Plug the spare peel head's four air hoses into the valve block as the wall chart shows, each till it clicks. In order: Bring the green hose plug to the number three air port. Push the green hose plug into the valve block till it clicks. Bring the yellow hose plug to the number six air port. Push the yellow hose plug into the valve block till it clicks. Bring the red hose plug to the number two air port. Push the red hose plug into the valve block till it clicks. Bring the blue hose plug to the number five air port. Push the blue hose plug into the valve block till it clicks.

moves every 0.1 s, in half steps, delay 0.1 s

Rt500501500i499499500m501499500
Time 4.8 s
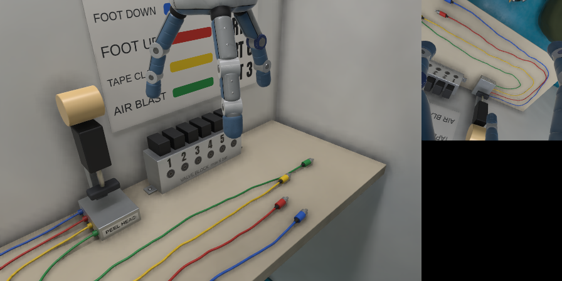C529 R500529334500600500423500436142t500418647i571541647m429541647e563468282

Ri496498501m504498501
Rt500519506i485491505m515491505
Rt500522507i485491505m515491505
Rt500522506i485491504m515491504
Rt500526502i484491502m516491502
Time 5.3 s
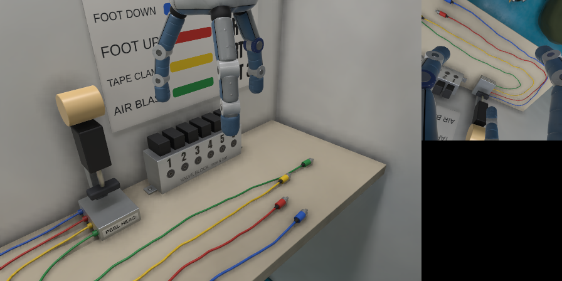C529 R500529334500600500423500436115t500437653i558533651m442533651e563468282

Rt500529499i484491502m516491502
Rt500529497i484491501m516491501
Rt500528493i485491499m515491499
Rt500527490i486492498m514492498
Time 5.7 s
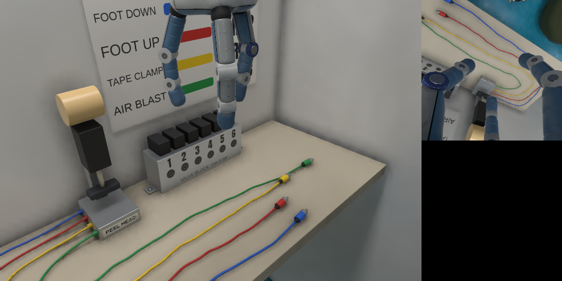C529 R500529334500600500423500436064t500470652i539523653m461523653e563468282

Rt500526488i489494498m511494498
Rt500524485i491495497m509495497
Rt500522483i493496497m507496497
Rt500520481i495497497m505497497
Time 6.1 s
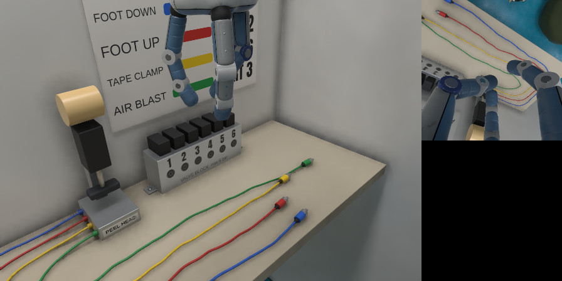C529 R500529334500600500423500436026t500503636i526515650m474515650e563468282

R507504508500512500500t500516482i495497497m505497497
R517512521499528502500t500514479
R527520531499544504500t500509489
R533524539498556506500t500504493
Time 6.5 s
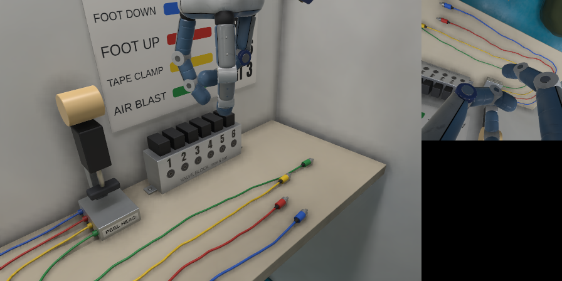C529 R502531337499600499415499448032t500525612i520512647m480512647e563468283

R538526542498562506500t500501496
R538528542499564504500t500500497
R538526542499564504500t500500497
R538526542501564506500t500500497
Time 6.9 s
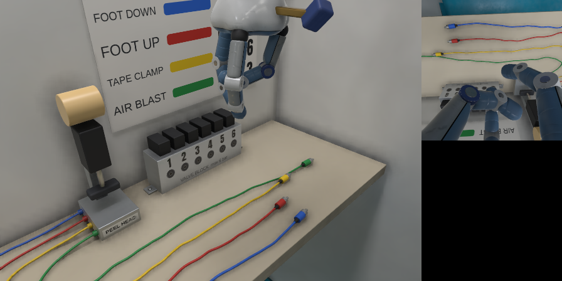C529 R511537346495600500400495493033t500527607i520511647m480511647e565467283

R538528542501564506500t500500496
R538526542502564504500t500500496
R535526543502564504500t500500496
R537528544504564505500
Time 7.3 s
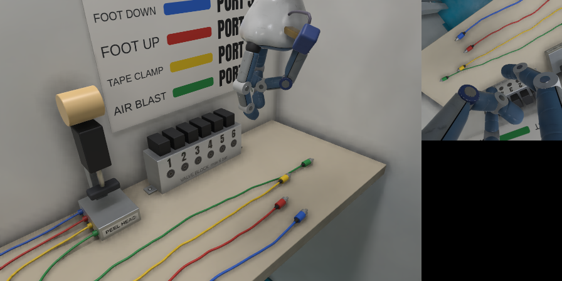C529 R519543355492600503409491541033t500527602i520511647m480511647e566467285

R538528542505562504500
R538526542505562504500
R536526541505564504500t500501501
R536528541506564502500t500501502
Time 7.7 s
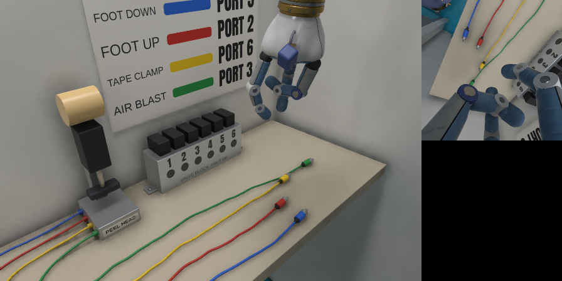C529 R527549365492599510439487578033t500528600i520511647m480511647e565468287

R536528541506564502500t500501502
R535526543506564502500
R535526543504564501500
R535528543506564499500
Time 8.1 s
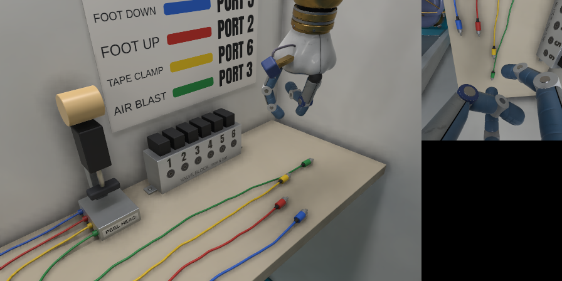C529 R535556374497599516483484597034t500529602i520511647m480511647e563469290

R535528543507562498500
R536528541506562499500
R535528543506564499500
R535528543507564498500e454522533
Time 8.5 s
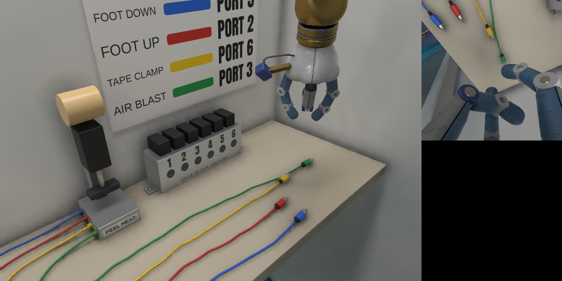C529 R544562384506598519531480593034t500529602i520511647m480511647e557471297

R534534544508564496500
R532540547505564496500
R524554547504554495500
R511572541502540497500
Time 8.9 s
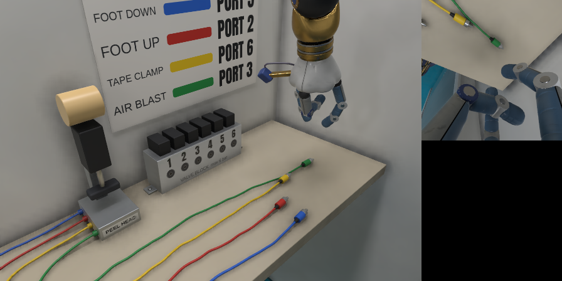C529 R551570394517597516570476567034t500529602i520511647m480511647e546478306

R501572531504524498500
R494558521503510500500
R493536509
R496514502
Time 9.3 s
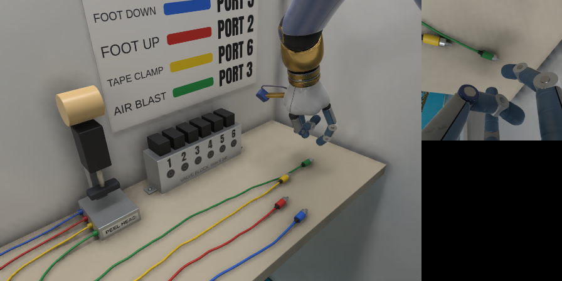C529 R552584400521597514579474555034t500529602i520511647m480511647e538487317

R498502499
hold
hold
R498514496
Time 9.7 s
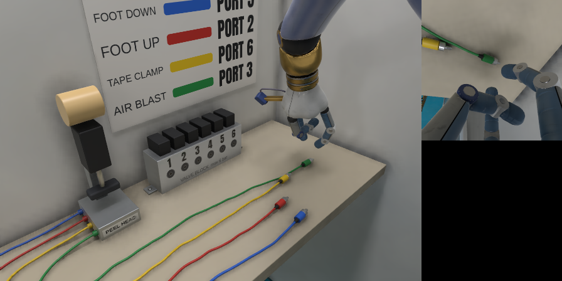C529 R551585400521597515579474555034t500529602i520511647m480511647e537488318

R493538492500498500500
R492548491
R495544496
R500538497
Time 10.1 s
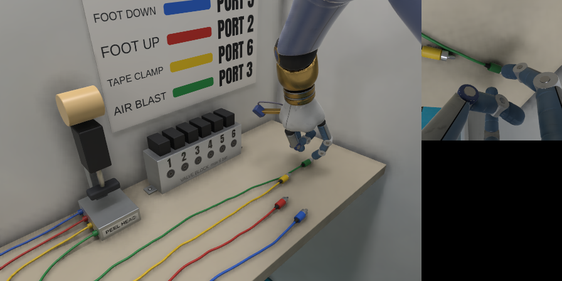C529 R550593399521597515579474556034t500529602i520511647m480511647e536490319

R500530500
R500518500
hold
R500502500
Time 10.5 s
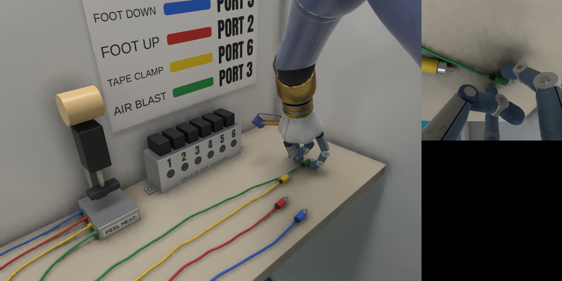C529 R550598398521597515579474556034t500529602i520511647m480511647e534492321

R500500500
Ri498499500m502499500
Ri494497501m506496501
Ri494497501
Ri493496500m507496500
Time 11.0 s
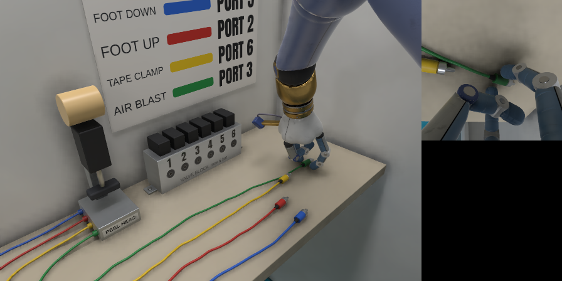C529 R550598398521597515579474556031t500529602i518510647m482510647e534492321

Ri494497499m506497499
hold
Ri494497498m506497498
Ri491495497m509497497
Ri489495495m511496495
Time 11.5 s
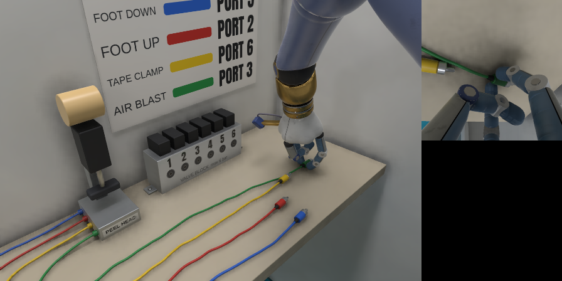C529 R550598398521597515579474556023t500529602i513507648m487507648e534492321

Ri487495494m513497494
Ri486496493m514497493
Ri485497492m515498492
hold
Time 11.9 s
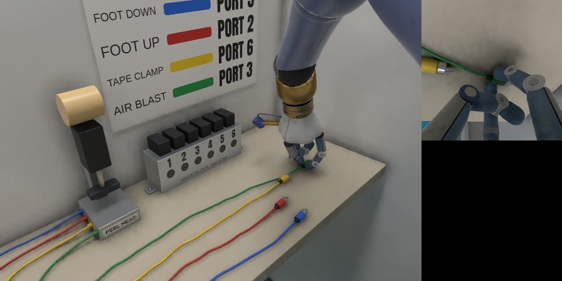C529 R550598398521597515579474556020t500529602i512505647m488505647e534492321

hold
R500490500
R500476500
R500474500
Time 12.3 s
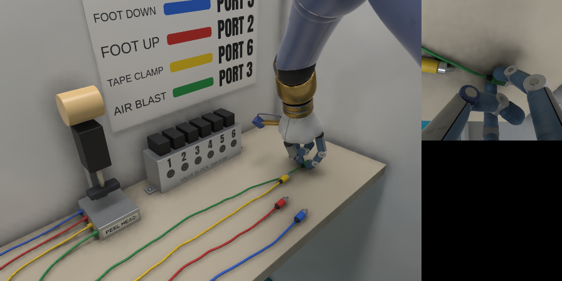C529 R550598398521597515579474556020t500529602i512505647m488505646e535492321

hold
hold
hold
R500494500500498500500
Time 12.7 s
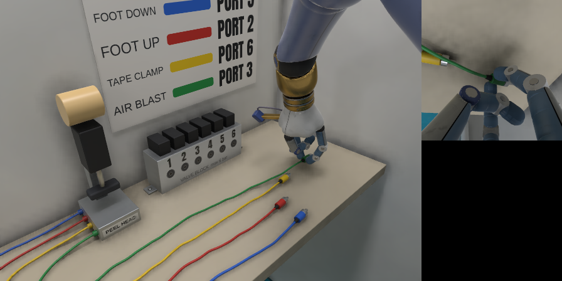C529 R550594398521597515579474556020t500529602i512505647m488505646e535491320

R497470498500496500500
R489448494500490500500
R468450485500470500500
R449464478501448498500
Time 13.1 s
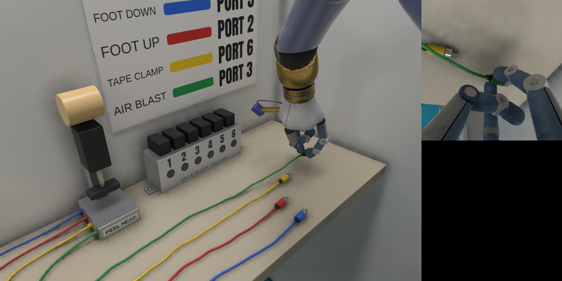C529 R549588398520597516576474559020t500529602i512505647m488505646e537488317

R440484473501438498500
R436498471500436500500
R435504472500434500500
R435504472500434500500
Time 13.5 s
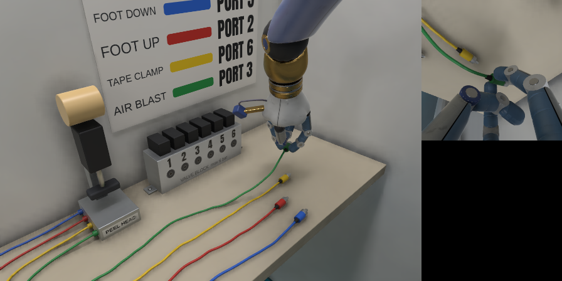C529 R536584393512596524544473586020t500529602i512505647m488505646e540481309

R436504471500434500500
R437504474499434502500
R437504474499434502500
R437502474500436500500
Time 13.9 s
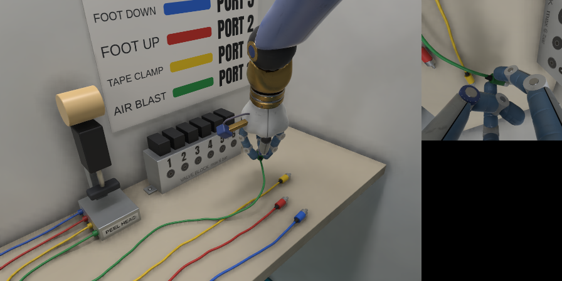C529 R521585387499596527496473596020t500529602i512504647m488505646e544479307

R437502474500436500500
R437506476499438502500
R441510495500450503500
R447514512500466503500
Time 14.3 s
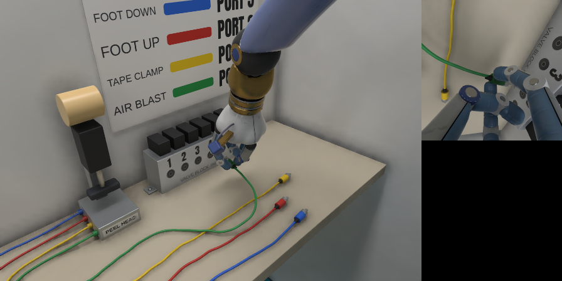C529 R507586381487596523451473583020t500529602i512504647m489505646e546478309

R461514521499484502500
R476512522
R489506514
hold
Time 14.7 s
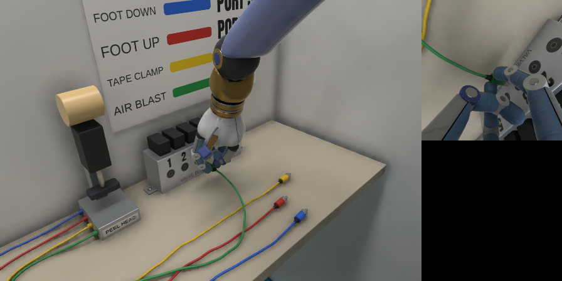C529 R498589385483596521439473575020t500529602i512504647m489505646e543483315

hold
hold
hold
R498502503
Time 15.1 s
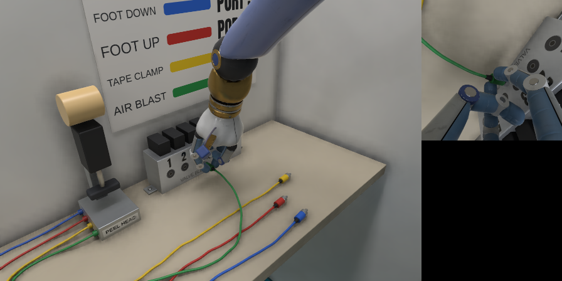C529 R498589386483596521439473575020t500529602i512504647m489505646e543483315

R495502506
R495502506
R496502505
R498500503
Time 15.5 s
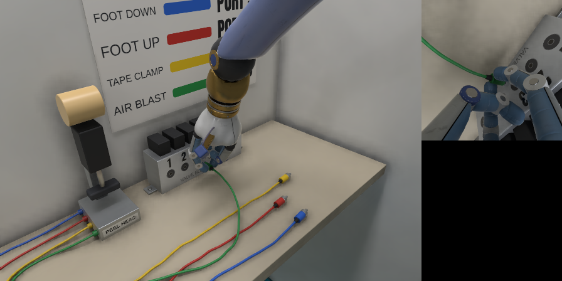C529 R497590387483596521439473575020t500529602i512504647m489505646e543484316

R498500503
R498500503
hold
R500498500
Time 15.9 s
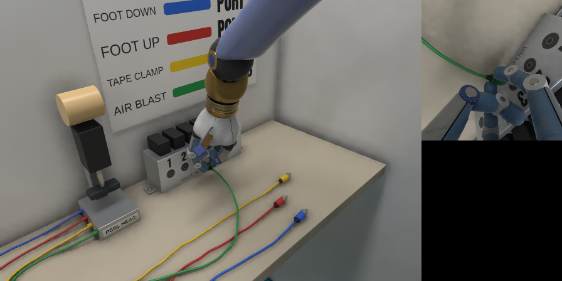C529 R496590388483596521439473575020t500529602i512504647m489505646e542485316

hold
hold
hold
R499500502
hold
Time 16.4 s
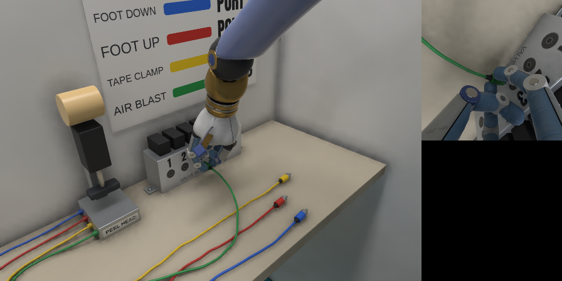C529 R496590388483596521439473575020t500529602i512504647m489505646e542485316

R499500502
R498500503
R498500503
R498500503
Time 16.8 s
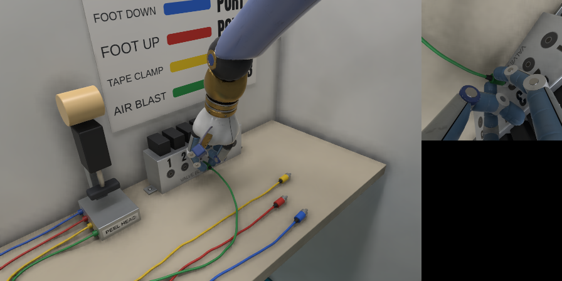C529 R496590388483596521439473575020t500529602i512504647m489505646e542485317

R498500503
R498500503
hold
hold
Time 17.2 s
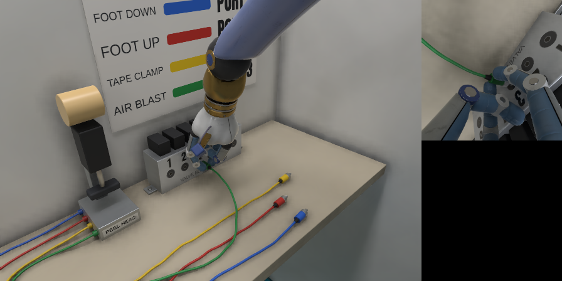C529 R495590389483596521439473575020t500529602i512503646m488504646e542485317

hold
hold
R498498503
hold
R498500503
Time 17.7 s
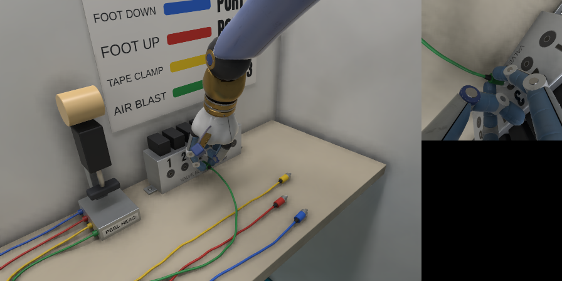C529 R495590389483596521439473575020t500529602i512503646m488503646e542485317

R498500503
R498500503
R498500503
hold
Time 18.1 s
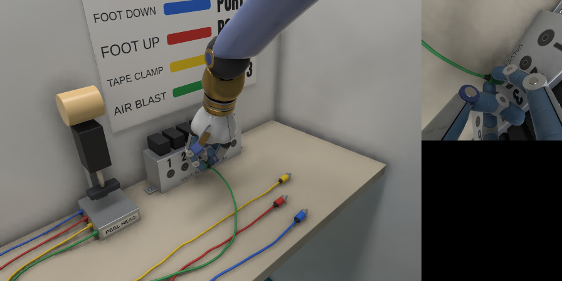C529 R495590389483596521439473575019t500529602i512502646m488503646e541486317

hold
hold
hold
R493502499500510500500
R491502498500520500500
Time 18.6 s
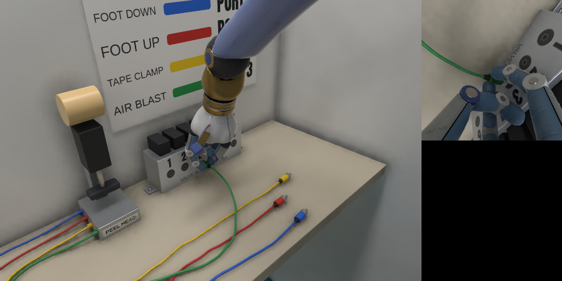C529 R495590389483596521440473576019t500529602i512502646m488502646e541486317

R494500501500508500500
R502500504500490500500
R507500508500480500500
R502500507500482500500
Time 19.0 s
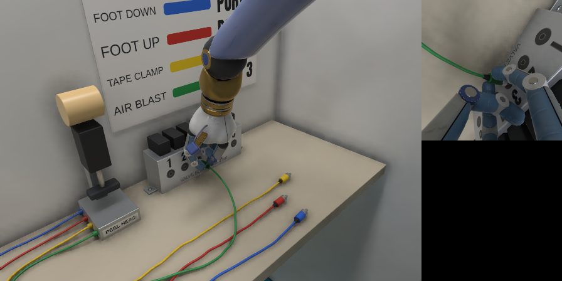C529 R494590389484596521441473576019t500529602i512502646m488502645e540486317

R500502503502496501500
R496502499502510501500
R496500499500510500500
hold
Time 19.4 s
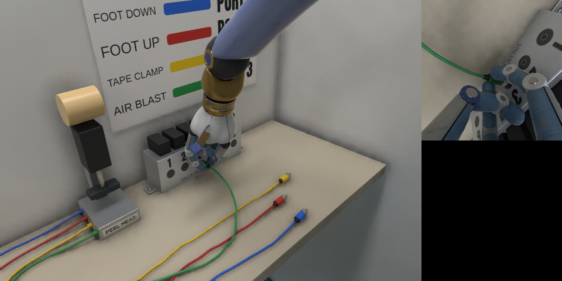C529 R494590389483596521440473575019t500529602i512502646m488502645e541486317

R499500502500502500500
hold
hold
R501502498
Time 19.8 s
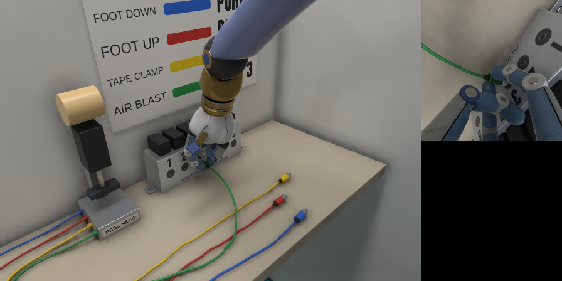C529 R494590389483596522441473576019t500529602i512502646m488502645e541486317

R505502496
hold
hold
hold
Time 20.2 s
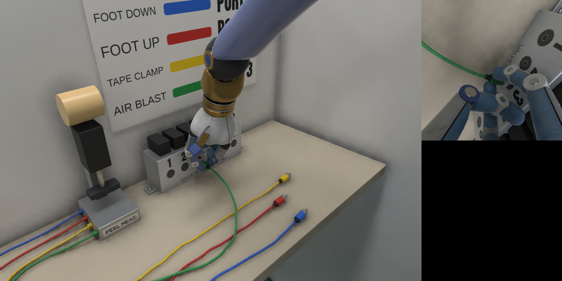C529 R495590389483596522441473576020t500529602i512503646m489504646e541485317

hold
Rt500499497i506503500m493504499
Rm494504499
Ri506504499m494504499
Ri506504500m494504501
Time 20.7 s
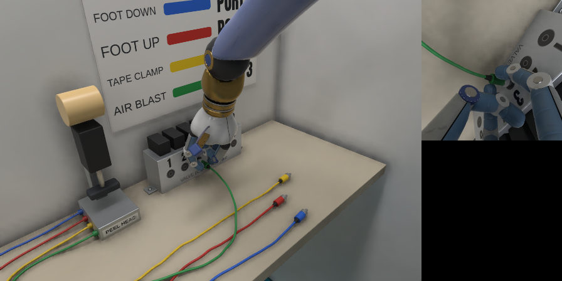C529 R495590389483596522441473576025t500528599i516505646m484506645e541485317

Rt500500501i501503501m498502502
Ri499502501m501501502
Rt500500502
Rt500500502m502500500
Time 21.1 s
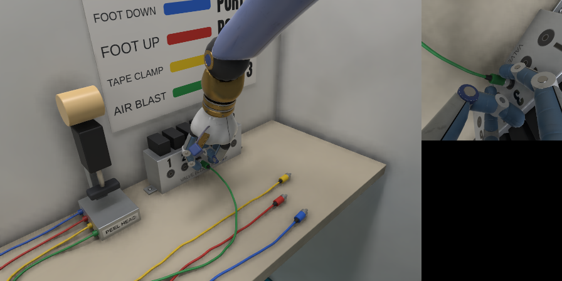C529 R495590389483596522441473576030t500528600i518509647m482509647e541485317

Ri499500500
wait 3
R505500494498498499500
R509502489498496499500
R511502489498496499500
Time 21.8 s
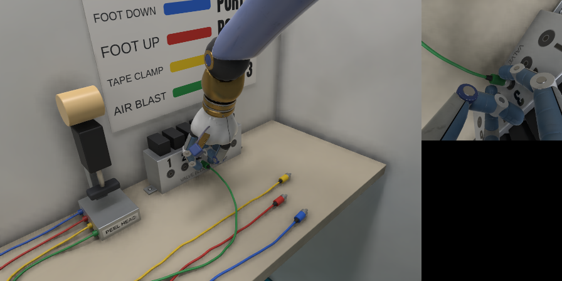C529 R495590388484596521441473576028t500528602i517509647m483509647e541485317

R510504490498496499500
R505502494
hold
hold
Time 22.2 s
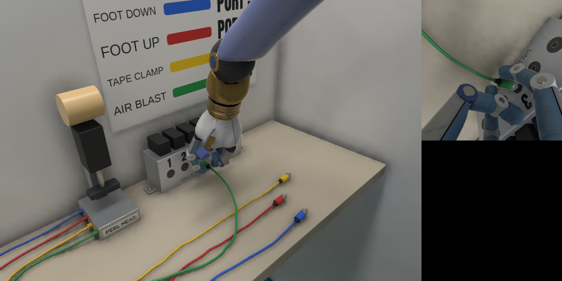C529 R497591386484597520438474574028t500528602i517509647m483509647e542484316

hold
Ri493497501m507497501
hold
hold
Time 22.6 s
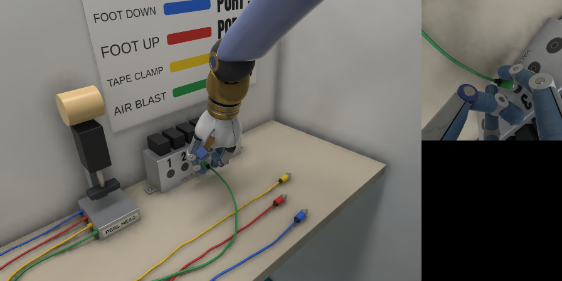C529 R497591386484597520438474574025t500528602i515508647m486508647e542484316

Ri494497499m506497499
hold
Ri495497498m505497498
Ri493496497m507496497
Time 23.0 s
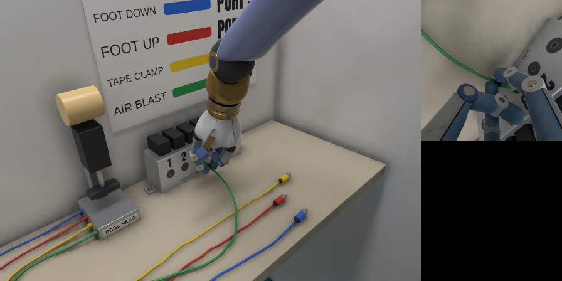C529 R497591386484597520438474574018t500528602i510506648m490506648e542484316

Rt500500498i490495496m510495496
Ri489495495m511494495
Rt500500498i487495494m512495494
Ri486495492m513495492
hold
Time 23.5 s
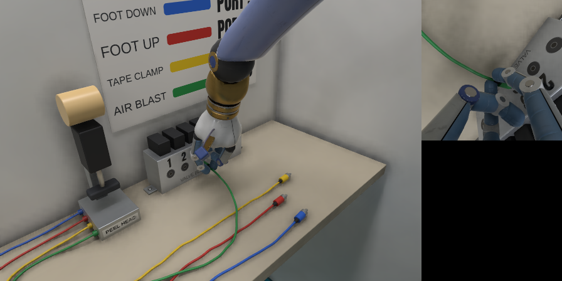C529 R497591386484597520438474574015t500528600i509504648m491504648e542484316

hold
R499500502
R495500506
R494498508
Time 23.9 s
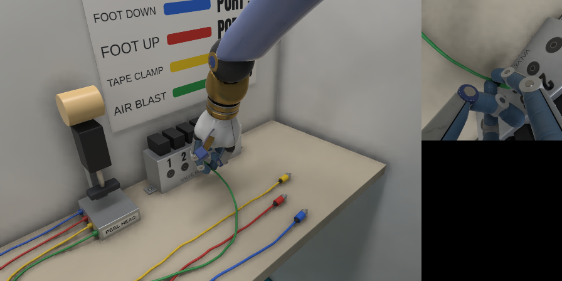C529 R497591387484597520438474574015t500528600i508503647m491503647e542485316

R493498509
R491500511
R491500511t500500499i498509501m504509501
R490500513i499513502m503512502
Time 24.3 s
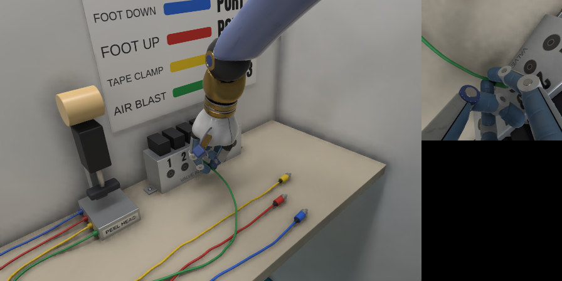C529 R496591388484597519438475575015t500528600i508497645m491497645e541486318

R489500511t500499500i501514503m502512503
R489500511t500500501i501514503m502512503
R491498511t500500502i500514503m502512502
hold
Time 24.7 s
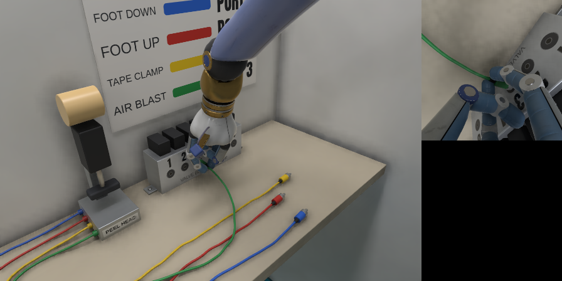C529 R495591389484597519438475575015t500527599i510500646m491500647e540487319

R494498508
R499498502
R504498495
R506498492
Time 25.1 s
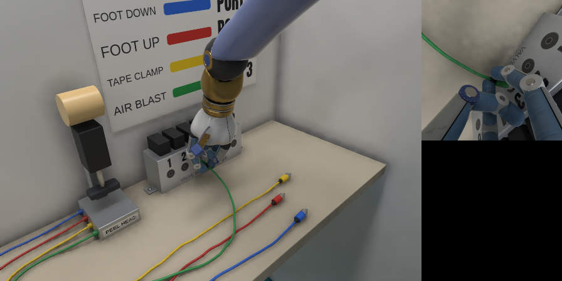C529 R495591389484597519438475575016t500528601i511502647m491502647e541486318

R507500491
R505498494t500500499i493495497m505496497
R501498498i492493496m506491495
Rm506490495
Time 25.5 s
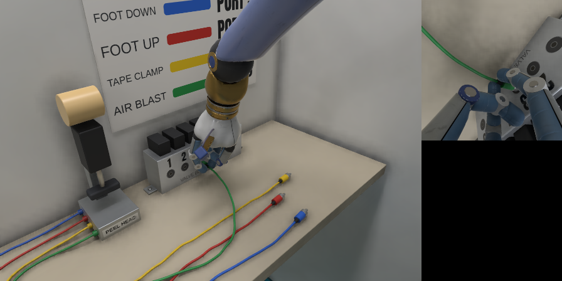C529 R497591387484597520438474574021t500528601i511510649m491509649e542485317

Rt500500501i494498498m505495497
Ri506504500m493503500
Rt500500502m494504500
Ri506503500m494505500
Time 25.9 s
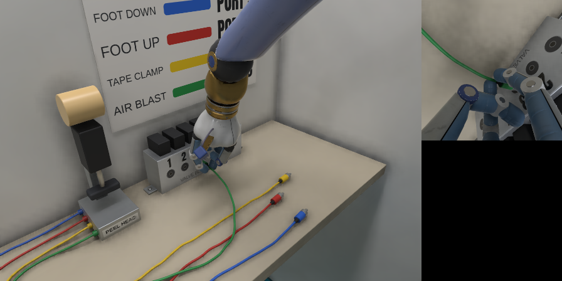C529 R497591387484597520438474574017t500528601i510507648m491503647e542485317

Rt500500498i507503499m494505500
Rm494505500
Ri504502499
hold
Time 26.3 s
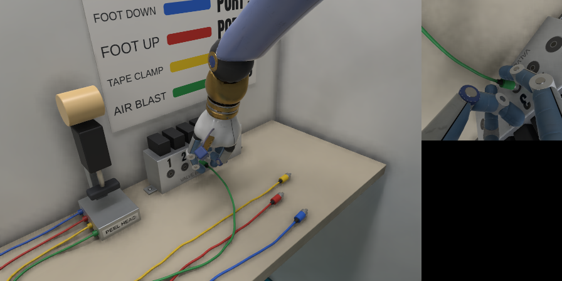C529 R497591387484597520438474574029t500528600i517510647m483509647e542485317

hold
Rt500500501
hold
Rt500500502
Rt500500502
hold
R501494498
R505472494t500500501
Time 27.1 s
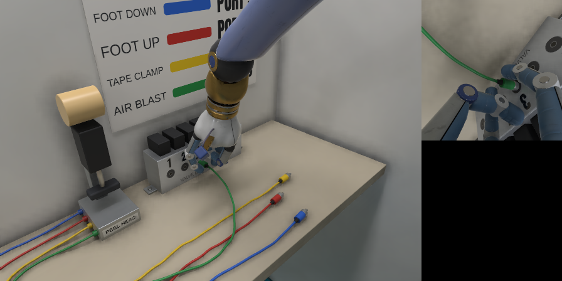C529 R497591387484597520438474574033t500528602i519511647m480511647e542485317

R512450491500502500500
R526446490500520500500
R540460491500540500500
R548482494500554500500
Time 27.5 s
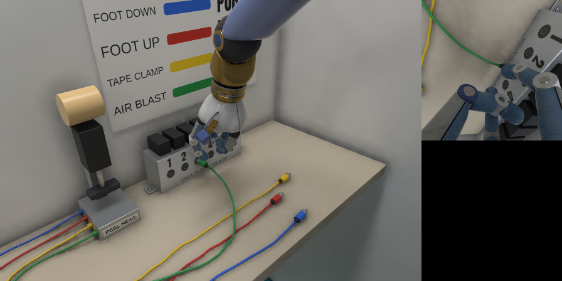C529 R501581385485597522447474580033t500528603i519511647m480511647e545480311

R551502499498562499500
R552512502498566499500
R552514502498564499500
R553512501500564500500
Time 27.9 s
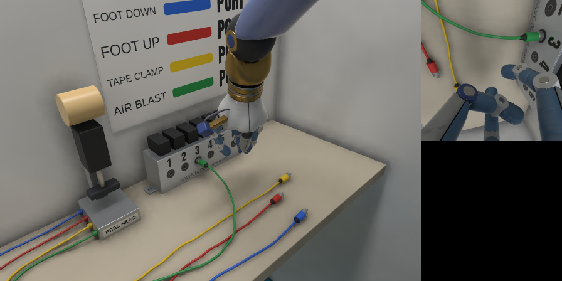C529 R512581385497597526489474596033t500528603i519511647m480511647e544478306

R553512501501566498500
R552512502500564497500
R550512504498564499500
R550512504500562500500
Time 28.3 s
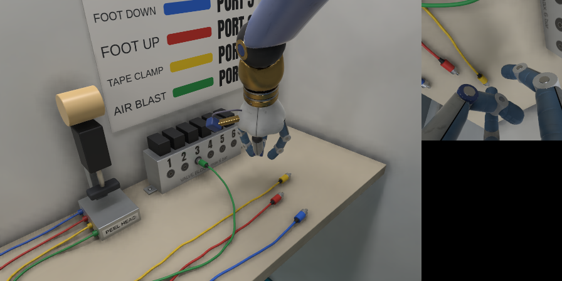C529 R524584385509597524536475590033t500528603i519511647m480511647e541479305

R547510501501558498500
R538508499500548497500
R527506501500534500500
R514504501500518500500
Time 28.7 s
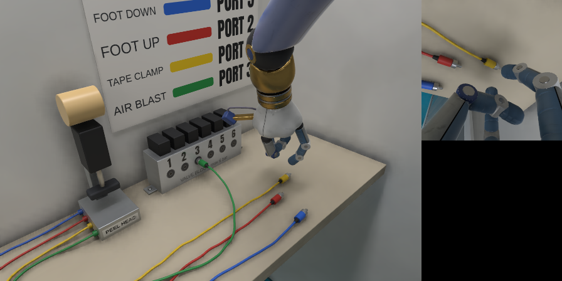C529 R534586385518597518568474569033t500528603i519511647m480511647e537481306

hold
hold
R500500500500500500500
R500502500
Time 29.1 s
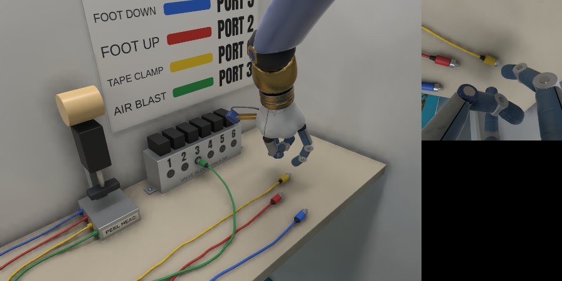C529 R535586385519597517571474565033t500528603i519511647m480511647e536482306

R495520496
R489538494
R491542495
R497538498
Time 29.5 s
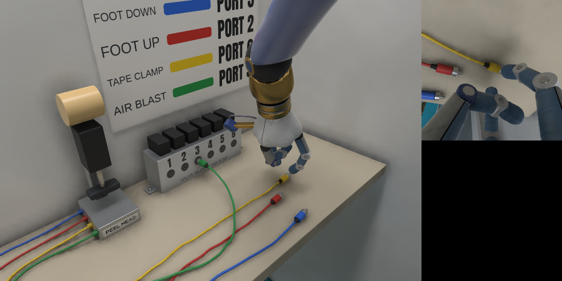C529 R534592384519597517571474565033t500528603i519511647m480511647e534484308

R501532498
R500524500
R500512500
R500504500
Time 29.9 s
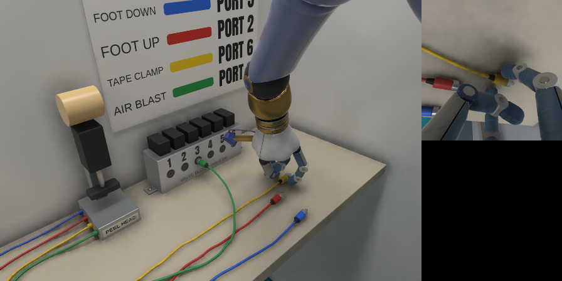C529 R533598384519597517571474565033t500528603i519511647m480511647e532487310

hold
hold
Ri494496501m506497501
hold
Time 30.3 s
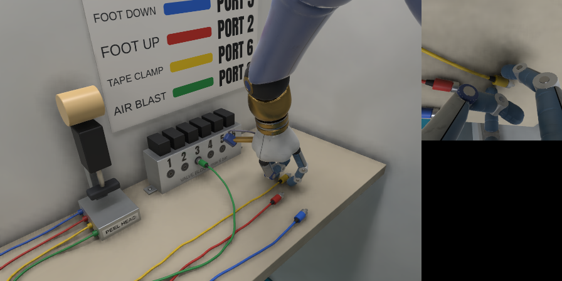C529 R533599384519597517571474565033t500528603i519511647m480511647e532487310

Ri493496500m507496500
Ri492495498m509495498
Ri490494497m506497499
Ri490494496m507496498
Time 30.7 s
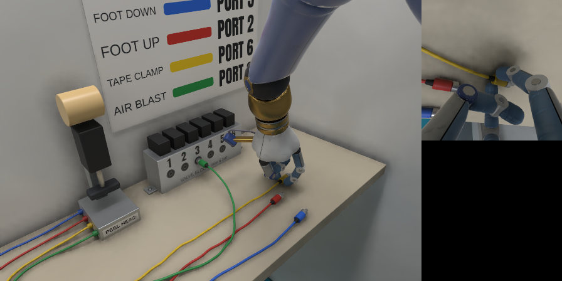C529 R533598384519597517571474565022t500528603i513507648m487507648e532487310

Ri488494495m509496497
Ri487496494m512496495
Ri487498494m514496493
Ri487501494m515498493
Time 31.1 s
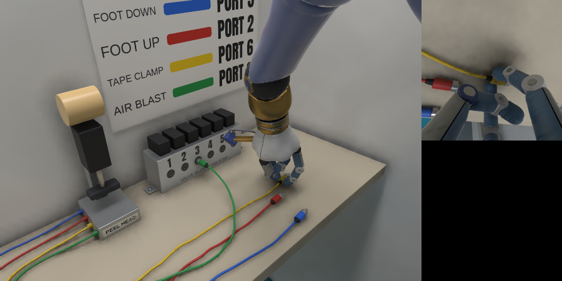C529 R534598384519597518571474565020t500528603i511504647m487505648e532487310

Ri488504495m516499493
hold
R500498500
R500486500
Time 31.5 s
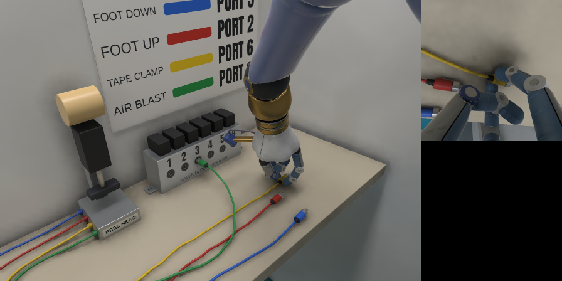C529 R533598384519597517571474565021t500528603i512507648m488507648e532487310

R500474500
R500478500
hold
hold
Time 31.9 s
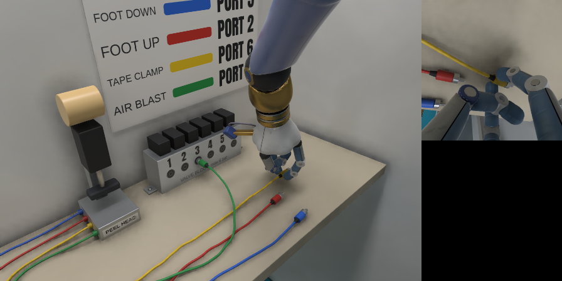C529 R534595384519597518571474565022t500528603i512508648m489507648e533485309

hold
R500510500
R500518500
R500518500
R500512500
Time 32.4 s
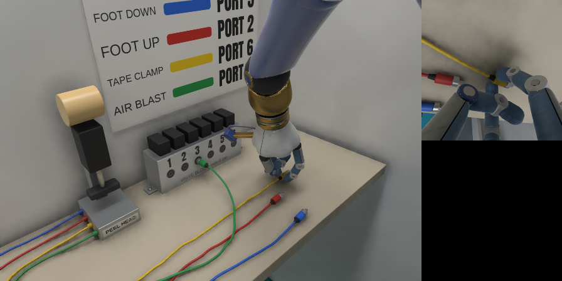C529 R533597384519597517571474565022t500528603i512508648m489507648e532486309

R500506500
hold
hold
Rt500500499i506504500m493504500
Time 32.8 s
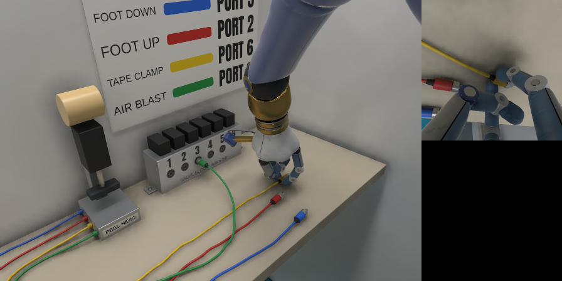C529 R533598384519597517571474565022t500528603i512509648m489507648e532487310

Rm494504500
Ri506503499m494504499
Rt500500501i506502500m493504500
Ri503500500m496502500
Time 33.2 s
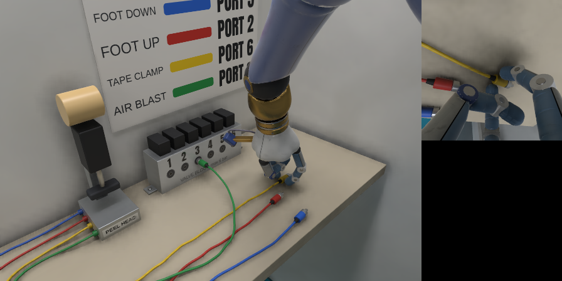C529 R533598384519597517571474565029t500528602i517512648m484510647e532487310

Ri501500500m498501500
Ri500499499
hold
hold
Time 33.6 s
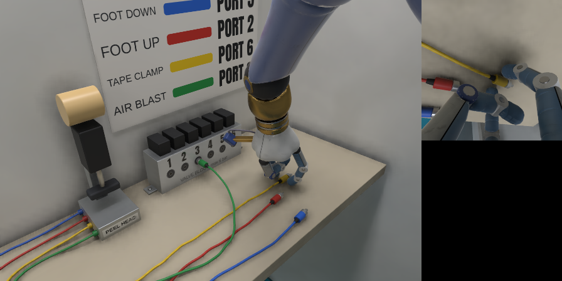C529 R533598384519597517571474565034t500528603i520512647m480512647e532487310

R502500501500504500500
R500500503500508500500
R499500502500512500500
R498500499500512500500
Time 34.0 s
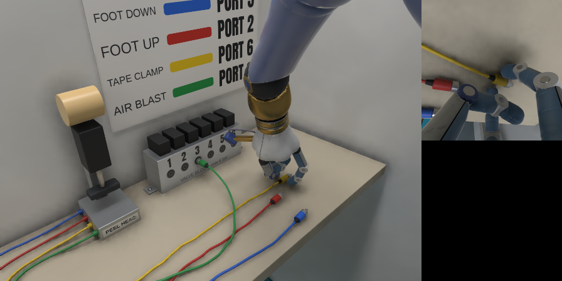C529 R534598384520597517573474563033t500528603i520511647m480512647e531487310

hold
R500500500
hold
hold
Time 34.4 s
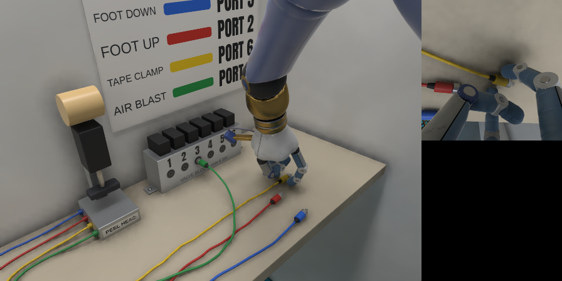C529 R533598384520597516576474559033t500528603i520511647m480512647e530488310

Ri494496501m507495500
Rm506496501
Ri493496500m507496500
Ri494497499m506497499
hold
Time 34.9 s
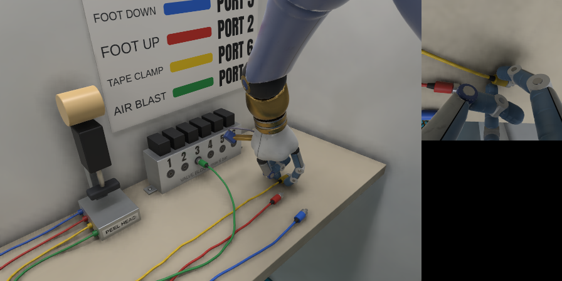C529 R533598384520597516576474559024t500528603i514508647m486508648e530488311

Ri494497498m506497498
Ri491496498m508496498
Ri489496497m510496497
Ri488497496m511496495
R500502500i486497494m513496494
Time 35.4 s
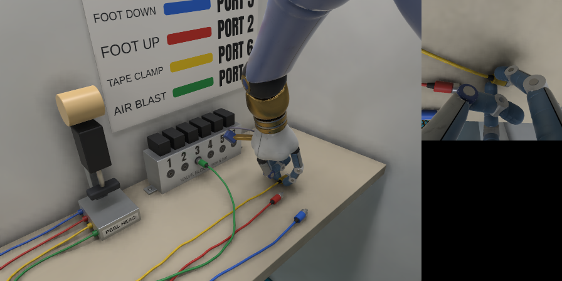C529 R533598384520597516576474559021t500528603i512506648m488506648e530488310

Ri487499494m513498494
hold
R500500500
R500486500
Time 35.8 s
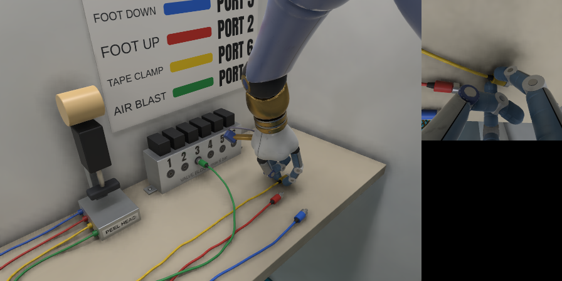C529 R533598384520597516576474559020t500528603i512505648m488505648e530488310

R500474500
R500478500
hold
hold
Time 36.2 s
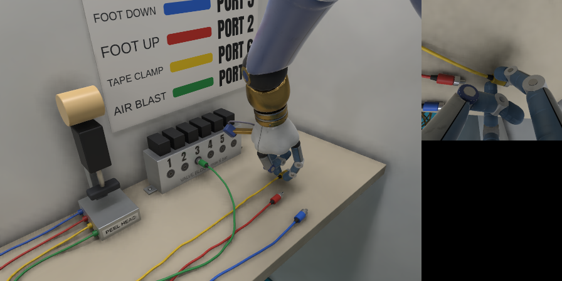C529 R533594384520597516576474559020t500528603i512505648m488505648e532486309

hold
R500470500500496500500
R498444503500490500500
R494448508500470500500
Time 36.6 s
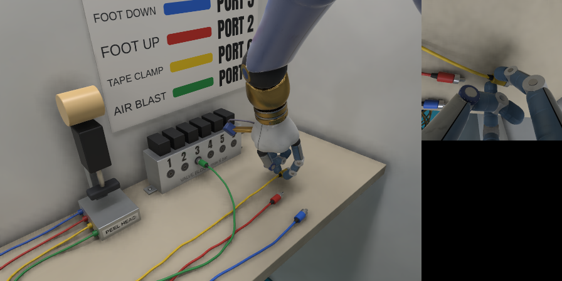C529 R533592384520597516576474560020t500528603i512505648m488505648e533485308

R489466514500448500500
R488484519500438500500
R488498519500436500500
R488504519500434500500
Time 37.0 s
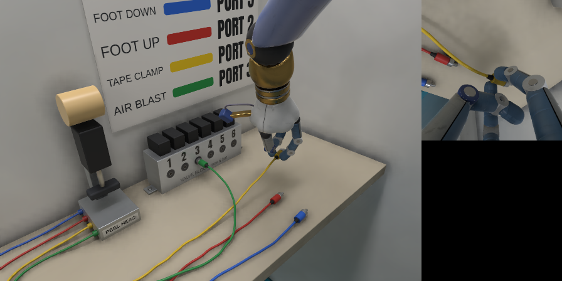C529 R531584387514597522551474582020t500528603i512505648m488505648e539481306

R488504519500434500500
R488502519500436500500
R487502520499434502500
R487504520499434502500
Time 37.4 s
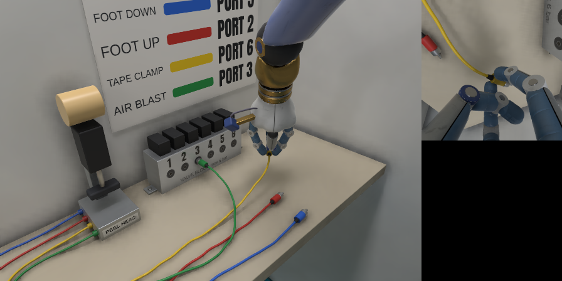C529 R528585392502597525506474596020t500528603i512505648m488505648e546480310

R490504520500434500500
R488504521500434500500
R486504522499438502500
R479510530500452503500
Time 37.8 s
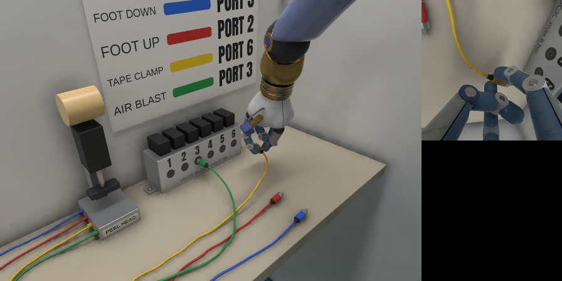C529 R525586396490597523458475588020t500528603i512506648m488505648e553481317

R473514535502468501500
R473514532500482500500
R480512525
R490506513
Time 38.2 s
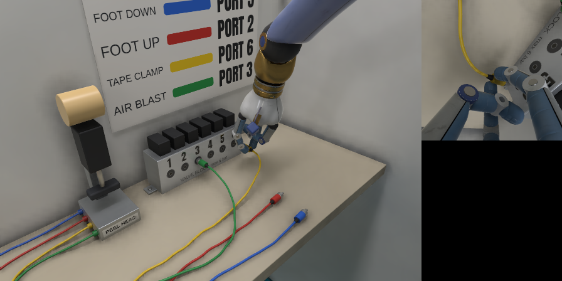C529 R520588403484597519437476573020t500528603i512506648m488505648e554486325

R495502504
hold
hold
hold
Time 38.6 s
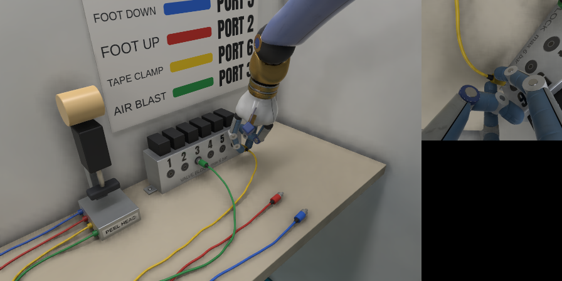C529 R518589405484597519437475573020t500528603i512506648m488505648e553488327

R499498502
hold
R499500502
hold
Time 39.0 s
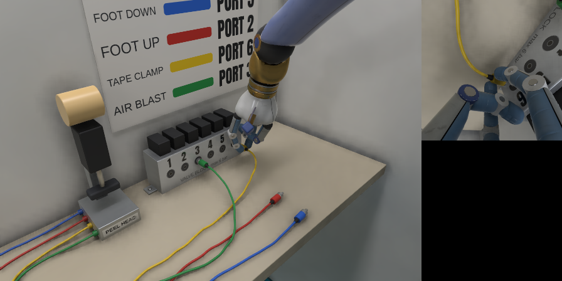C529 R518589405484597519437475573020t500528603i512506648m488505648e553488327

hold
R497500500
hold
hold
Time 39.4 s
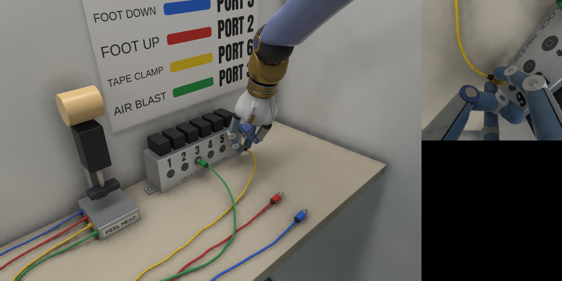C529 R517589405484597519437475573020t500528603i512506648m488505648e552488327

hold
R500500500
R499500502
hold
R499498502
R498498503
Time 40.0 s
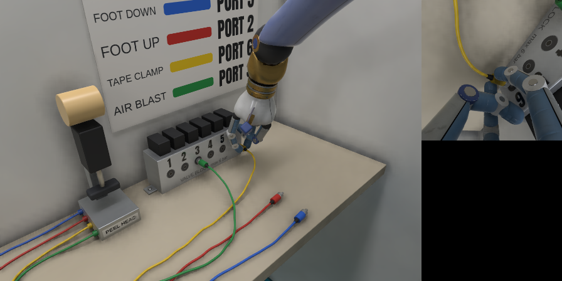C529 R517590405484597519437475573020t500528603i512505648m488505648e552488327

R498500503
R498500503
hold
hold
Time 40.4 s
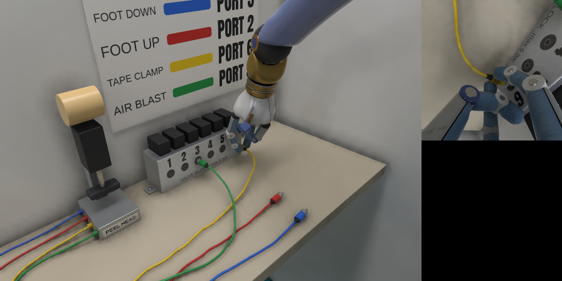C529 R517589406484597519437475573020t500528603i512505648m488504648e552489328

R498500503
R496500505
R496500505
R495500504500502500500
R494500501500508500500
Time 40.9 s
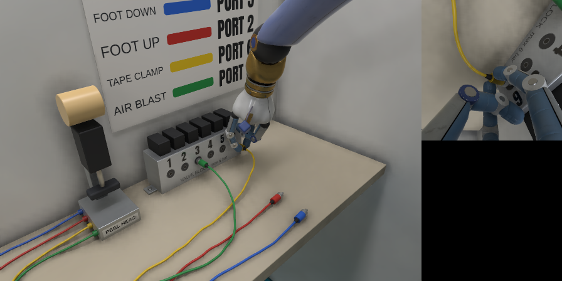C529 R516589406484597519437475573019t500528603i512504647m488503647e552489328

R494500501502512501500
R496500502502502501500
R501500506500490500500
R504500508500484500500
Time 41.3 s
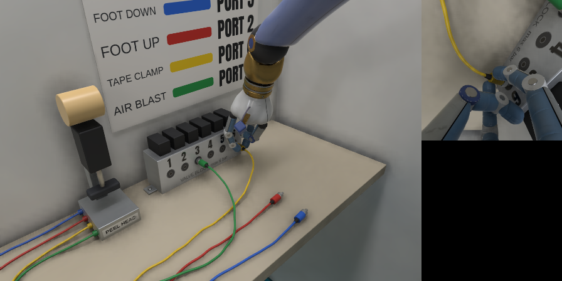C529 R516589406484597520440475576019t500528603i512503647m488502647e551489327

R502500507500484500500
R499500504500496500500
R494502501500508500500
R496500499500510500500
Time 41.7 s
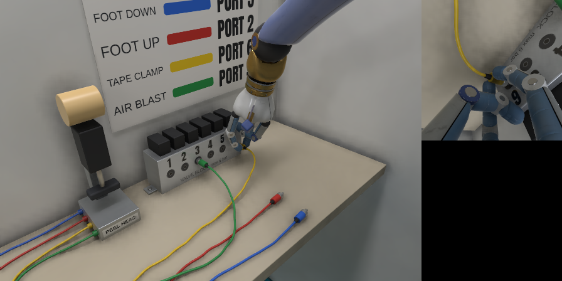C529 R516589407483597518434475571019t500528603i512503647m488502647e552490329

hold
R501500498
R502502497
R502502497
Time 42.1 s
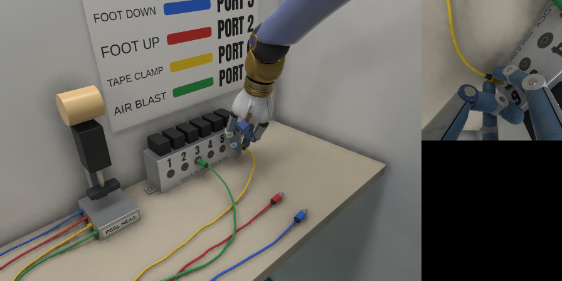C529 R516589406484597519437475574019t500528603i512503647m488503647e552489328

hold
hold
Rt500499497i506503500m494503500
hold
Rt500500498i506504499m494504499
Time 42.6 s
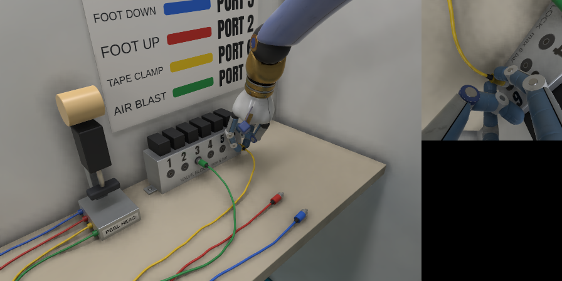C529 R516589406484597519437475573021t500528602i513505648m488504647e552489328

Ri505503500m495504500
Rt500501501i501502500m499502500
Ri499501500
Rt500500502m502501500
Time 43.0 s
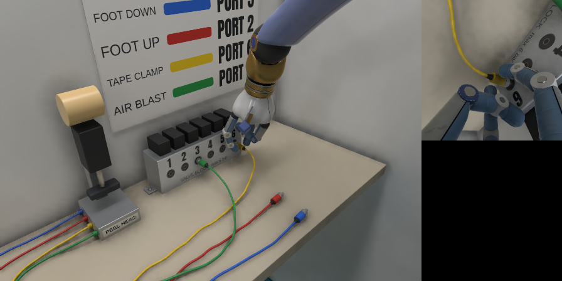C529 R516589406484597519437475574030t500528601i518509647m482509647e552489328

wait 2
R504502495
R507504491502502501500
R509504489
R509504489502502501500
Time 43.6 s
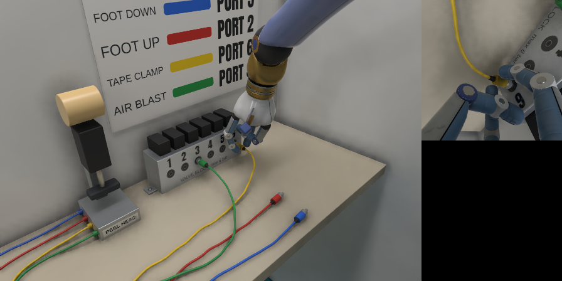C529 R517590405484597519437475574029t500528602i517509647m483510647e552488327

hold
R501500498
hold
hold
Ri493497500m507496500
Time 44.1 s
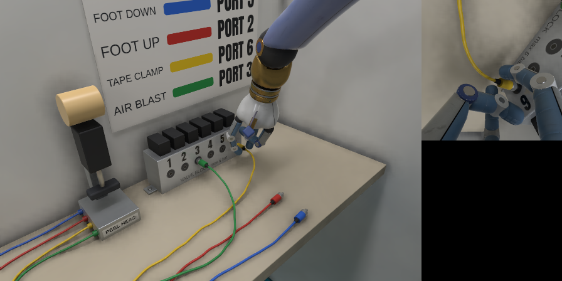C529 R518591404483597520438474574029t500528602i517509647m483510647e553487326

Rm506496500
Ri494497500m506496500
Ri494496499m506497499
hold
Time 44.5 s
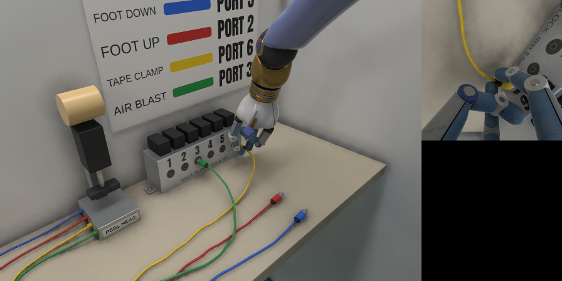C529 R518591404483597520438474574019t500528602i511507647m489506647e553487326

Ri495497499m504498499
Ri493497498m506497498
Rt500500498i491496497m508496498
Rt500500497i489495496m510496497
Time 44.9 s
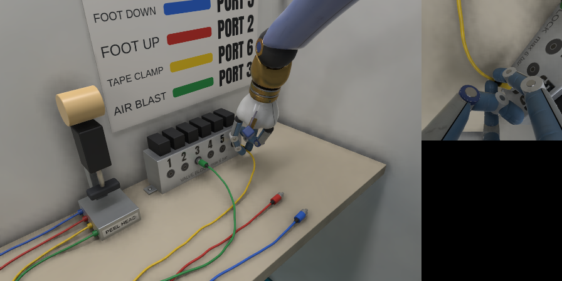C529 R518591404483597520438474574017t500528602i509505648m491505648e553487326

R501500498i488495494m512496495
Ri487496493m513496493
Ri488497493m512498494
hold
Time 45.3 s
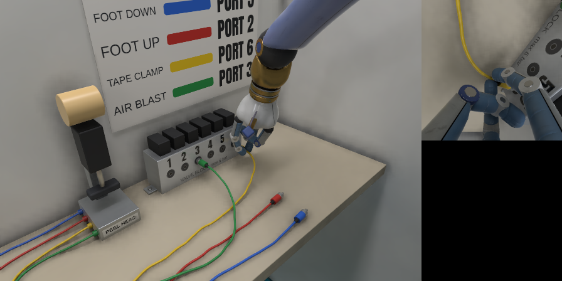C529 R518591404483597520438474574015t500528599i509504648m492504648e553487326

R499500504
R495500509
R494500511500502500500
R491498511
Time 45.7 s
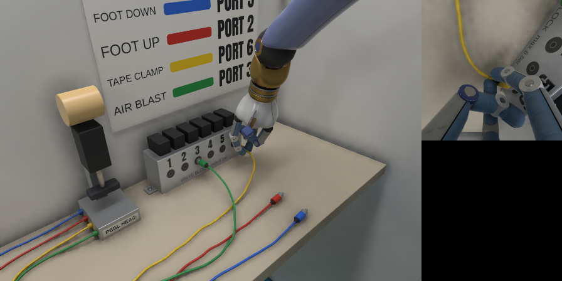C529 R518591405483597520438474574014t500528599i509501647m492501647e553488327

R490498513
R490498513
R489500511t500499499i496510500m502510500
R487500513t500499500i497512501m501513500
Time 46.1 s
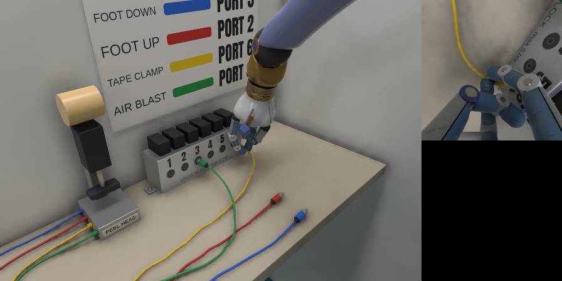C529 R517591406484597519439475575015t500528599i509497646m492497646e552489328

Ri498512502m499514501
R490500510t500500501i499513503m499514501
Rt500501501i500513503m501513502
R494498508t500501502i501514504m503512503
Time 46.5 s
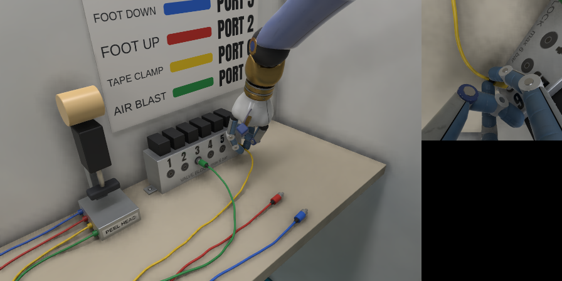C529 R516591407484597519439475575016t500527600i509499646m488502646e551490329

R499498502
R505498494i495511501m507493499
R509500489t500500498m506488497
R510500487i492509498m506487496
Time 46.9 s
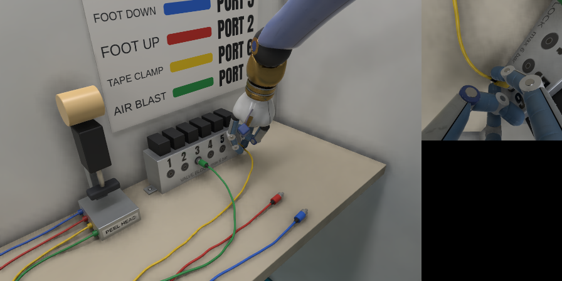C529 R517591406484597520439474575020t500528601i510503648m487510650e552489328

R507498491t500499498i490507497
Ri490503495m505494497
R502500501i490497494m505494497
Rt500500501i490492493
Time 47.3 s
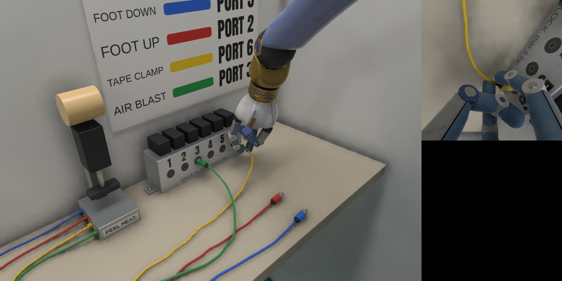C529 R518591404483597520439474575017t500527599i507509647m490501648e553488327

Ri504503499m495506500
Rt500501502i505506499m496508500
Rt500501502i504507499m496508500
Ri504508499m495506499
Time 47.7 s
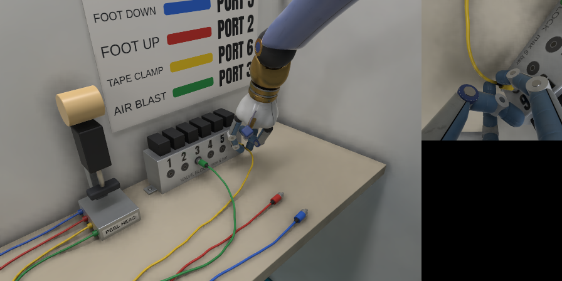C529 R518591404484597520439474575021t500528601i510510645m487505647e553488327

Rt500500498i506508500m494505499
Rt500499498i509509502m494504500
Rt500499498i512508504
Ri505498502
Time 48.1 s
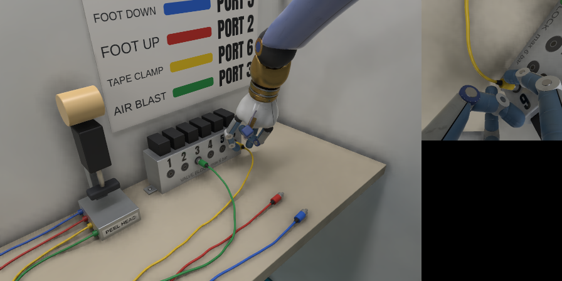C529 R518591404484597520439474575034t500528599i517519646m481510647e553488327

Ri501493500
Rt500500501i498492499
Ri498494499
Rt500501502
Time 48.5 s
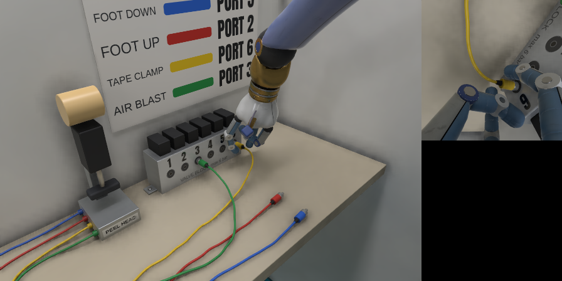C529 R518591404484597520439474575034t500527600i521514647m480511647e553488327

Rt500501502
R501494498t500501502
R505472494
R510450487500504500500
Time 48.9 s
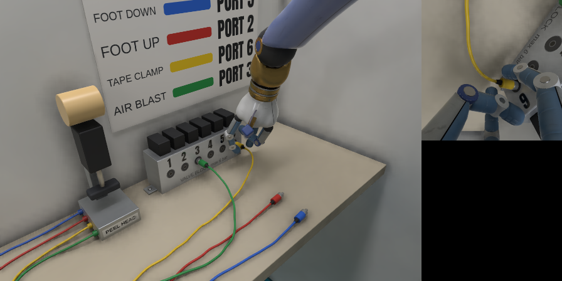C529 R518590404484597520439474575034t500529602i520512647m480511647e553487326

R512446474500520500500
R514458460500538500500
R512480451498552499500
R511502450498560499500
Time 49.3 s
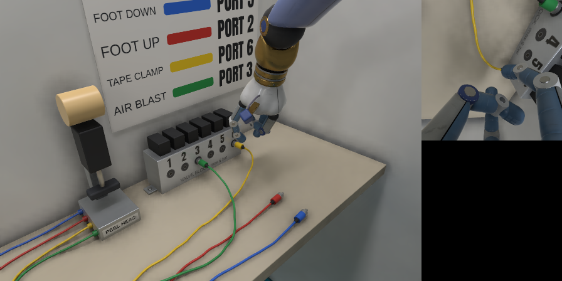C529 R521580397487596523455473585034t500529602i520512647m480511647e554481317

R508512451498564499500
R508512451498564499500
R511512450498564499500
R511512450500564500500
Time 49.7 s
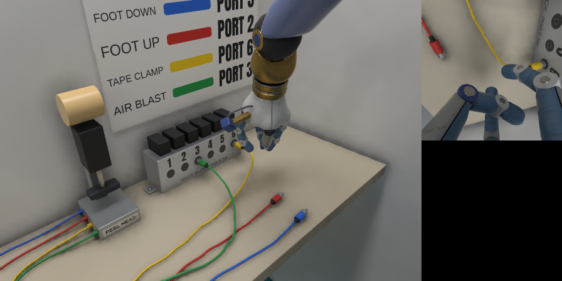C529 R524582386500597526500474597034t500529602i520512647m480511647e549477307

R508512451500564500500e467498464
R510512452498564499500
R508512453498560499500
R509512456498556499500
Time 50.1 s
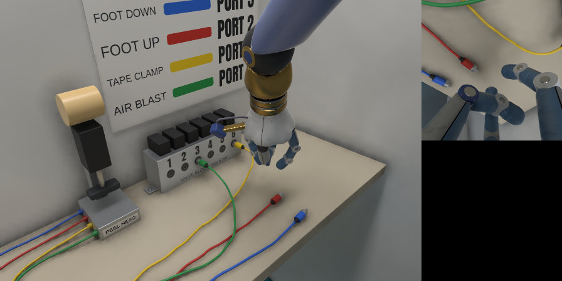C529 R526585376511597523545474586034t500529602i520512647m480511647e543476300

R508510463498548499500
R507506475500536497500
R503502487500518500500
hold
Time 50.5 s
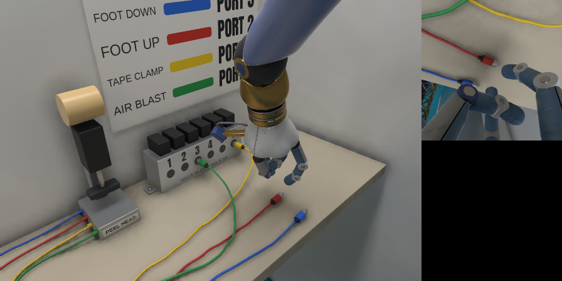C529 R528586369519597518569474567034t500529602i520512647m480511647e539477296

hold
hold
R496522495
R492542491498498499500
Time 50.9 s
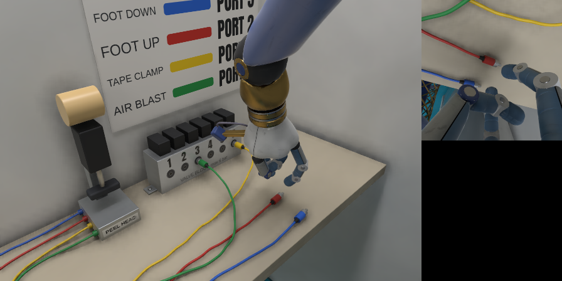C529 R527586368518597518570474567034t500529602i520512647m480511647e539477296

R492544494
R497536498
R500530500502500501500
R500524500
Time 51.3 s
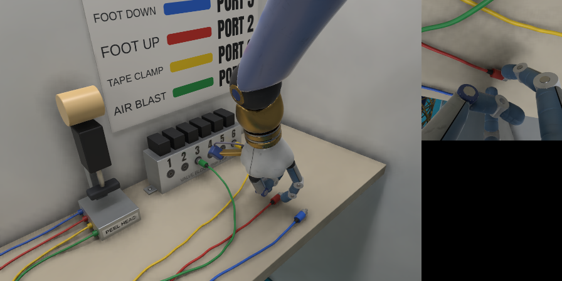C529 R526596367519597518569474568034t500529602i520512647m480511647e534480298

R500512500
R501504498
hold
hold
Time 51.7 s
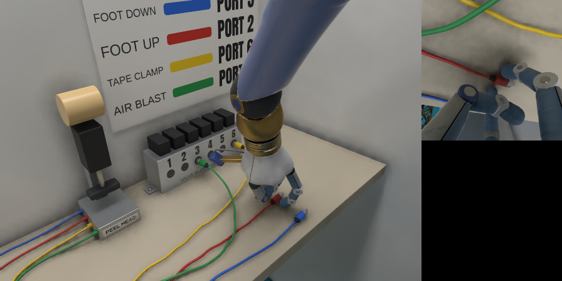C529 R526599367518597518569474568034t500529602i520512647m480511647e532481300

R499498502
hold
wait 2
Ri493496500m507497501
Ri494496501
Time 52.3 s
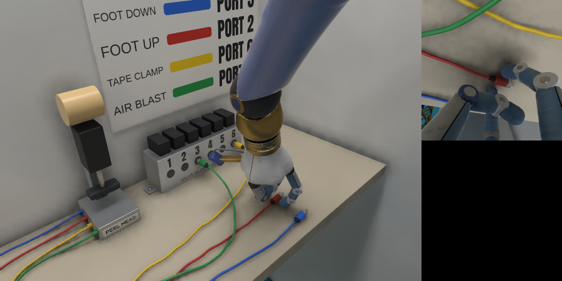C529 R526598367518597518569474568034t500529602i520512647m480511647e532481300

Ri493496500m508496500
Ri494497499m506496498
hold
Ri493496498m506496497
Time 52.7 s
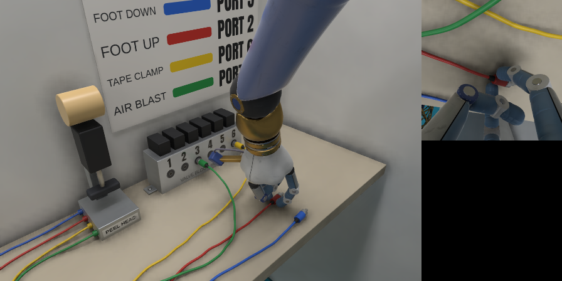C529 R526598367518597518569474568024t500529602i514508647m487508648e532481300

Ri491496497m509496496
Ri490496497m511496496
Ri488497495m513497495
Ri487498494m514499495
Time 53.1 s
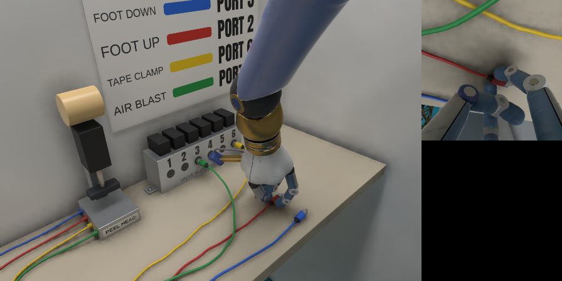C529 R526598367518597518569474568021t500529602i512505648m488505647e532481300

Ri485499493m515500494
hold
R500498500
R500484500
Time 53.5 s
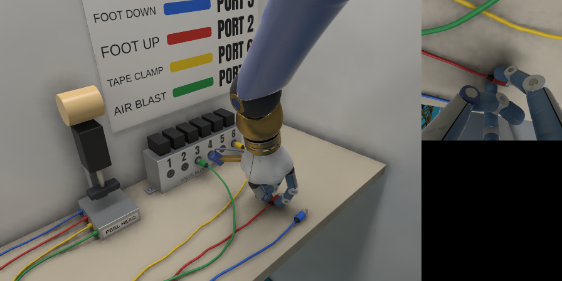C529 R526598367518597518569474568021t500529602i512505648m489506647e532481299

R502472501
R500480500
R500494500
hold
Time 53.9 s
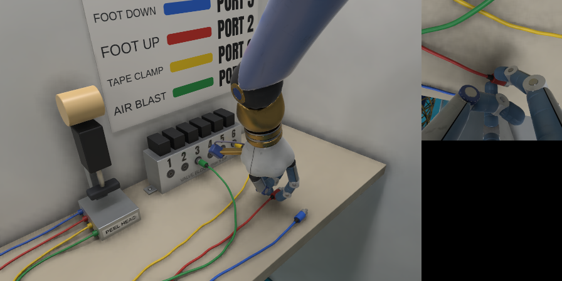C529 R526594367518597518569474568021t500529602i512505648m489506647e534480298

hold
R497472500500496500500
R493448502500490500500
R482448504500472500500
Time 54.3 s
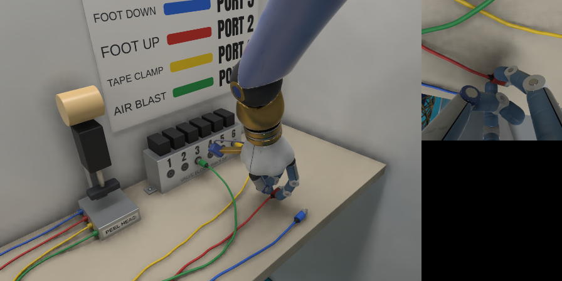C529 R526592367518597518568474568021t500529602i512505648m489506647e536479297

R467462507500454500500
R460482509498444499500
R457498510498440499500
R457504510499438502500
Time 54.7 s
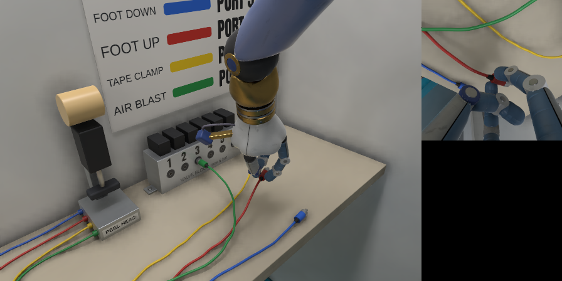C529 R520584369512597522544474586021t500529602i512505648m489506647e541476295

R458504508499438502500
R457502510499438502500
R456504511499438502500
R457504510499438502500
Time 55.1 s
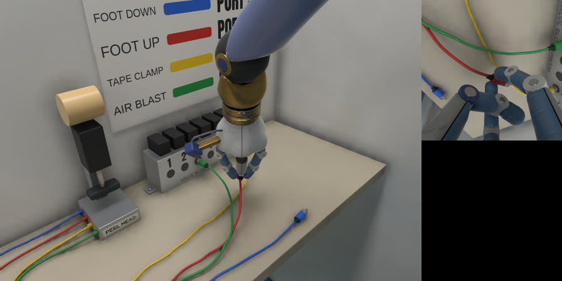C529 R511585371502597524506475597021t500529602i512505648m489506647e542476299

R457504510499438502500
R457504512500440500500
R456506514500444500500
R458512521499456502500
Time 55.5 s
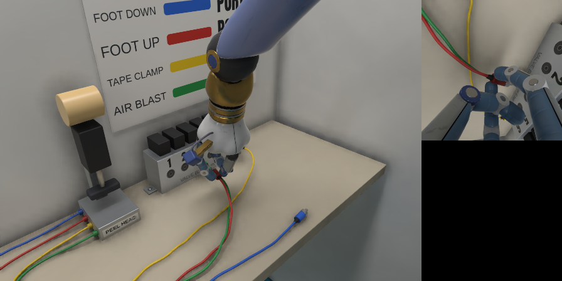C529 R500586373490597521456476587021t500529602i512505648m489506647e543478305

R462514529499474502500
R471514528502488501500
R480510522502496501500
R490506513
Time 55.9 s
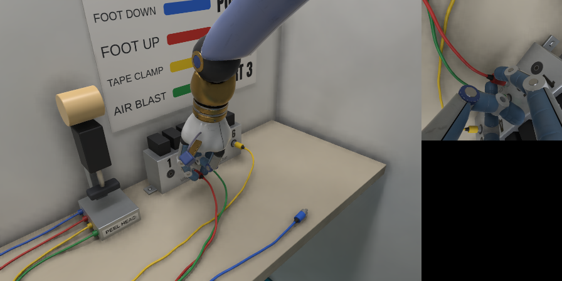C529 R491589379486597518437477575021t500529602i512505648m489506647e541483313

R496502505
hold
hold
R500498503
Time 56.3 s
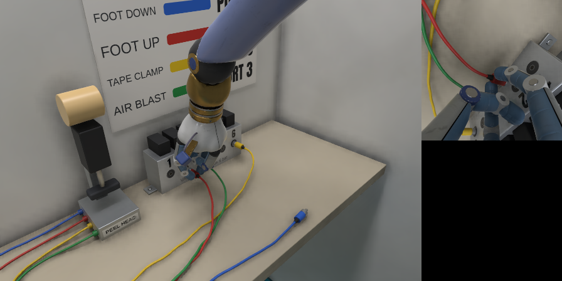C529 R490590380485597518437477574021t500529602i512505648m489506647e540484314

R498498506
R496498505
hold
R499498502
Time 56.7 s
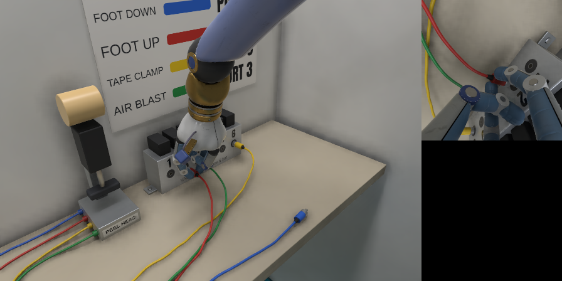C529 R489589381485597518437477574021t500529602i512505648m489506647e539485314

hold
hold
hold
hold
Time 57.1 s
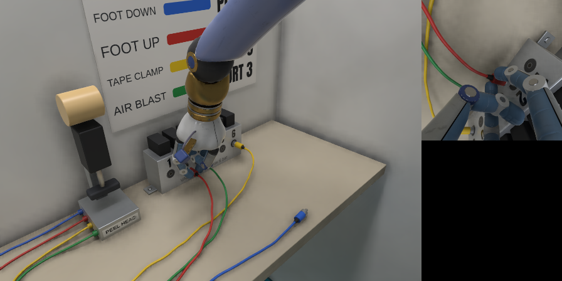C529 R489589382485597518437477574021t500529602i512505648m489506647e539485315

hold
R500500500
hold
R499500502
hold
R500500500
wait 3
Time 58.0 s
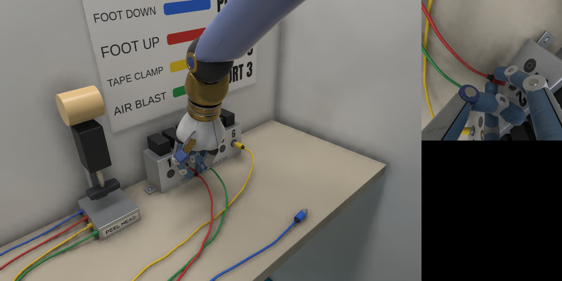C529 R489589382485597518437476574021t500529602i512505648m489506647e539485315

R497500500
R496500502
R498500503
R498498503
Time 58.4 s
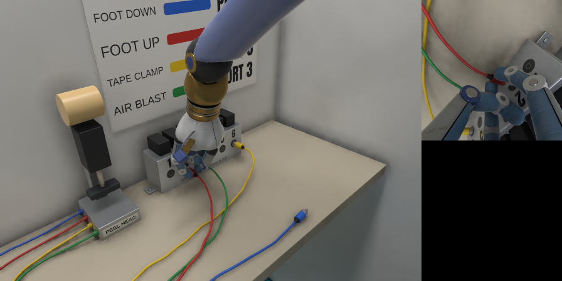C529 R489589382485597518437477574020t500529602i512506648m489506647e539485315

R498498503
R496500505
hold
R496500505
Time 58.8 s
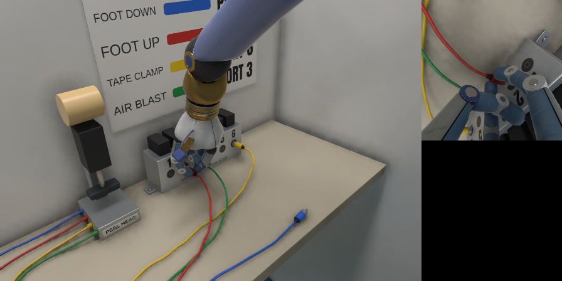C529 R488589382485597518437477574020t500529602i512505647m489505647e538486315

R496500505
R495500504500508500500
R494500501500512500500
R496500502502502501500
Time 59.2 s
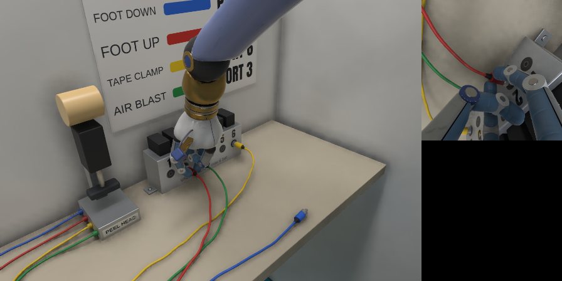C529 R488589383486597518439477576019t500529602i512504647m489504647e538486315

R501500506502490501500
R502500507500484500500
R502500507500484500500
R499500504500496500500
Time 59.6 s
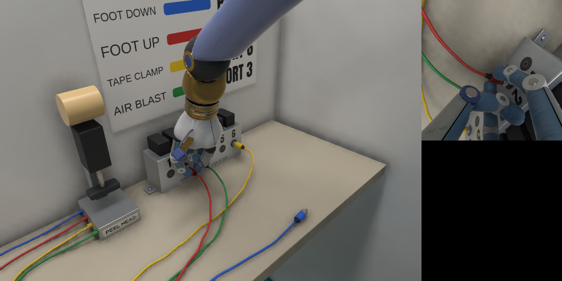C529 R488589383485597518436477573019t500529602i512504647m489504647e539486316

R494500501500510500500
hold
R497500500
R501500498
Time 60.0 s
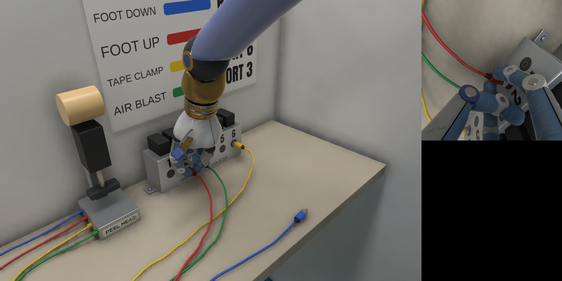C529 R488589383485597518437477574019t500529602i512503647m489503647e538486316

R502502497
R502502497
hold
hold
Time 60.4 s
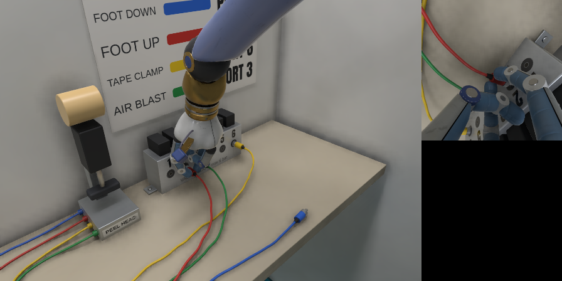C529 R488589383485597518437477574020t500529602i512505647m489505647e538486315

Rt500499498i506503500m494503500
hold
Rt500499499i506504499m494504499
Ri505503500m494504500
Rt500500501i501502500m498502500
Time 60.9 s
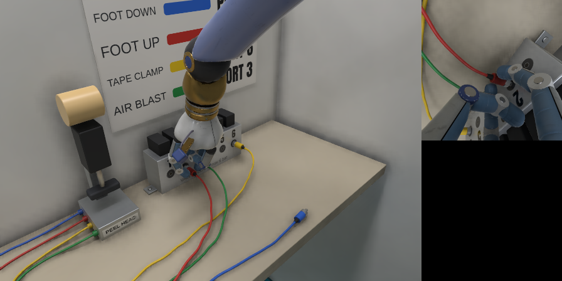C529 R488589382485597518437477574027t500528600i516508647m484508647e538486315

Rt500501502i499501500m500501500
Rm502500500
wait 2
R504502495502502501500
R507504491
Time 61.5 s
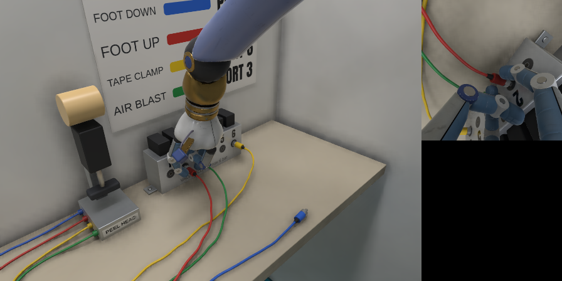C529 R488589382485597518437477574029t500529602i517510647m483510647e538486315

R510506487503500502500
R509504489
R506502495
hold
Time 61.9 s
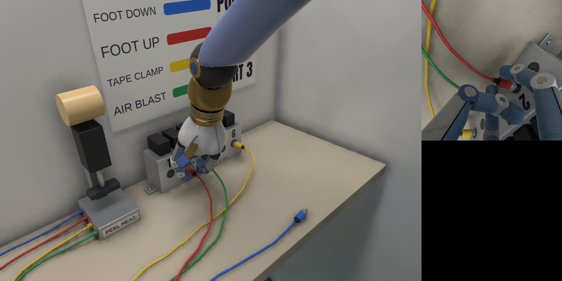C529 R490591380484597520438474574029t500529603i517510647m483510647e540484314

hold
hold
Ri494496501m506496501
hold
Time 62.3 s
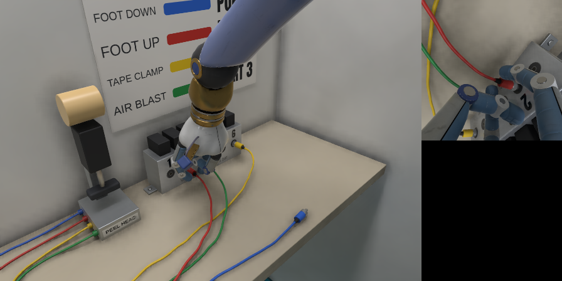C529 R490591380484597520438474574029t500529603i517510647m484510647e540484314

Ri494496500m506496500
Ri493496499m506496499
hold
Ri495498499
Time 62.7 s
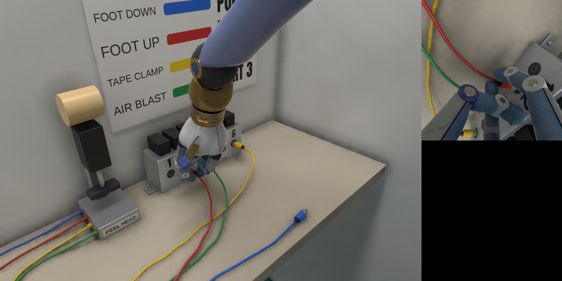C529 R490591380484597520438474574018t500529602i510505648m490505648e540484314

R501500498i493497497m505498498
Rt500499498i491497496m508498496
Ri490496495m510497495
Rt500499498i489495493m513496493
Ri488496493m514496492
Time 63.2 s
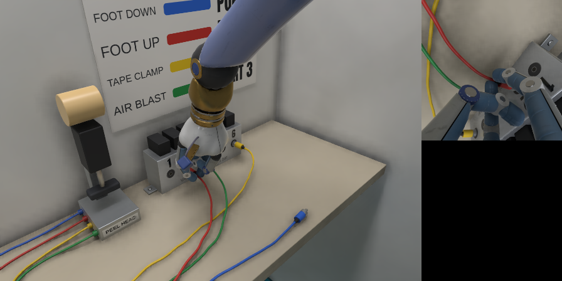C529 R490591380484597520438474574016t500528601i508505648m491505648e540484314

Ri488496493m515496492
R500500500
R498500503
R495498506
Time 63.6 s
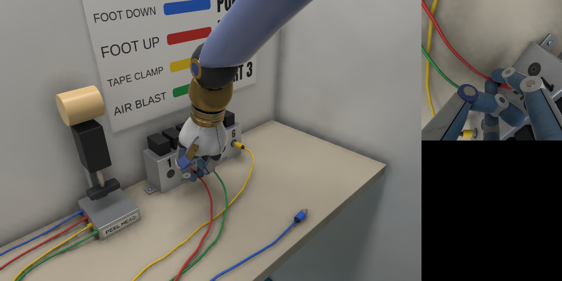C529 R490591380484597520438474574015t500528600i508504647m491504647e540484314

R493498509
R491498511
R490498513
R489500511t500500499i496508502m502508502
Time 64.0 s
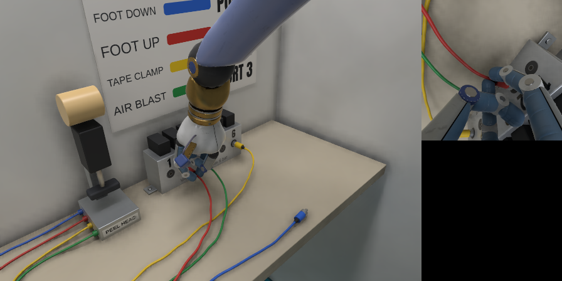C529 R489591382484597520438475574014t500528600i509499646m492499645e539485315

R487500513i496511502m502513503
R489498514i497512503m500514504
R490498513t500500501m500514503
R491500511i496511501m500514502
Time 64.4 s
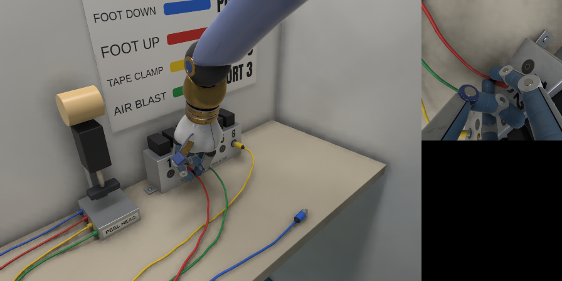C529 R488591383485597519438475574015t500528599i510500647m491500647e538486316

Rt500500502i496511499m500513501
R493498509
R498498503
R502498497
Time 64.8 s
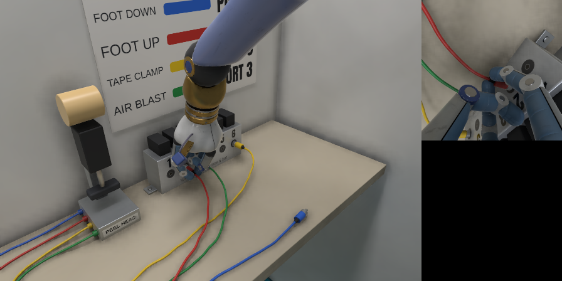C529 R488591383485597519438475574016t500528601i509500646m490501646e538486316

R506498492
R507498491
R505498494t500500498i497497499m507497498
Rt500500499i495492499m507493498
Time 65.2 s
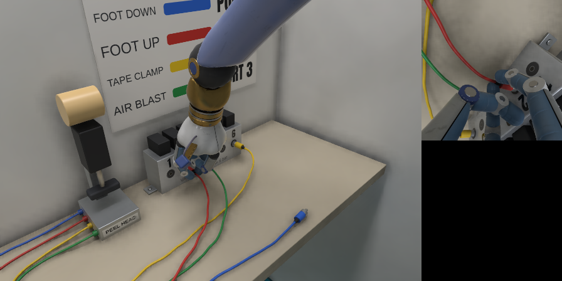C529 R489591381484597520438475574020t500528601i509508647m489509648e539485314

Ri496489499
Rt500500501i495489497m506495498
Ri502496498m500500499
Rt500500502i506504500m494504500
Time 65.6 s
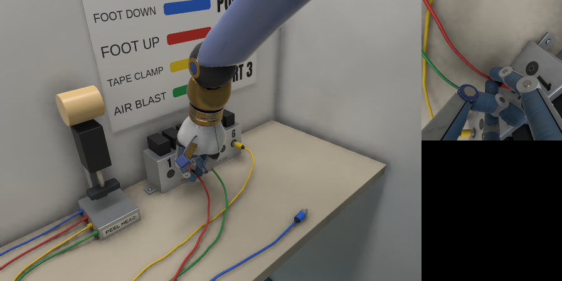C529 R489591381484597520438474574015t500528600i509500648m491505648e539484314

Rt500500501i505506500
Rt500500498i506507501m494504500
Ri505506500m494504499
Ri505506500m495503499
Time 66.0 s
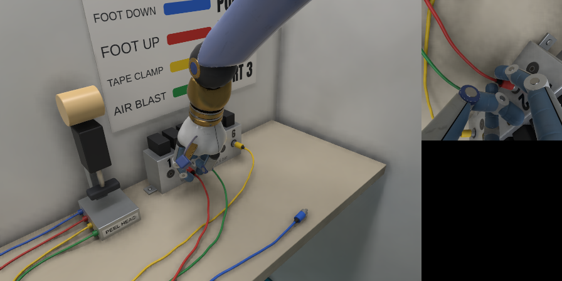C529 R489591381484597520438474574025t500528600i515506648m485509648e539484314

Ri504504499
Ri503503499
Rt500500501
hold
Rt500500502
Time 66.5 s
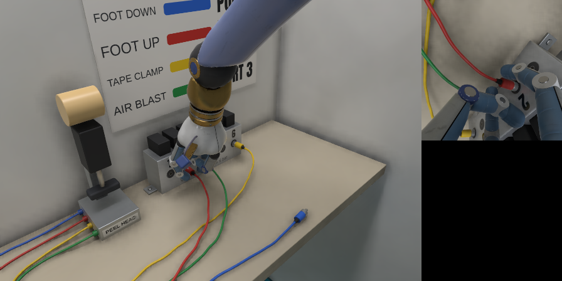C529 R489591381484597520438474574032t500528600i519511647m481511647e539484314

Rt500500502
hold
R501498498
R505478496499502502500
R509454492
R525446481500514500500
R542452472500532500500
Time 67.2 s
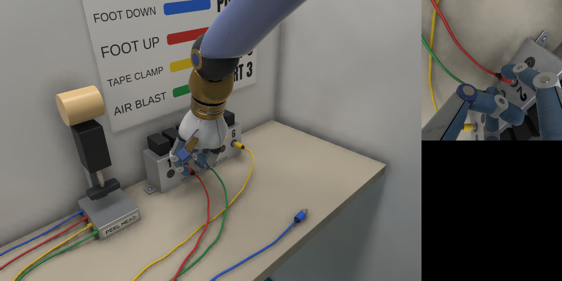C529 R490586380483597520439474575033t500528602i520511647m481511647e542482312

R554472466500548500500
R563498465498558499500
R565512465498564499500
R565514465500564497500
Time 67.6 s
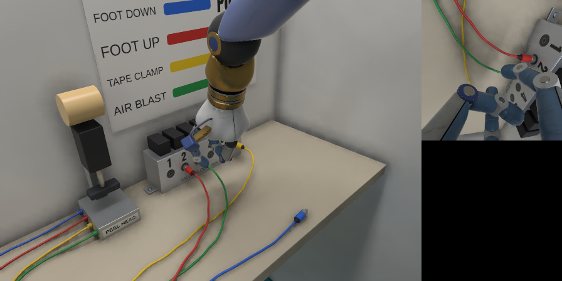C529 R502580373490596524466474590033t500528602i520511647m481511647e546475301

R567512466500564497500
R566512468498564499500
R566512468498564499500
R564512466498564499500
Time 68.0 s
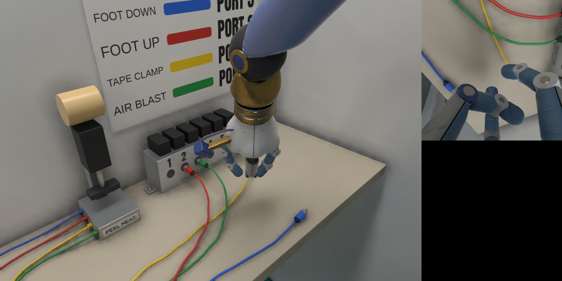C529 R515582366501597526507474596033t500528602i520511647m481511647e548473294

R563512468500562497500
R562512469500558497500
R550510475500548500500
R538506481500536500500
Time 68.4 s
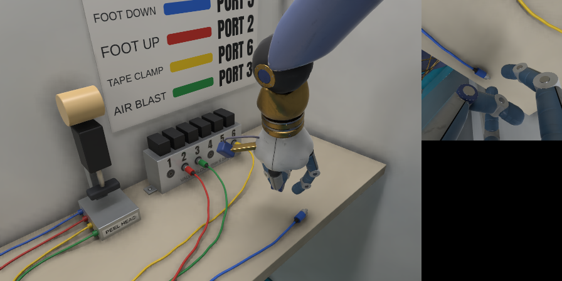C529 R531585358514597521554474580033t500528602i520511647m481511647e550471290

R521504489500522497500
hold
hold
R495520496
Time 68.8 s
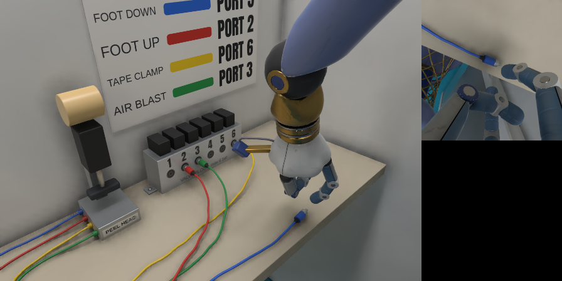C529 R536586355518596519568474569033t500528602i520511647m481511647e551471289

R493540492
R494544495
R497536498
R500530497
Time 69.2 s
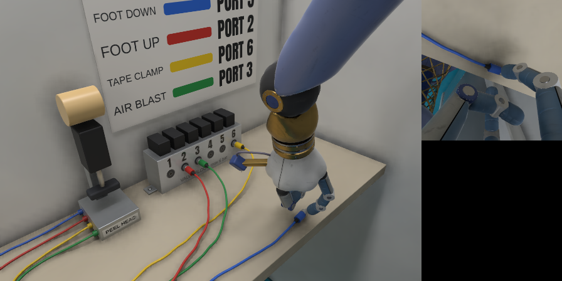C529 R535593354519596519567473569033t500528602i520511647m481511647e545473292

R501524498
R500514500
hold
hold
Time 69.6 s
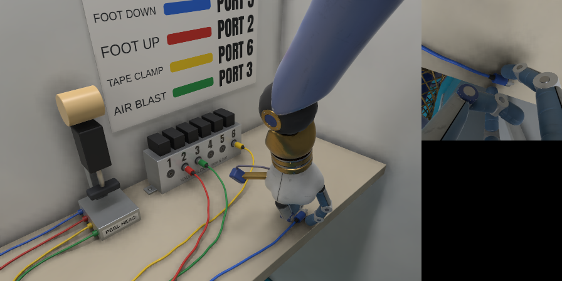C529 R535598354519596519567474569033t500528602i520511647m481511647e542475294

hold
hold
R499500502
hold
hold
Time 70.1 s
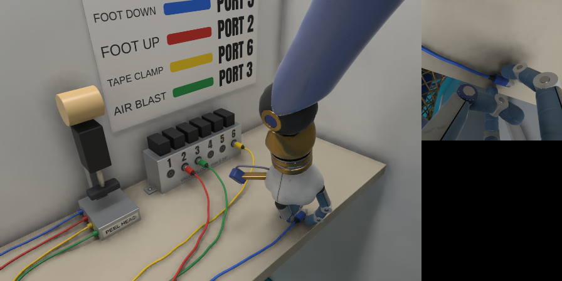C529 R535598354519596519567474569033t500528602i520511647m481511647e541475294

hold
Ri494496501m507496500
hold
Ri493496500m508495499
Ri494497499
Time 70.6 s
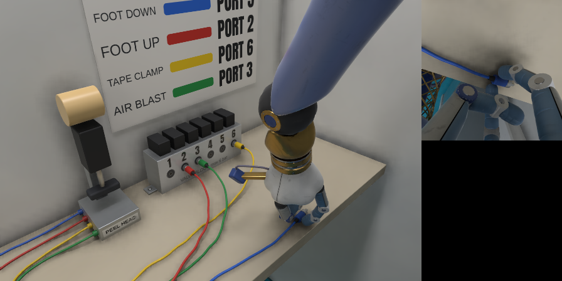C529 R535598354519596519567474569027t500528602i516509648m485509648e541475294

Ri495498499m504498499
Ri492497498m506497499
Ri490496497m508497498
Ri488495495m510496497
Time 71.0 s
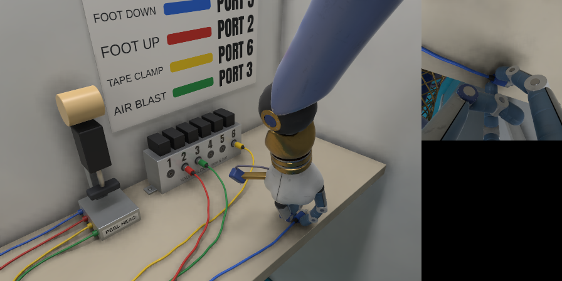C529 R535598354519596519567474569022t500528602i513507648m487506648e541475294

Ri486495493m512497495
Rm513498494
Ri487497493m512500494
hold
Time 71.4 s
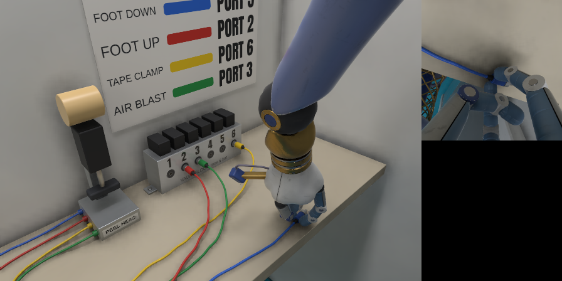C529 R535598354519596519567474569020t500528602i512505648m488505648e542475294

R500498500
R500484500
R500472500
R501480498
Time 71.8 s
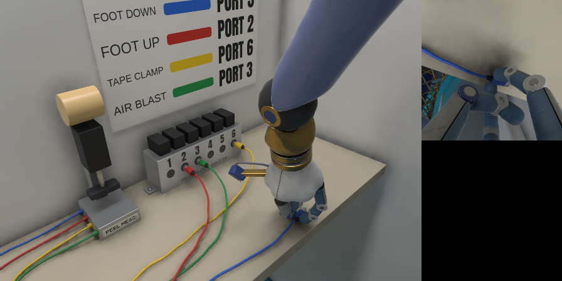C529 R535597354519596519567474569020t500528602i511505647m487506648e543475293

hold
hold
hold
R500472503500498500500
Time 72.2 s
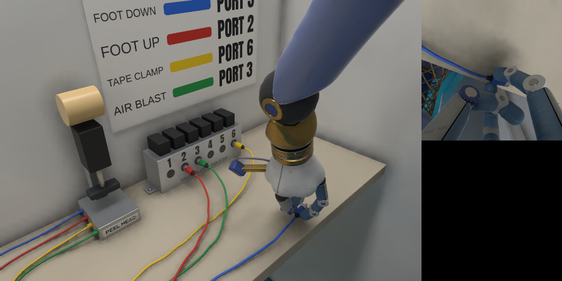C529 R535594354519596519567474569020t500528602i511505647m487506648e544474292

R497448508500492500500
R489448524500474500500
R480462542500456500500
R475482552500446500500
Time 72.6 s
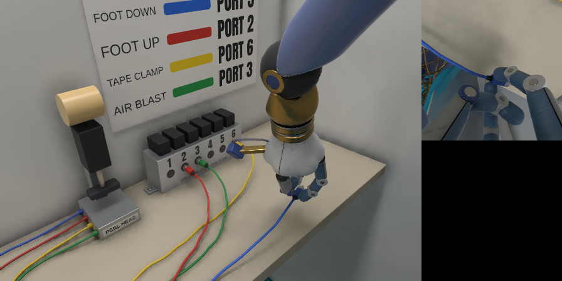C529 R533585358516597521557474578020t500528602i511505647m487506648e550471290

R474498553500442500500
R474504556500440500500
R474504556502438501500
R474504556502438501500
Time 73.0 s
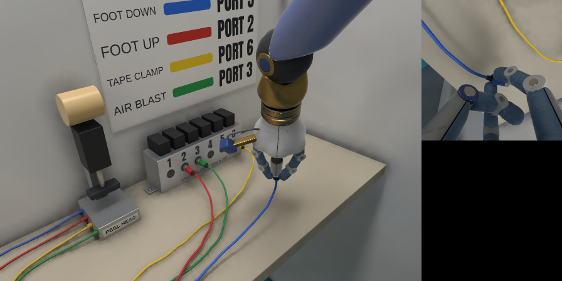C529 R527585370505597525518474595020t500528602i511505647m487506648e550473295

R474504556502438501500
R474504556502440501500
R474504556502440501500
R473506558502440501500
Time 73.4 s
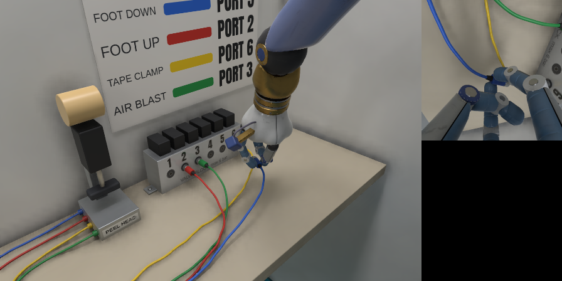C529 R521586382494597525474474593020t500528602i511505647m487506648e550476305

R471508556502444501500
R471510551500460503500
R471514544500478503500
R474514533
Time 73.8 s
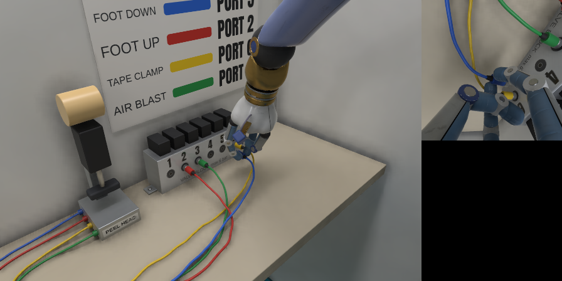C529 R514588394485597521443474578020t500528602i511505647m487506648e552481317

R480510522502498501500
R489504511
hold
hold
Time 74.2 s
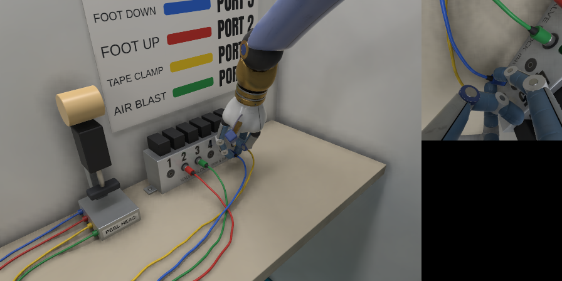C529 R511589398484596521441473577020t500528602i511505647m487506648e549485322

hold
hold
R498500503
R496502505
hold
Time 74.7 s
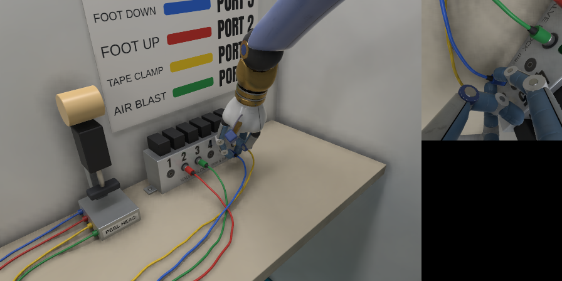C529 R511589399484596521442473577020t500528602i511505647m487506648e549485322

hold
hold
R497498500
hold
hold
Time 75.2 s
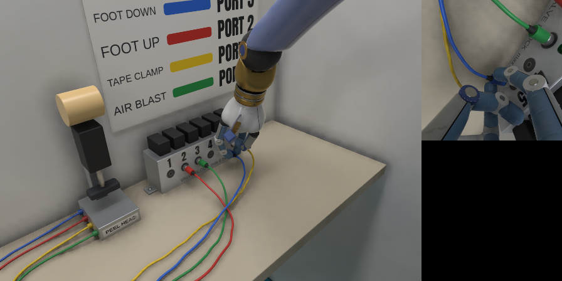C529 R510590399484596521442473577020t500528602i511505647m487506648e549486323

hold
R502500501
hold
hold
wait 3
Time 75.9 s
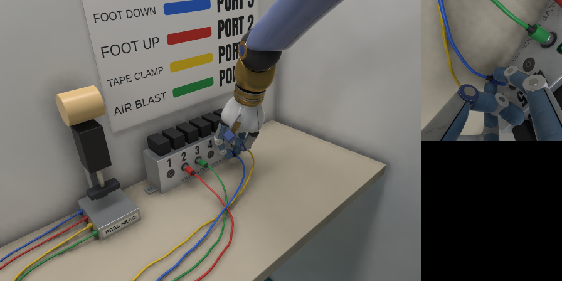C529 R510590399484596521442473577020t500528602i511505647m487506648e549486323

R499500502
R498500503
R498498503
R498498503
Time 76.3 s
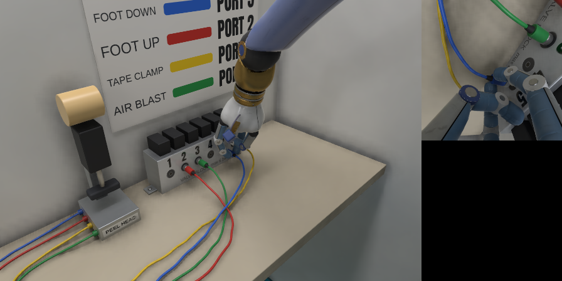C529 R510590399484596521442473577020t500528602i511505647m487505647e549486323

R498500503
R496500505
hold
R496500505
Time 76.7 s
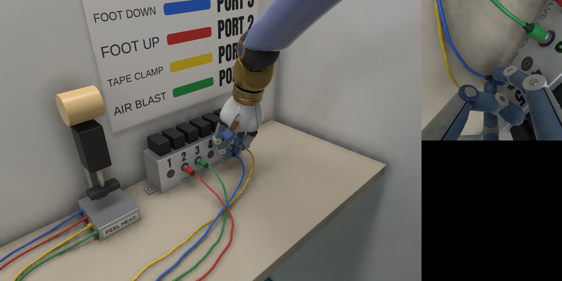C529 R509590400484596521442473577019t500528602i511504646m487505647e548487324

hold
R495500504
R493498502500508500500
R493500499500512500500
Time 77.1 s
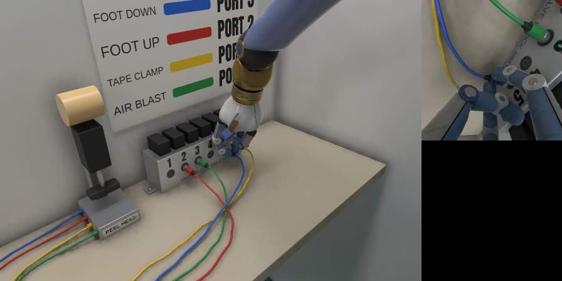C529 R509590400484596521442473577019t500528602i511503646m487504647e548487324

R496500502500502500500
R501500506500490500500
R502500507500482500500
R501500506500484500500
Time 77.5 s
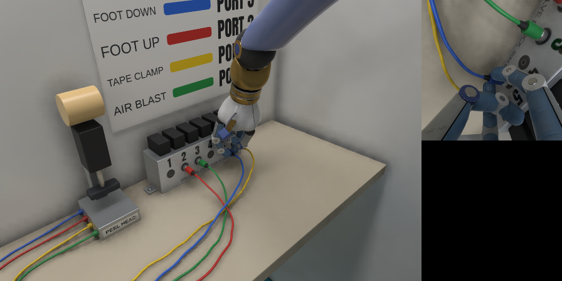C529 R509590401484596521443474578019t500528602i511502646m487503647e548487324

R498500503500496500500
R496500499500508500500
R496500499502510501500
hold
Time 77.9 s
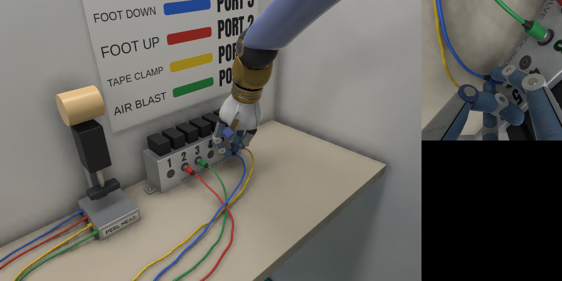C529 R509589401484597521440474576019t500528602i511502646m487503647e548487324

R500500497500500500500
R501500496
hold
R501500498
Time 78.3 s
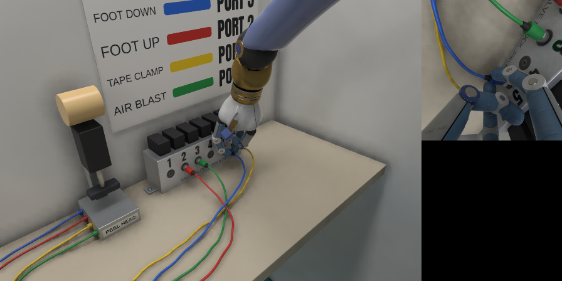C529 R509589400484596521441473576019t500528602i511503646m487504647e548487324

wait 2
Rt500500499i507504500m496502500
Ri506504499m493504500
Ri506504499m494504499
Rt500500501i506504500m495503500
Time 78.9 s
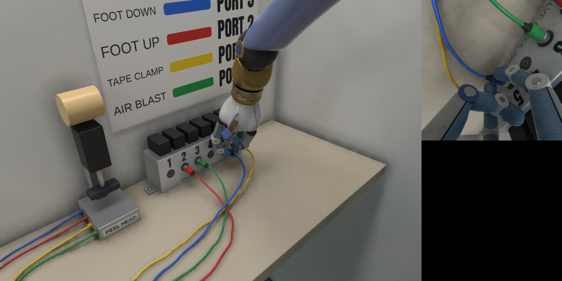C529 R509590400484596521441473576024t500528601i514506646m485506647e548487324

Ri502502501m500501500
Rt500500498i500501501m502501500
Ri498501501
hold
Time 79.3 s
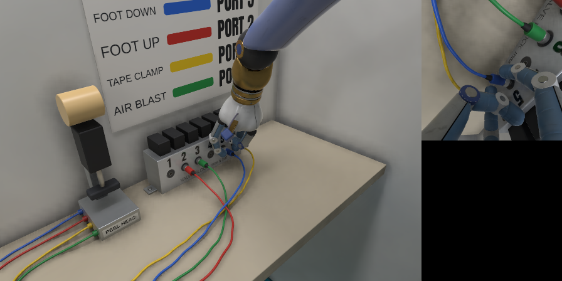C529 R509590400484596521441473576030t500528600i518509646m482509647e548487324

hold
R505502496500498500500
R509504492500496500500t500500501
R511504489498496499500t500500502
R509502489498496499500t500500502
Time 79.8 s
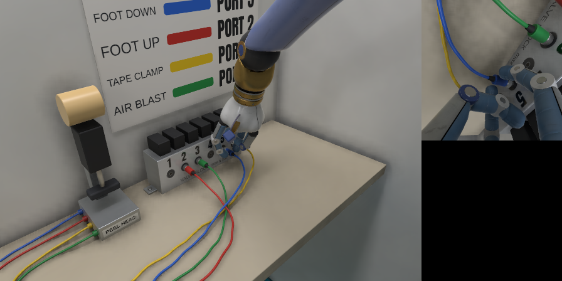C529 R510590399484596521440473576029t500528599i517510647m483510647e549486323

R505502494t500500502
R502502497500498500500
R500500500
hold
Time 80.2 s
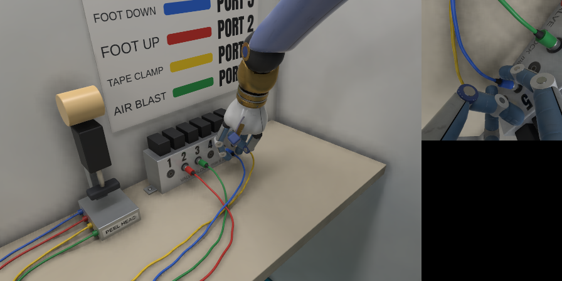C529 R511591398484597520438474574029t500528602i517510647m483510647e550486323

Ri494496501m506496501
hold
Ri494496500m506497500
Ri494497499m507497499
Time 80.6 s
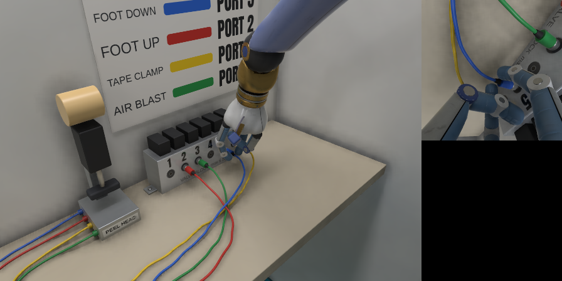C529 R511590398484597520438474574023t500528602i513507648m487507648e550486323

hold
Ri495498499
Ri493497497m505497498
Rt500500498i490496496m507496497
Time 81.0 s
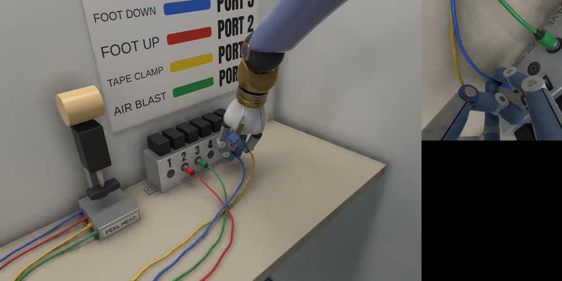C529 R511590398484597520438474574018t500528602i510505648m491505648e550486323

Ri488495495m509495496
Ri487495494m511495495
R501500498i487495492m513495493
Ri487497493m514496492
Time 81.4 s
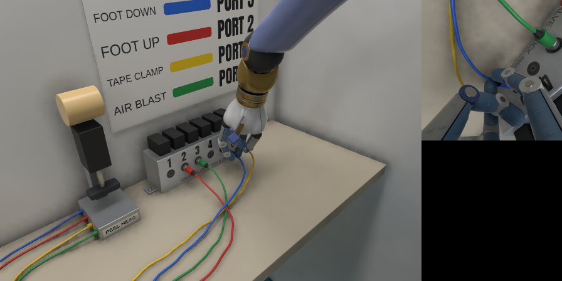C529 R511590398484597520438474574016t500528600i508504648m491504648e550486323

hold
hold
R498500503
R495500506
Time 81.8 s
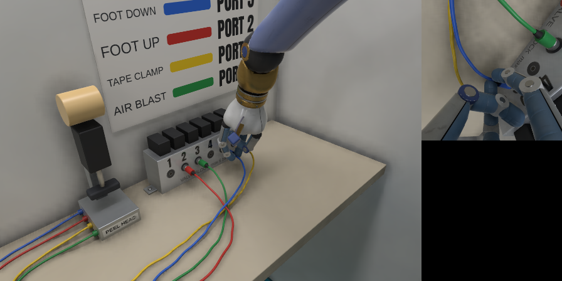C529 R511591398484597520438474574015t500528600i508504647m491503647e550486323

R493500509
R491498511
R491498511
R490500513t500499499i498509501m504509501
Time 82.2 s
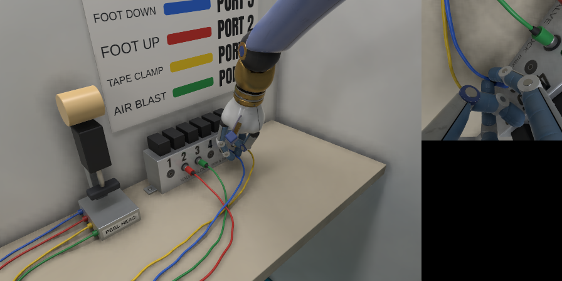C529 R510591400484597520438474574014t500528600i508498646m491498646e549487324

R489500514i498512501m503511502
R487500513t500500501i500513502m502512503
R489500511i500513502m503512502
R490498510i499513502m504511501
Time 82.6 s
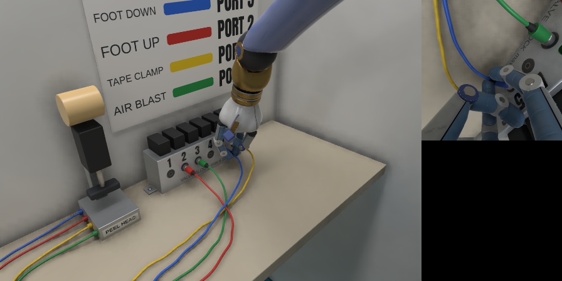C529 R509591401484597519438475574016t500528600i510499646m490500647e548488325

Rt500501502i498512502m504511500
R491498508
R498498503
R502498497
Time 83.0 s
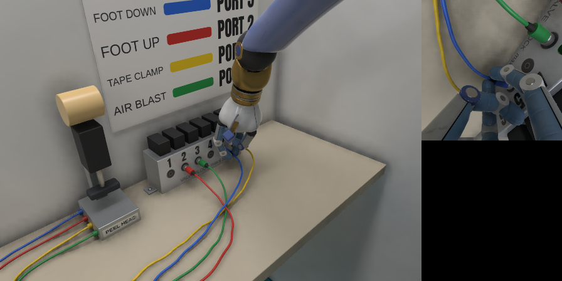C529 R509591401484597519438475574017t500529602i511500646m491501647e548488326

R506498492
R507498491
R505498494t500499498i495498498m503497498
Ri492493496m505492497
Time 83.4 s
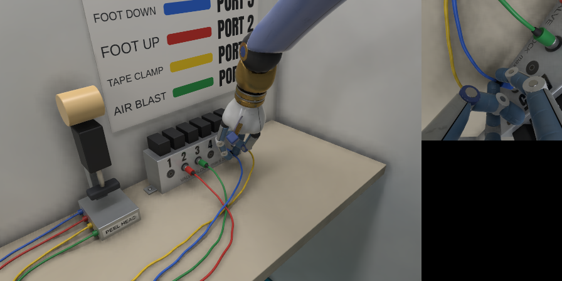C529 R511591399484597520438474574021t500529602i511509649m491509648e549486324

Rt500499500i491492496m507488495
R501500498t500500501i491494496m508488494
Ri505503499m495500499
Ri506504500m494505500
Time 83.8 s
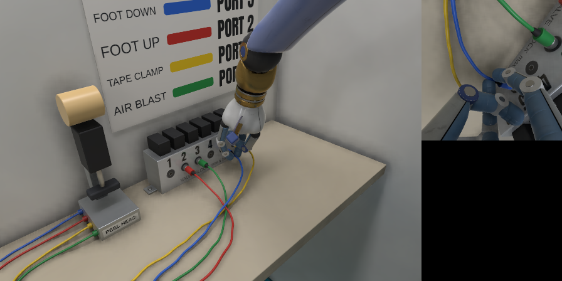C529 R511591399484597520438474574014t500528602i509504648m492500646e550486324

Rt500500498i506504500m495507500
Rt500499497i507504500m494507501
Ri506504500m493507501
hold
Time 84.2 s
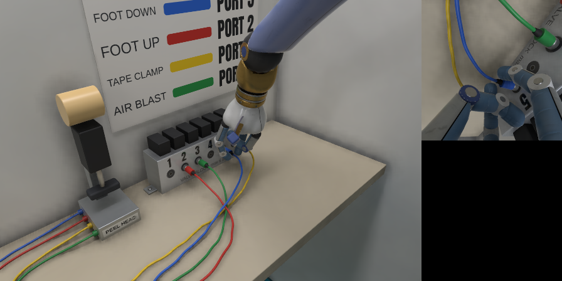C529 R511591399484597520438474574024t500528600i515508647m486506646e550486324

hold
Rt500500501
Rt500501502
Ri500500499
Rt500501502
Rt500500502
hold
R500494500t500500501
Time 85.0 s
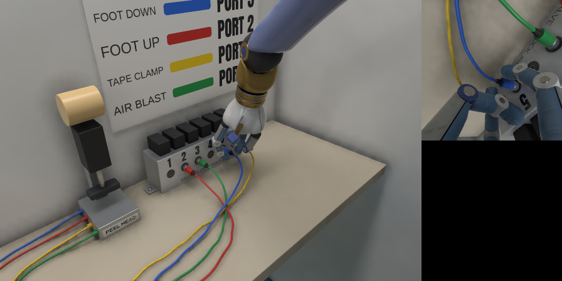C529 R511591399484597520438474574033t500528602i519511646m480511647e550486324

R504470495
R511444486
R522426474
R532420462
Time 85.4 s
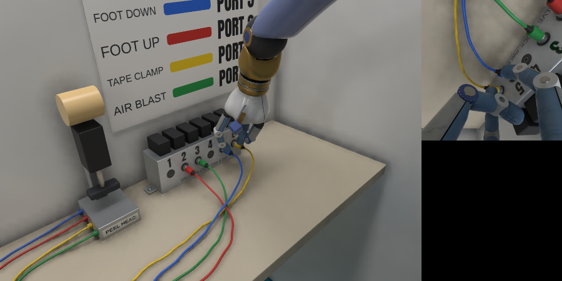C529 R513582396484596521438474574033t500528603i519511646m480511647e551483320

R544422450
R551428441
R552432439
R548436441
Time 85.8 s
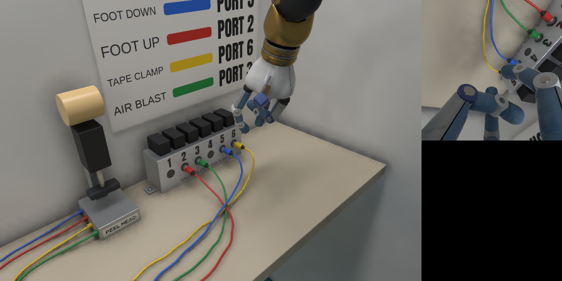C529 R522566385483596521438473574033t500528603i519511646m480511647e560473305

R540448452
R531462466
R518480484
R505494494
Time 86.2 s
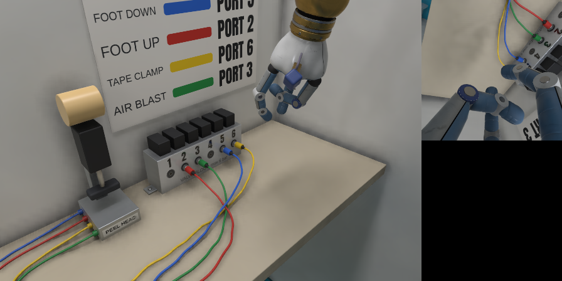C529 R530555376483596521438473574033t500528603i519511646m480511647e567468291

hold
R500500500
hold
hold
hold
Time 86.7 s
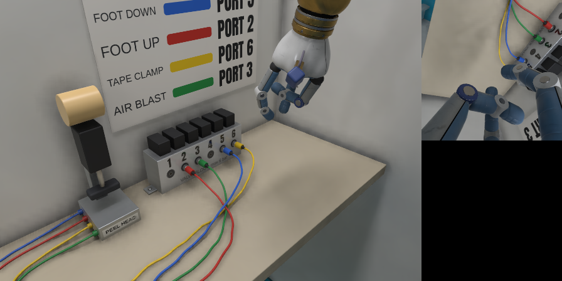C529 R530555376484597520438474574033t500528603i519511646m480511647e567468291

hold
hold
hold
hold
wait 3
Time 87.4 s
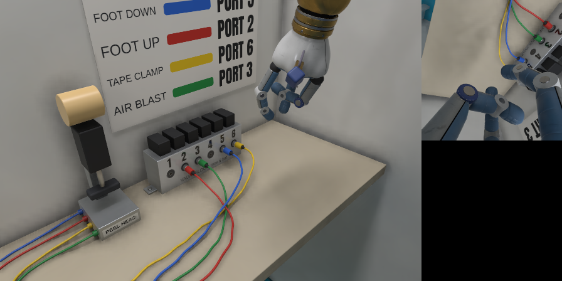C529 R530555376484597520438474574033t500528603i519511646m480511647e567468291

hold
hold
hold
hold
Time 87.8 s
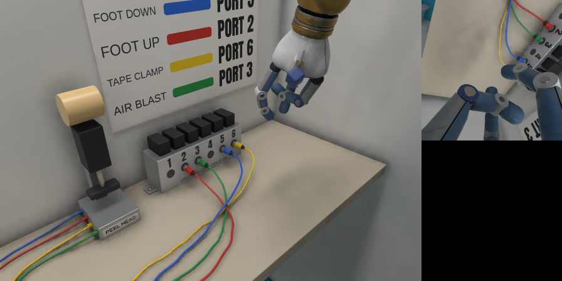C529 R530555376484597520438474574033t500528603i519511646m480511647e567468291

done
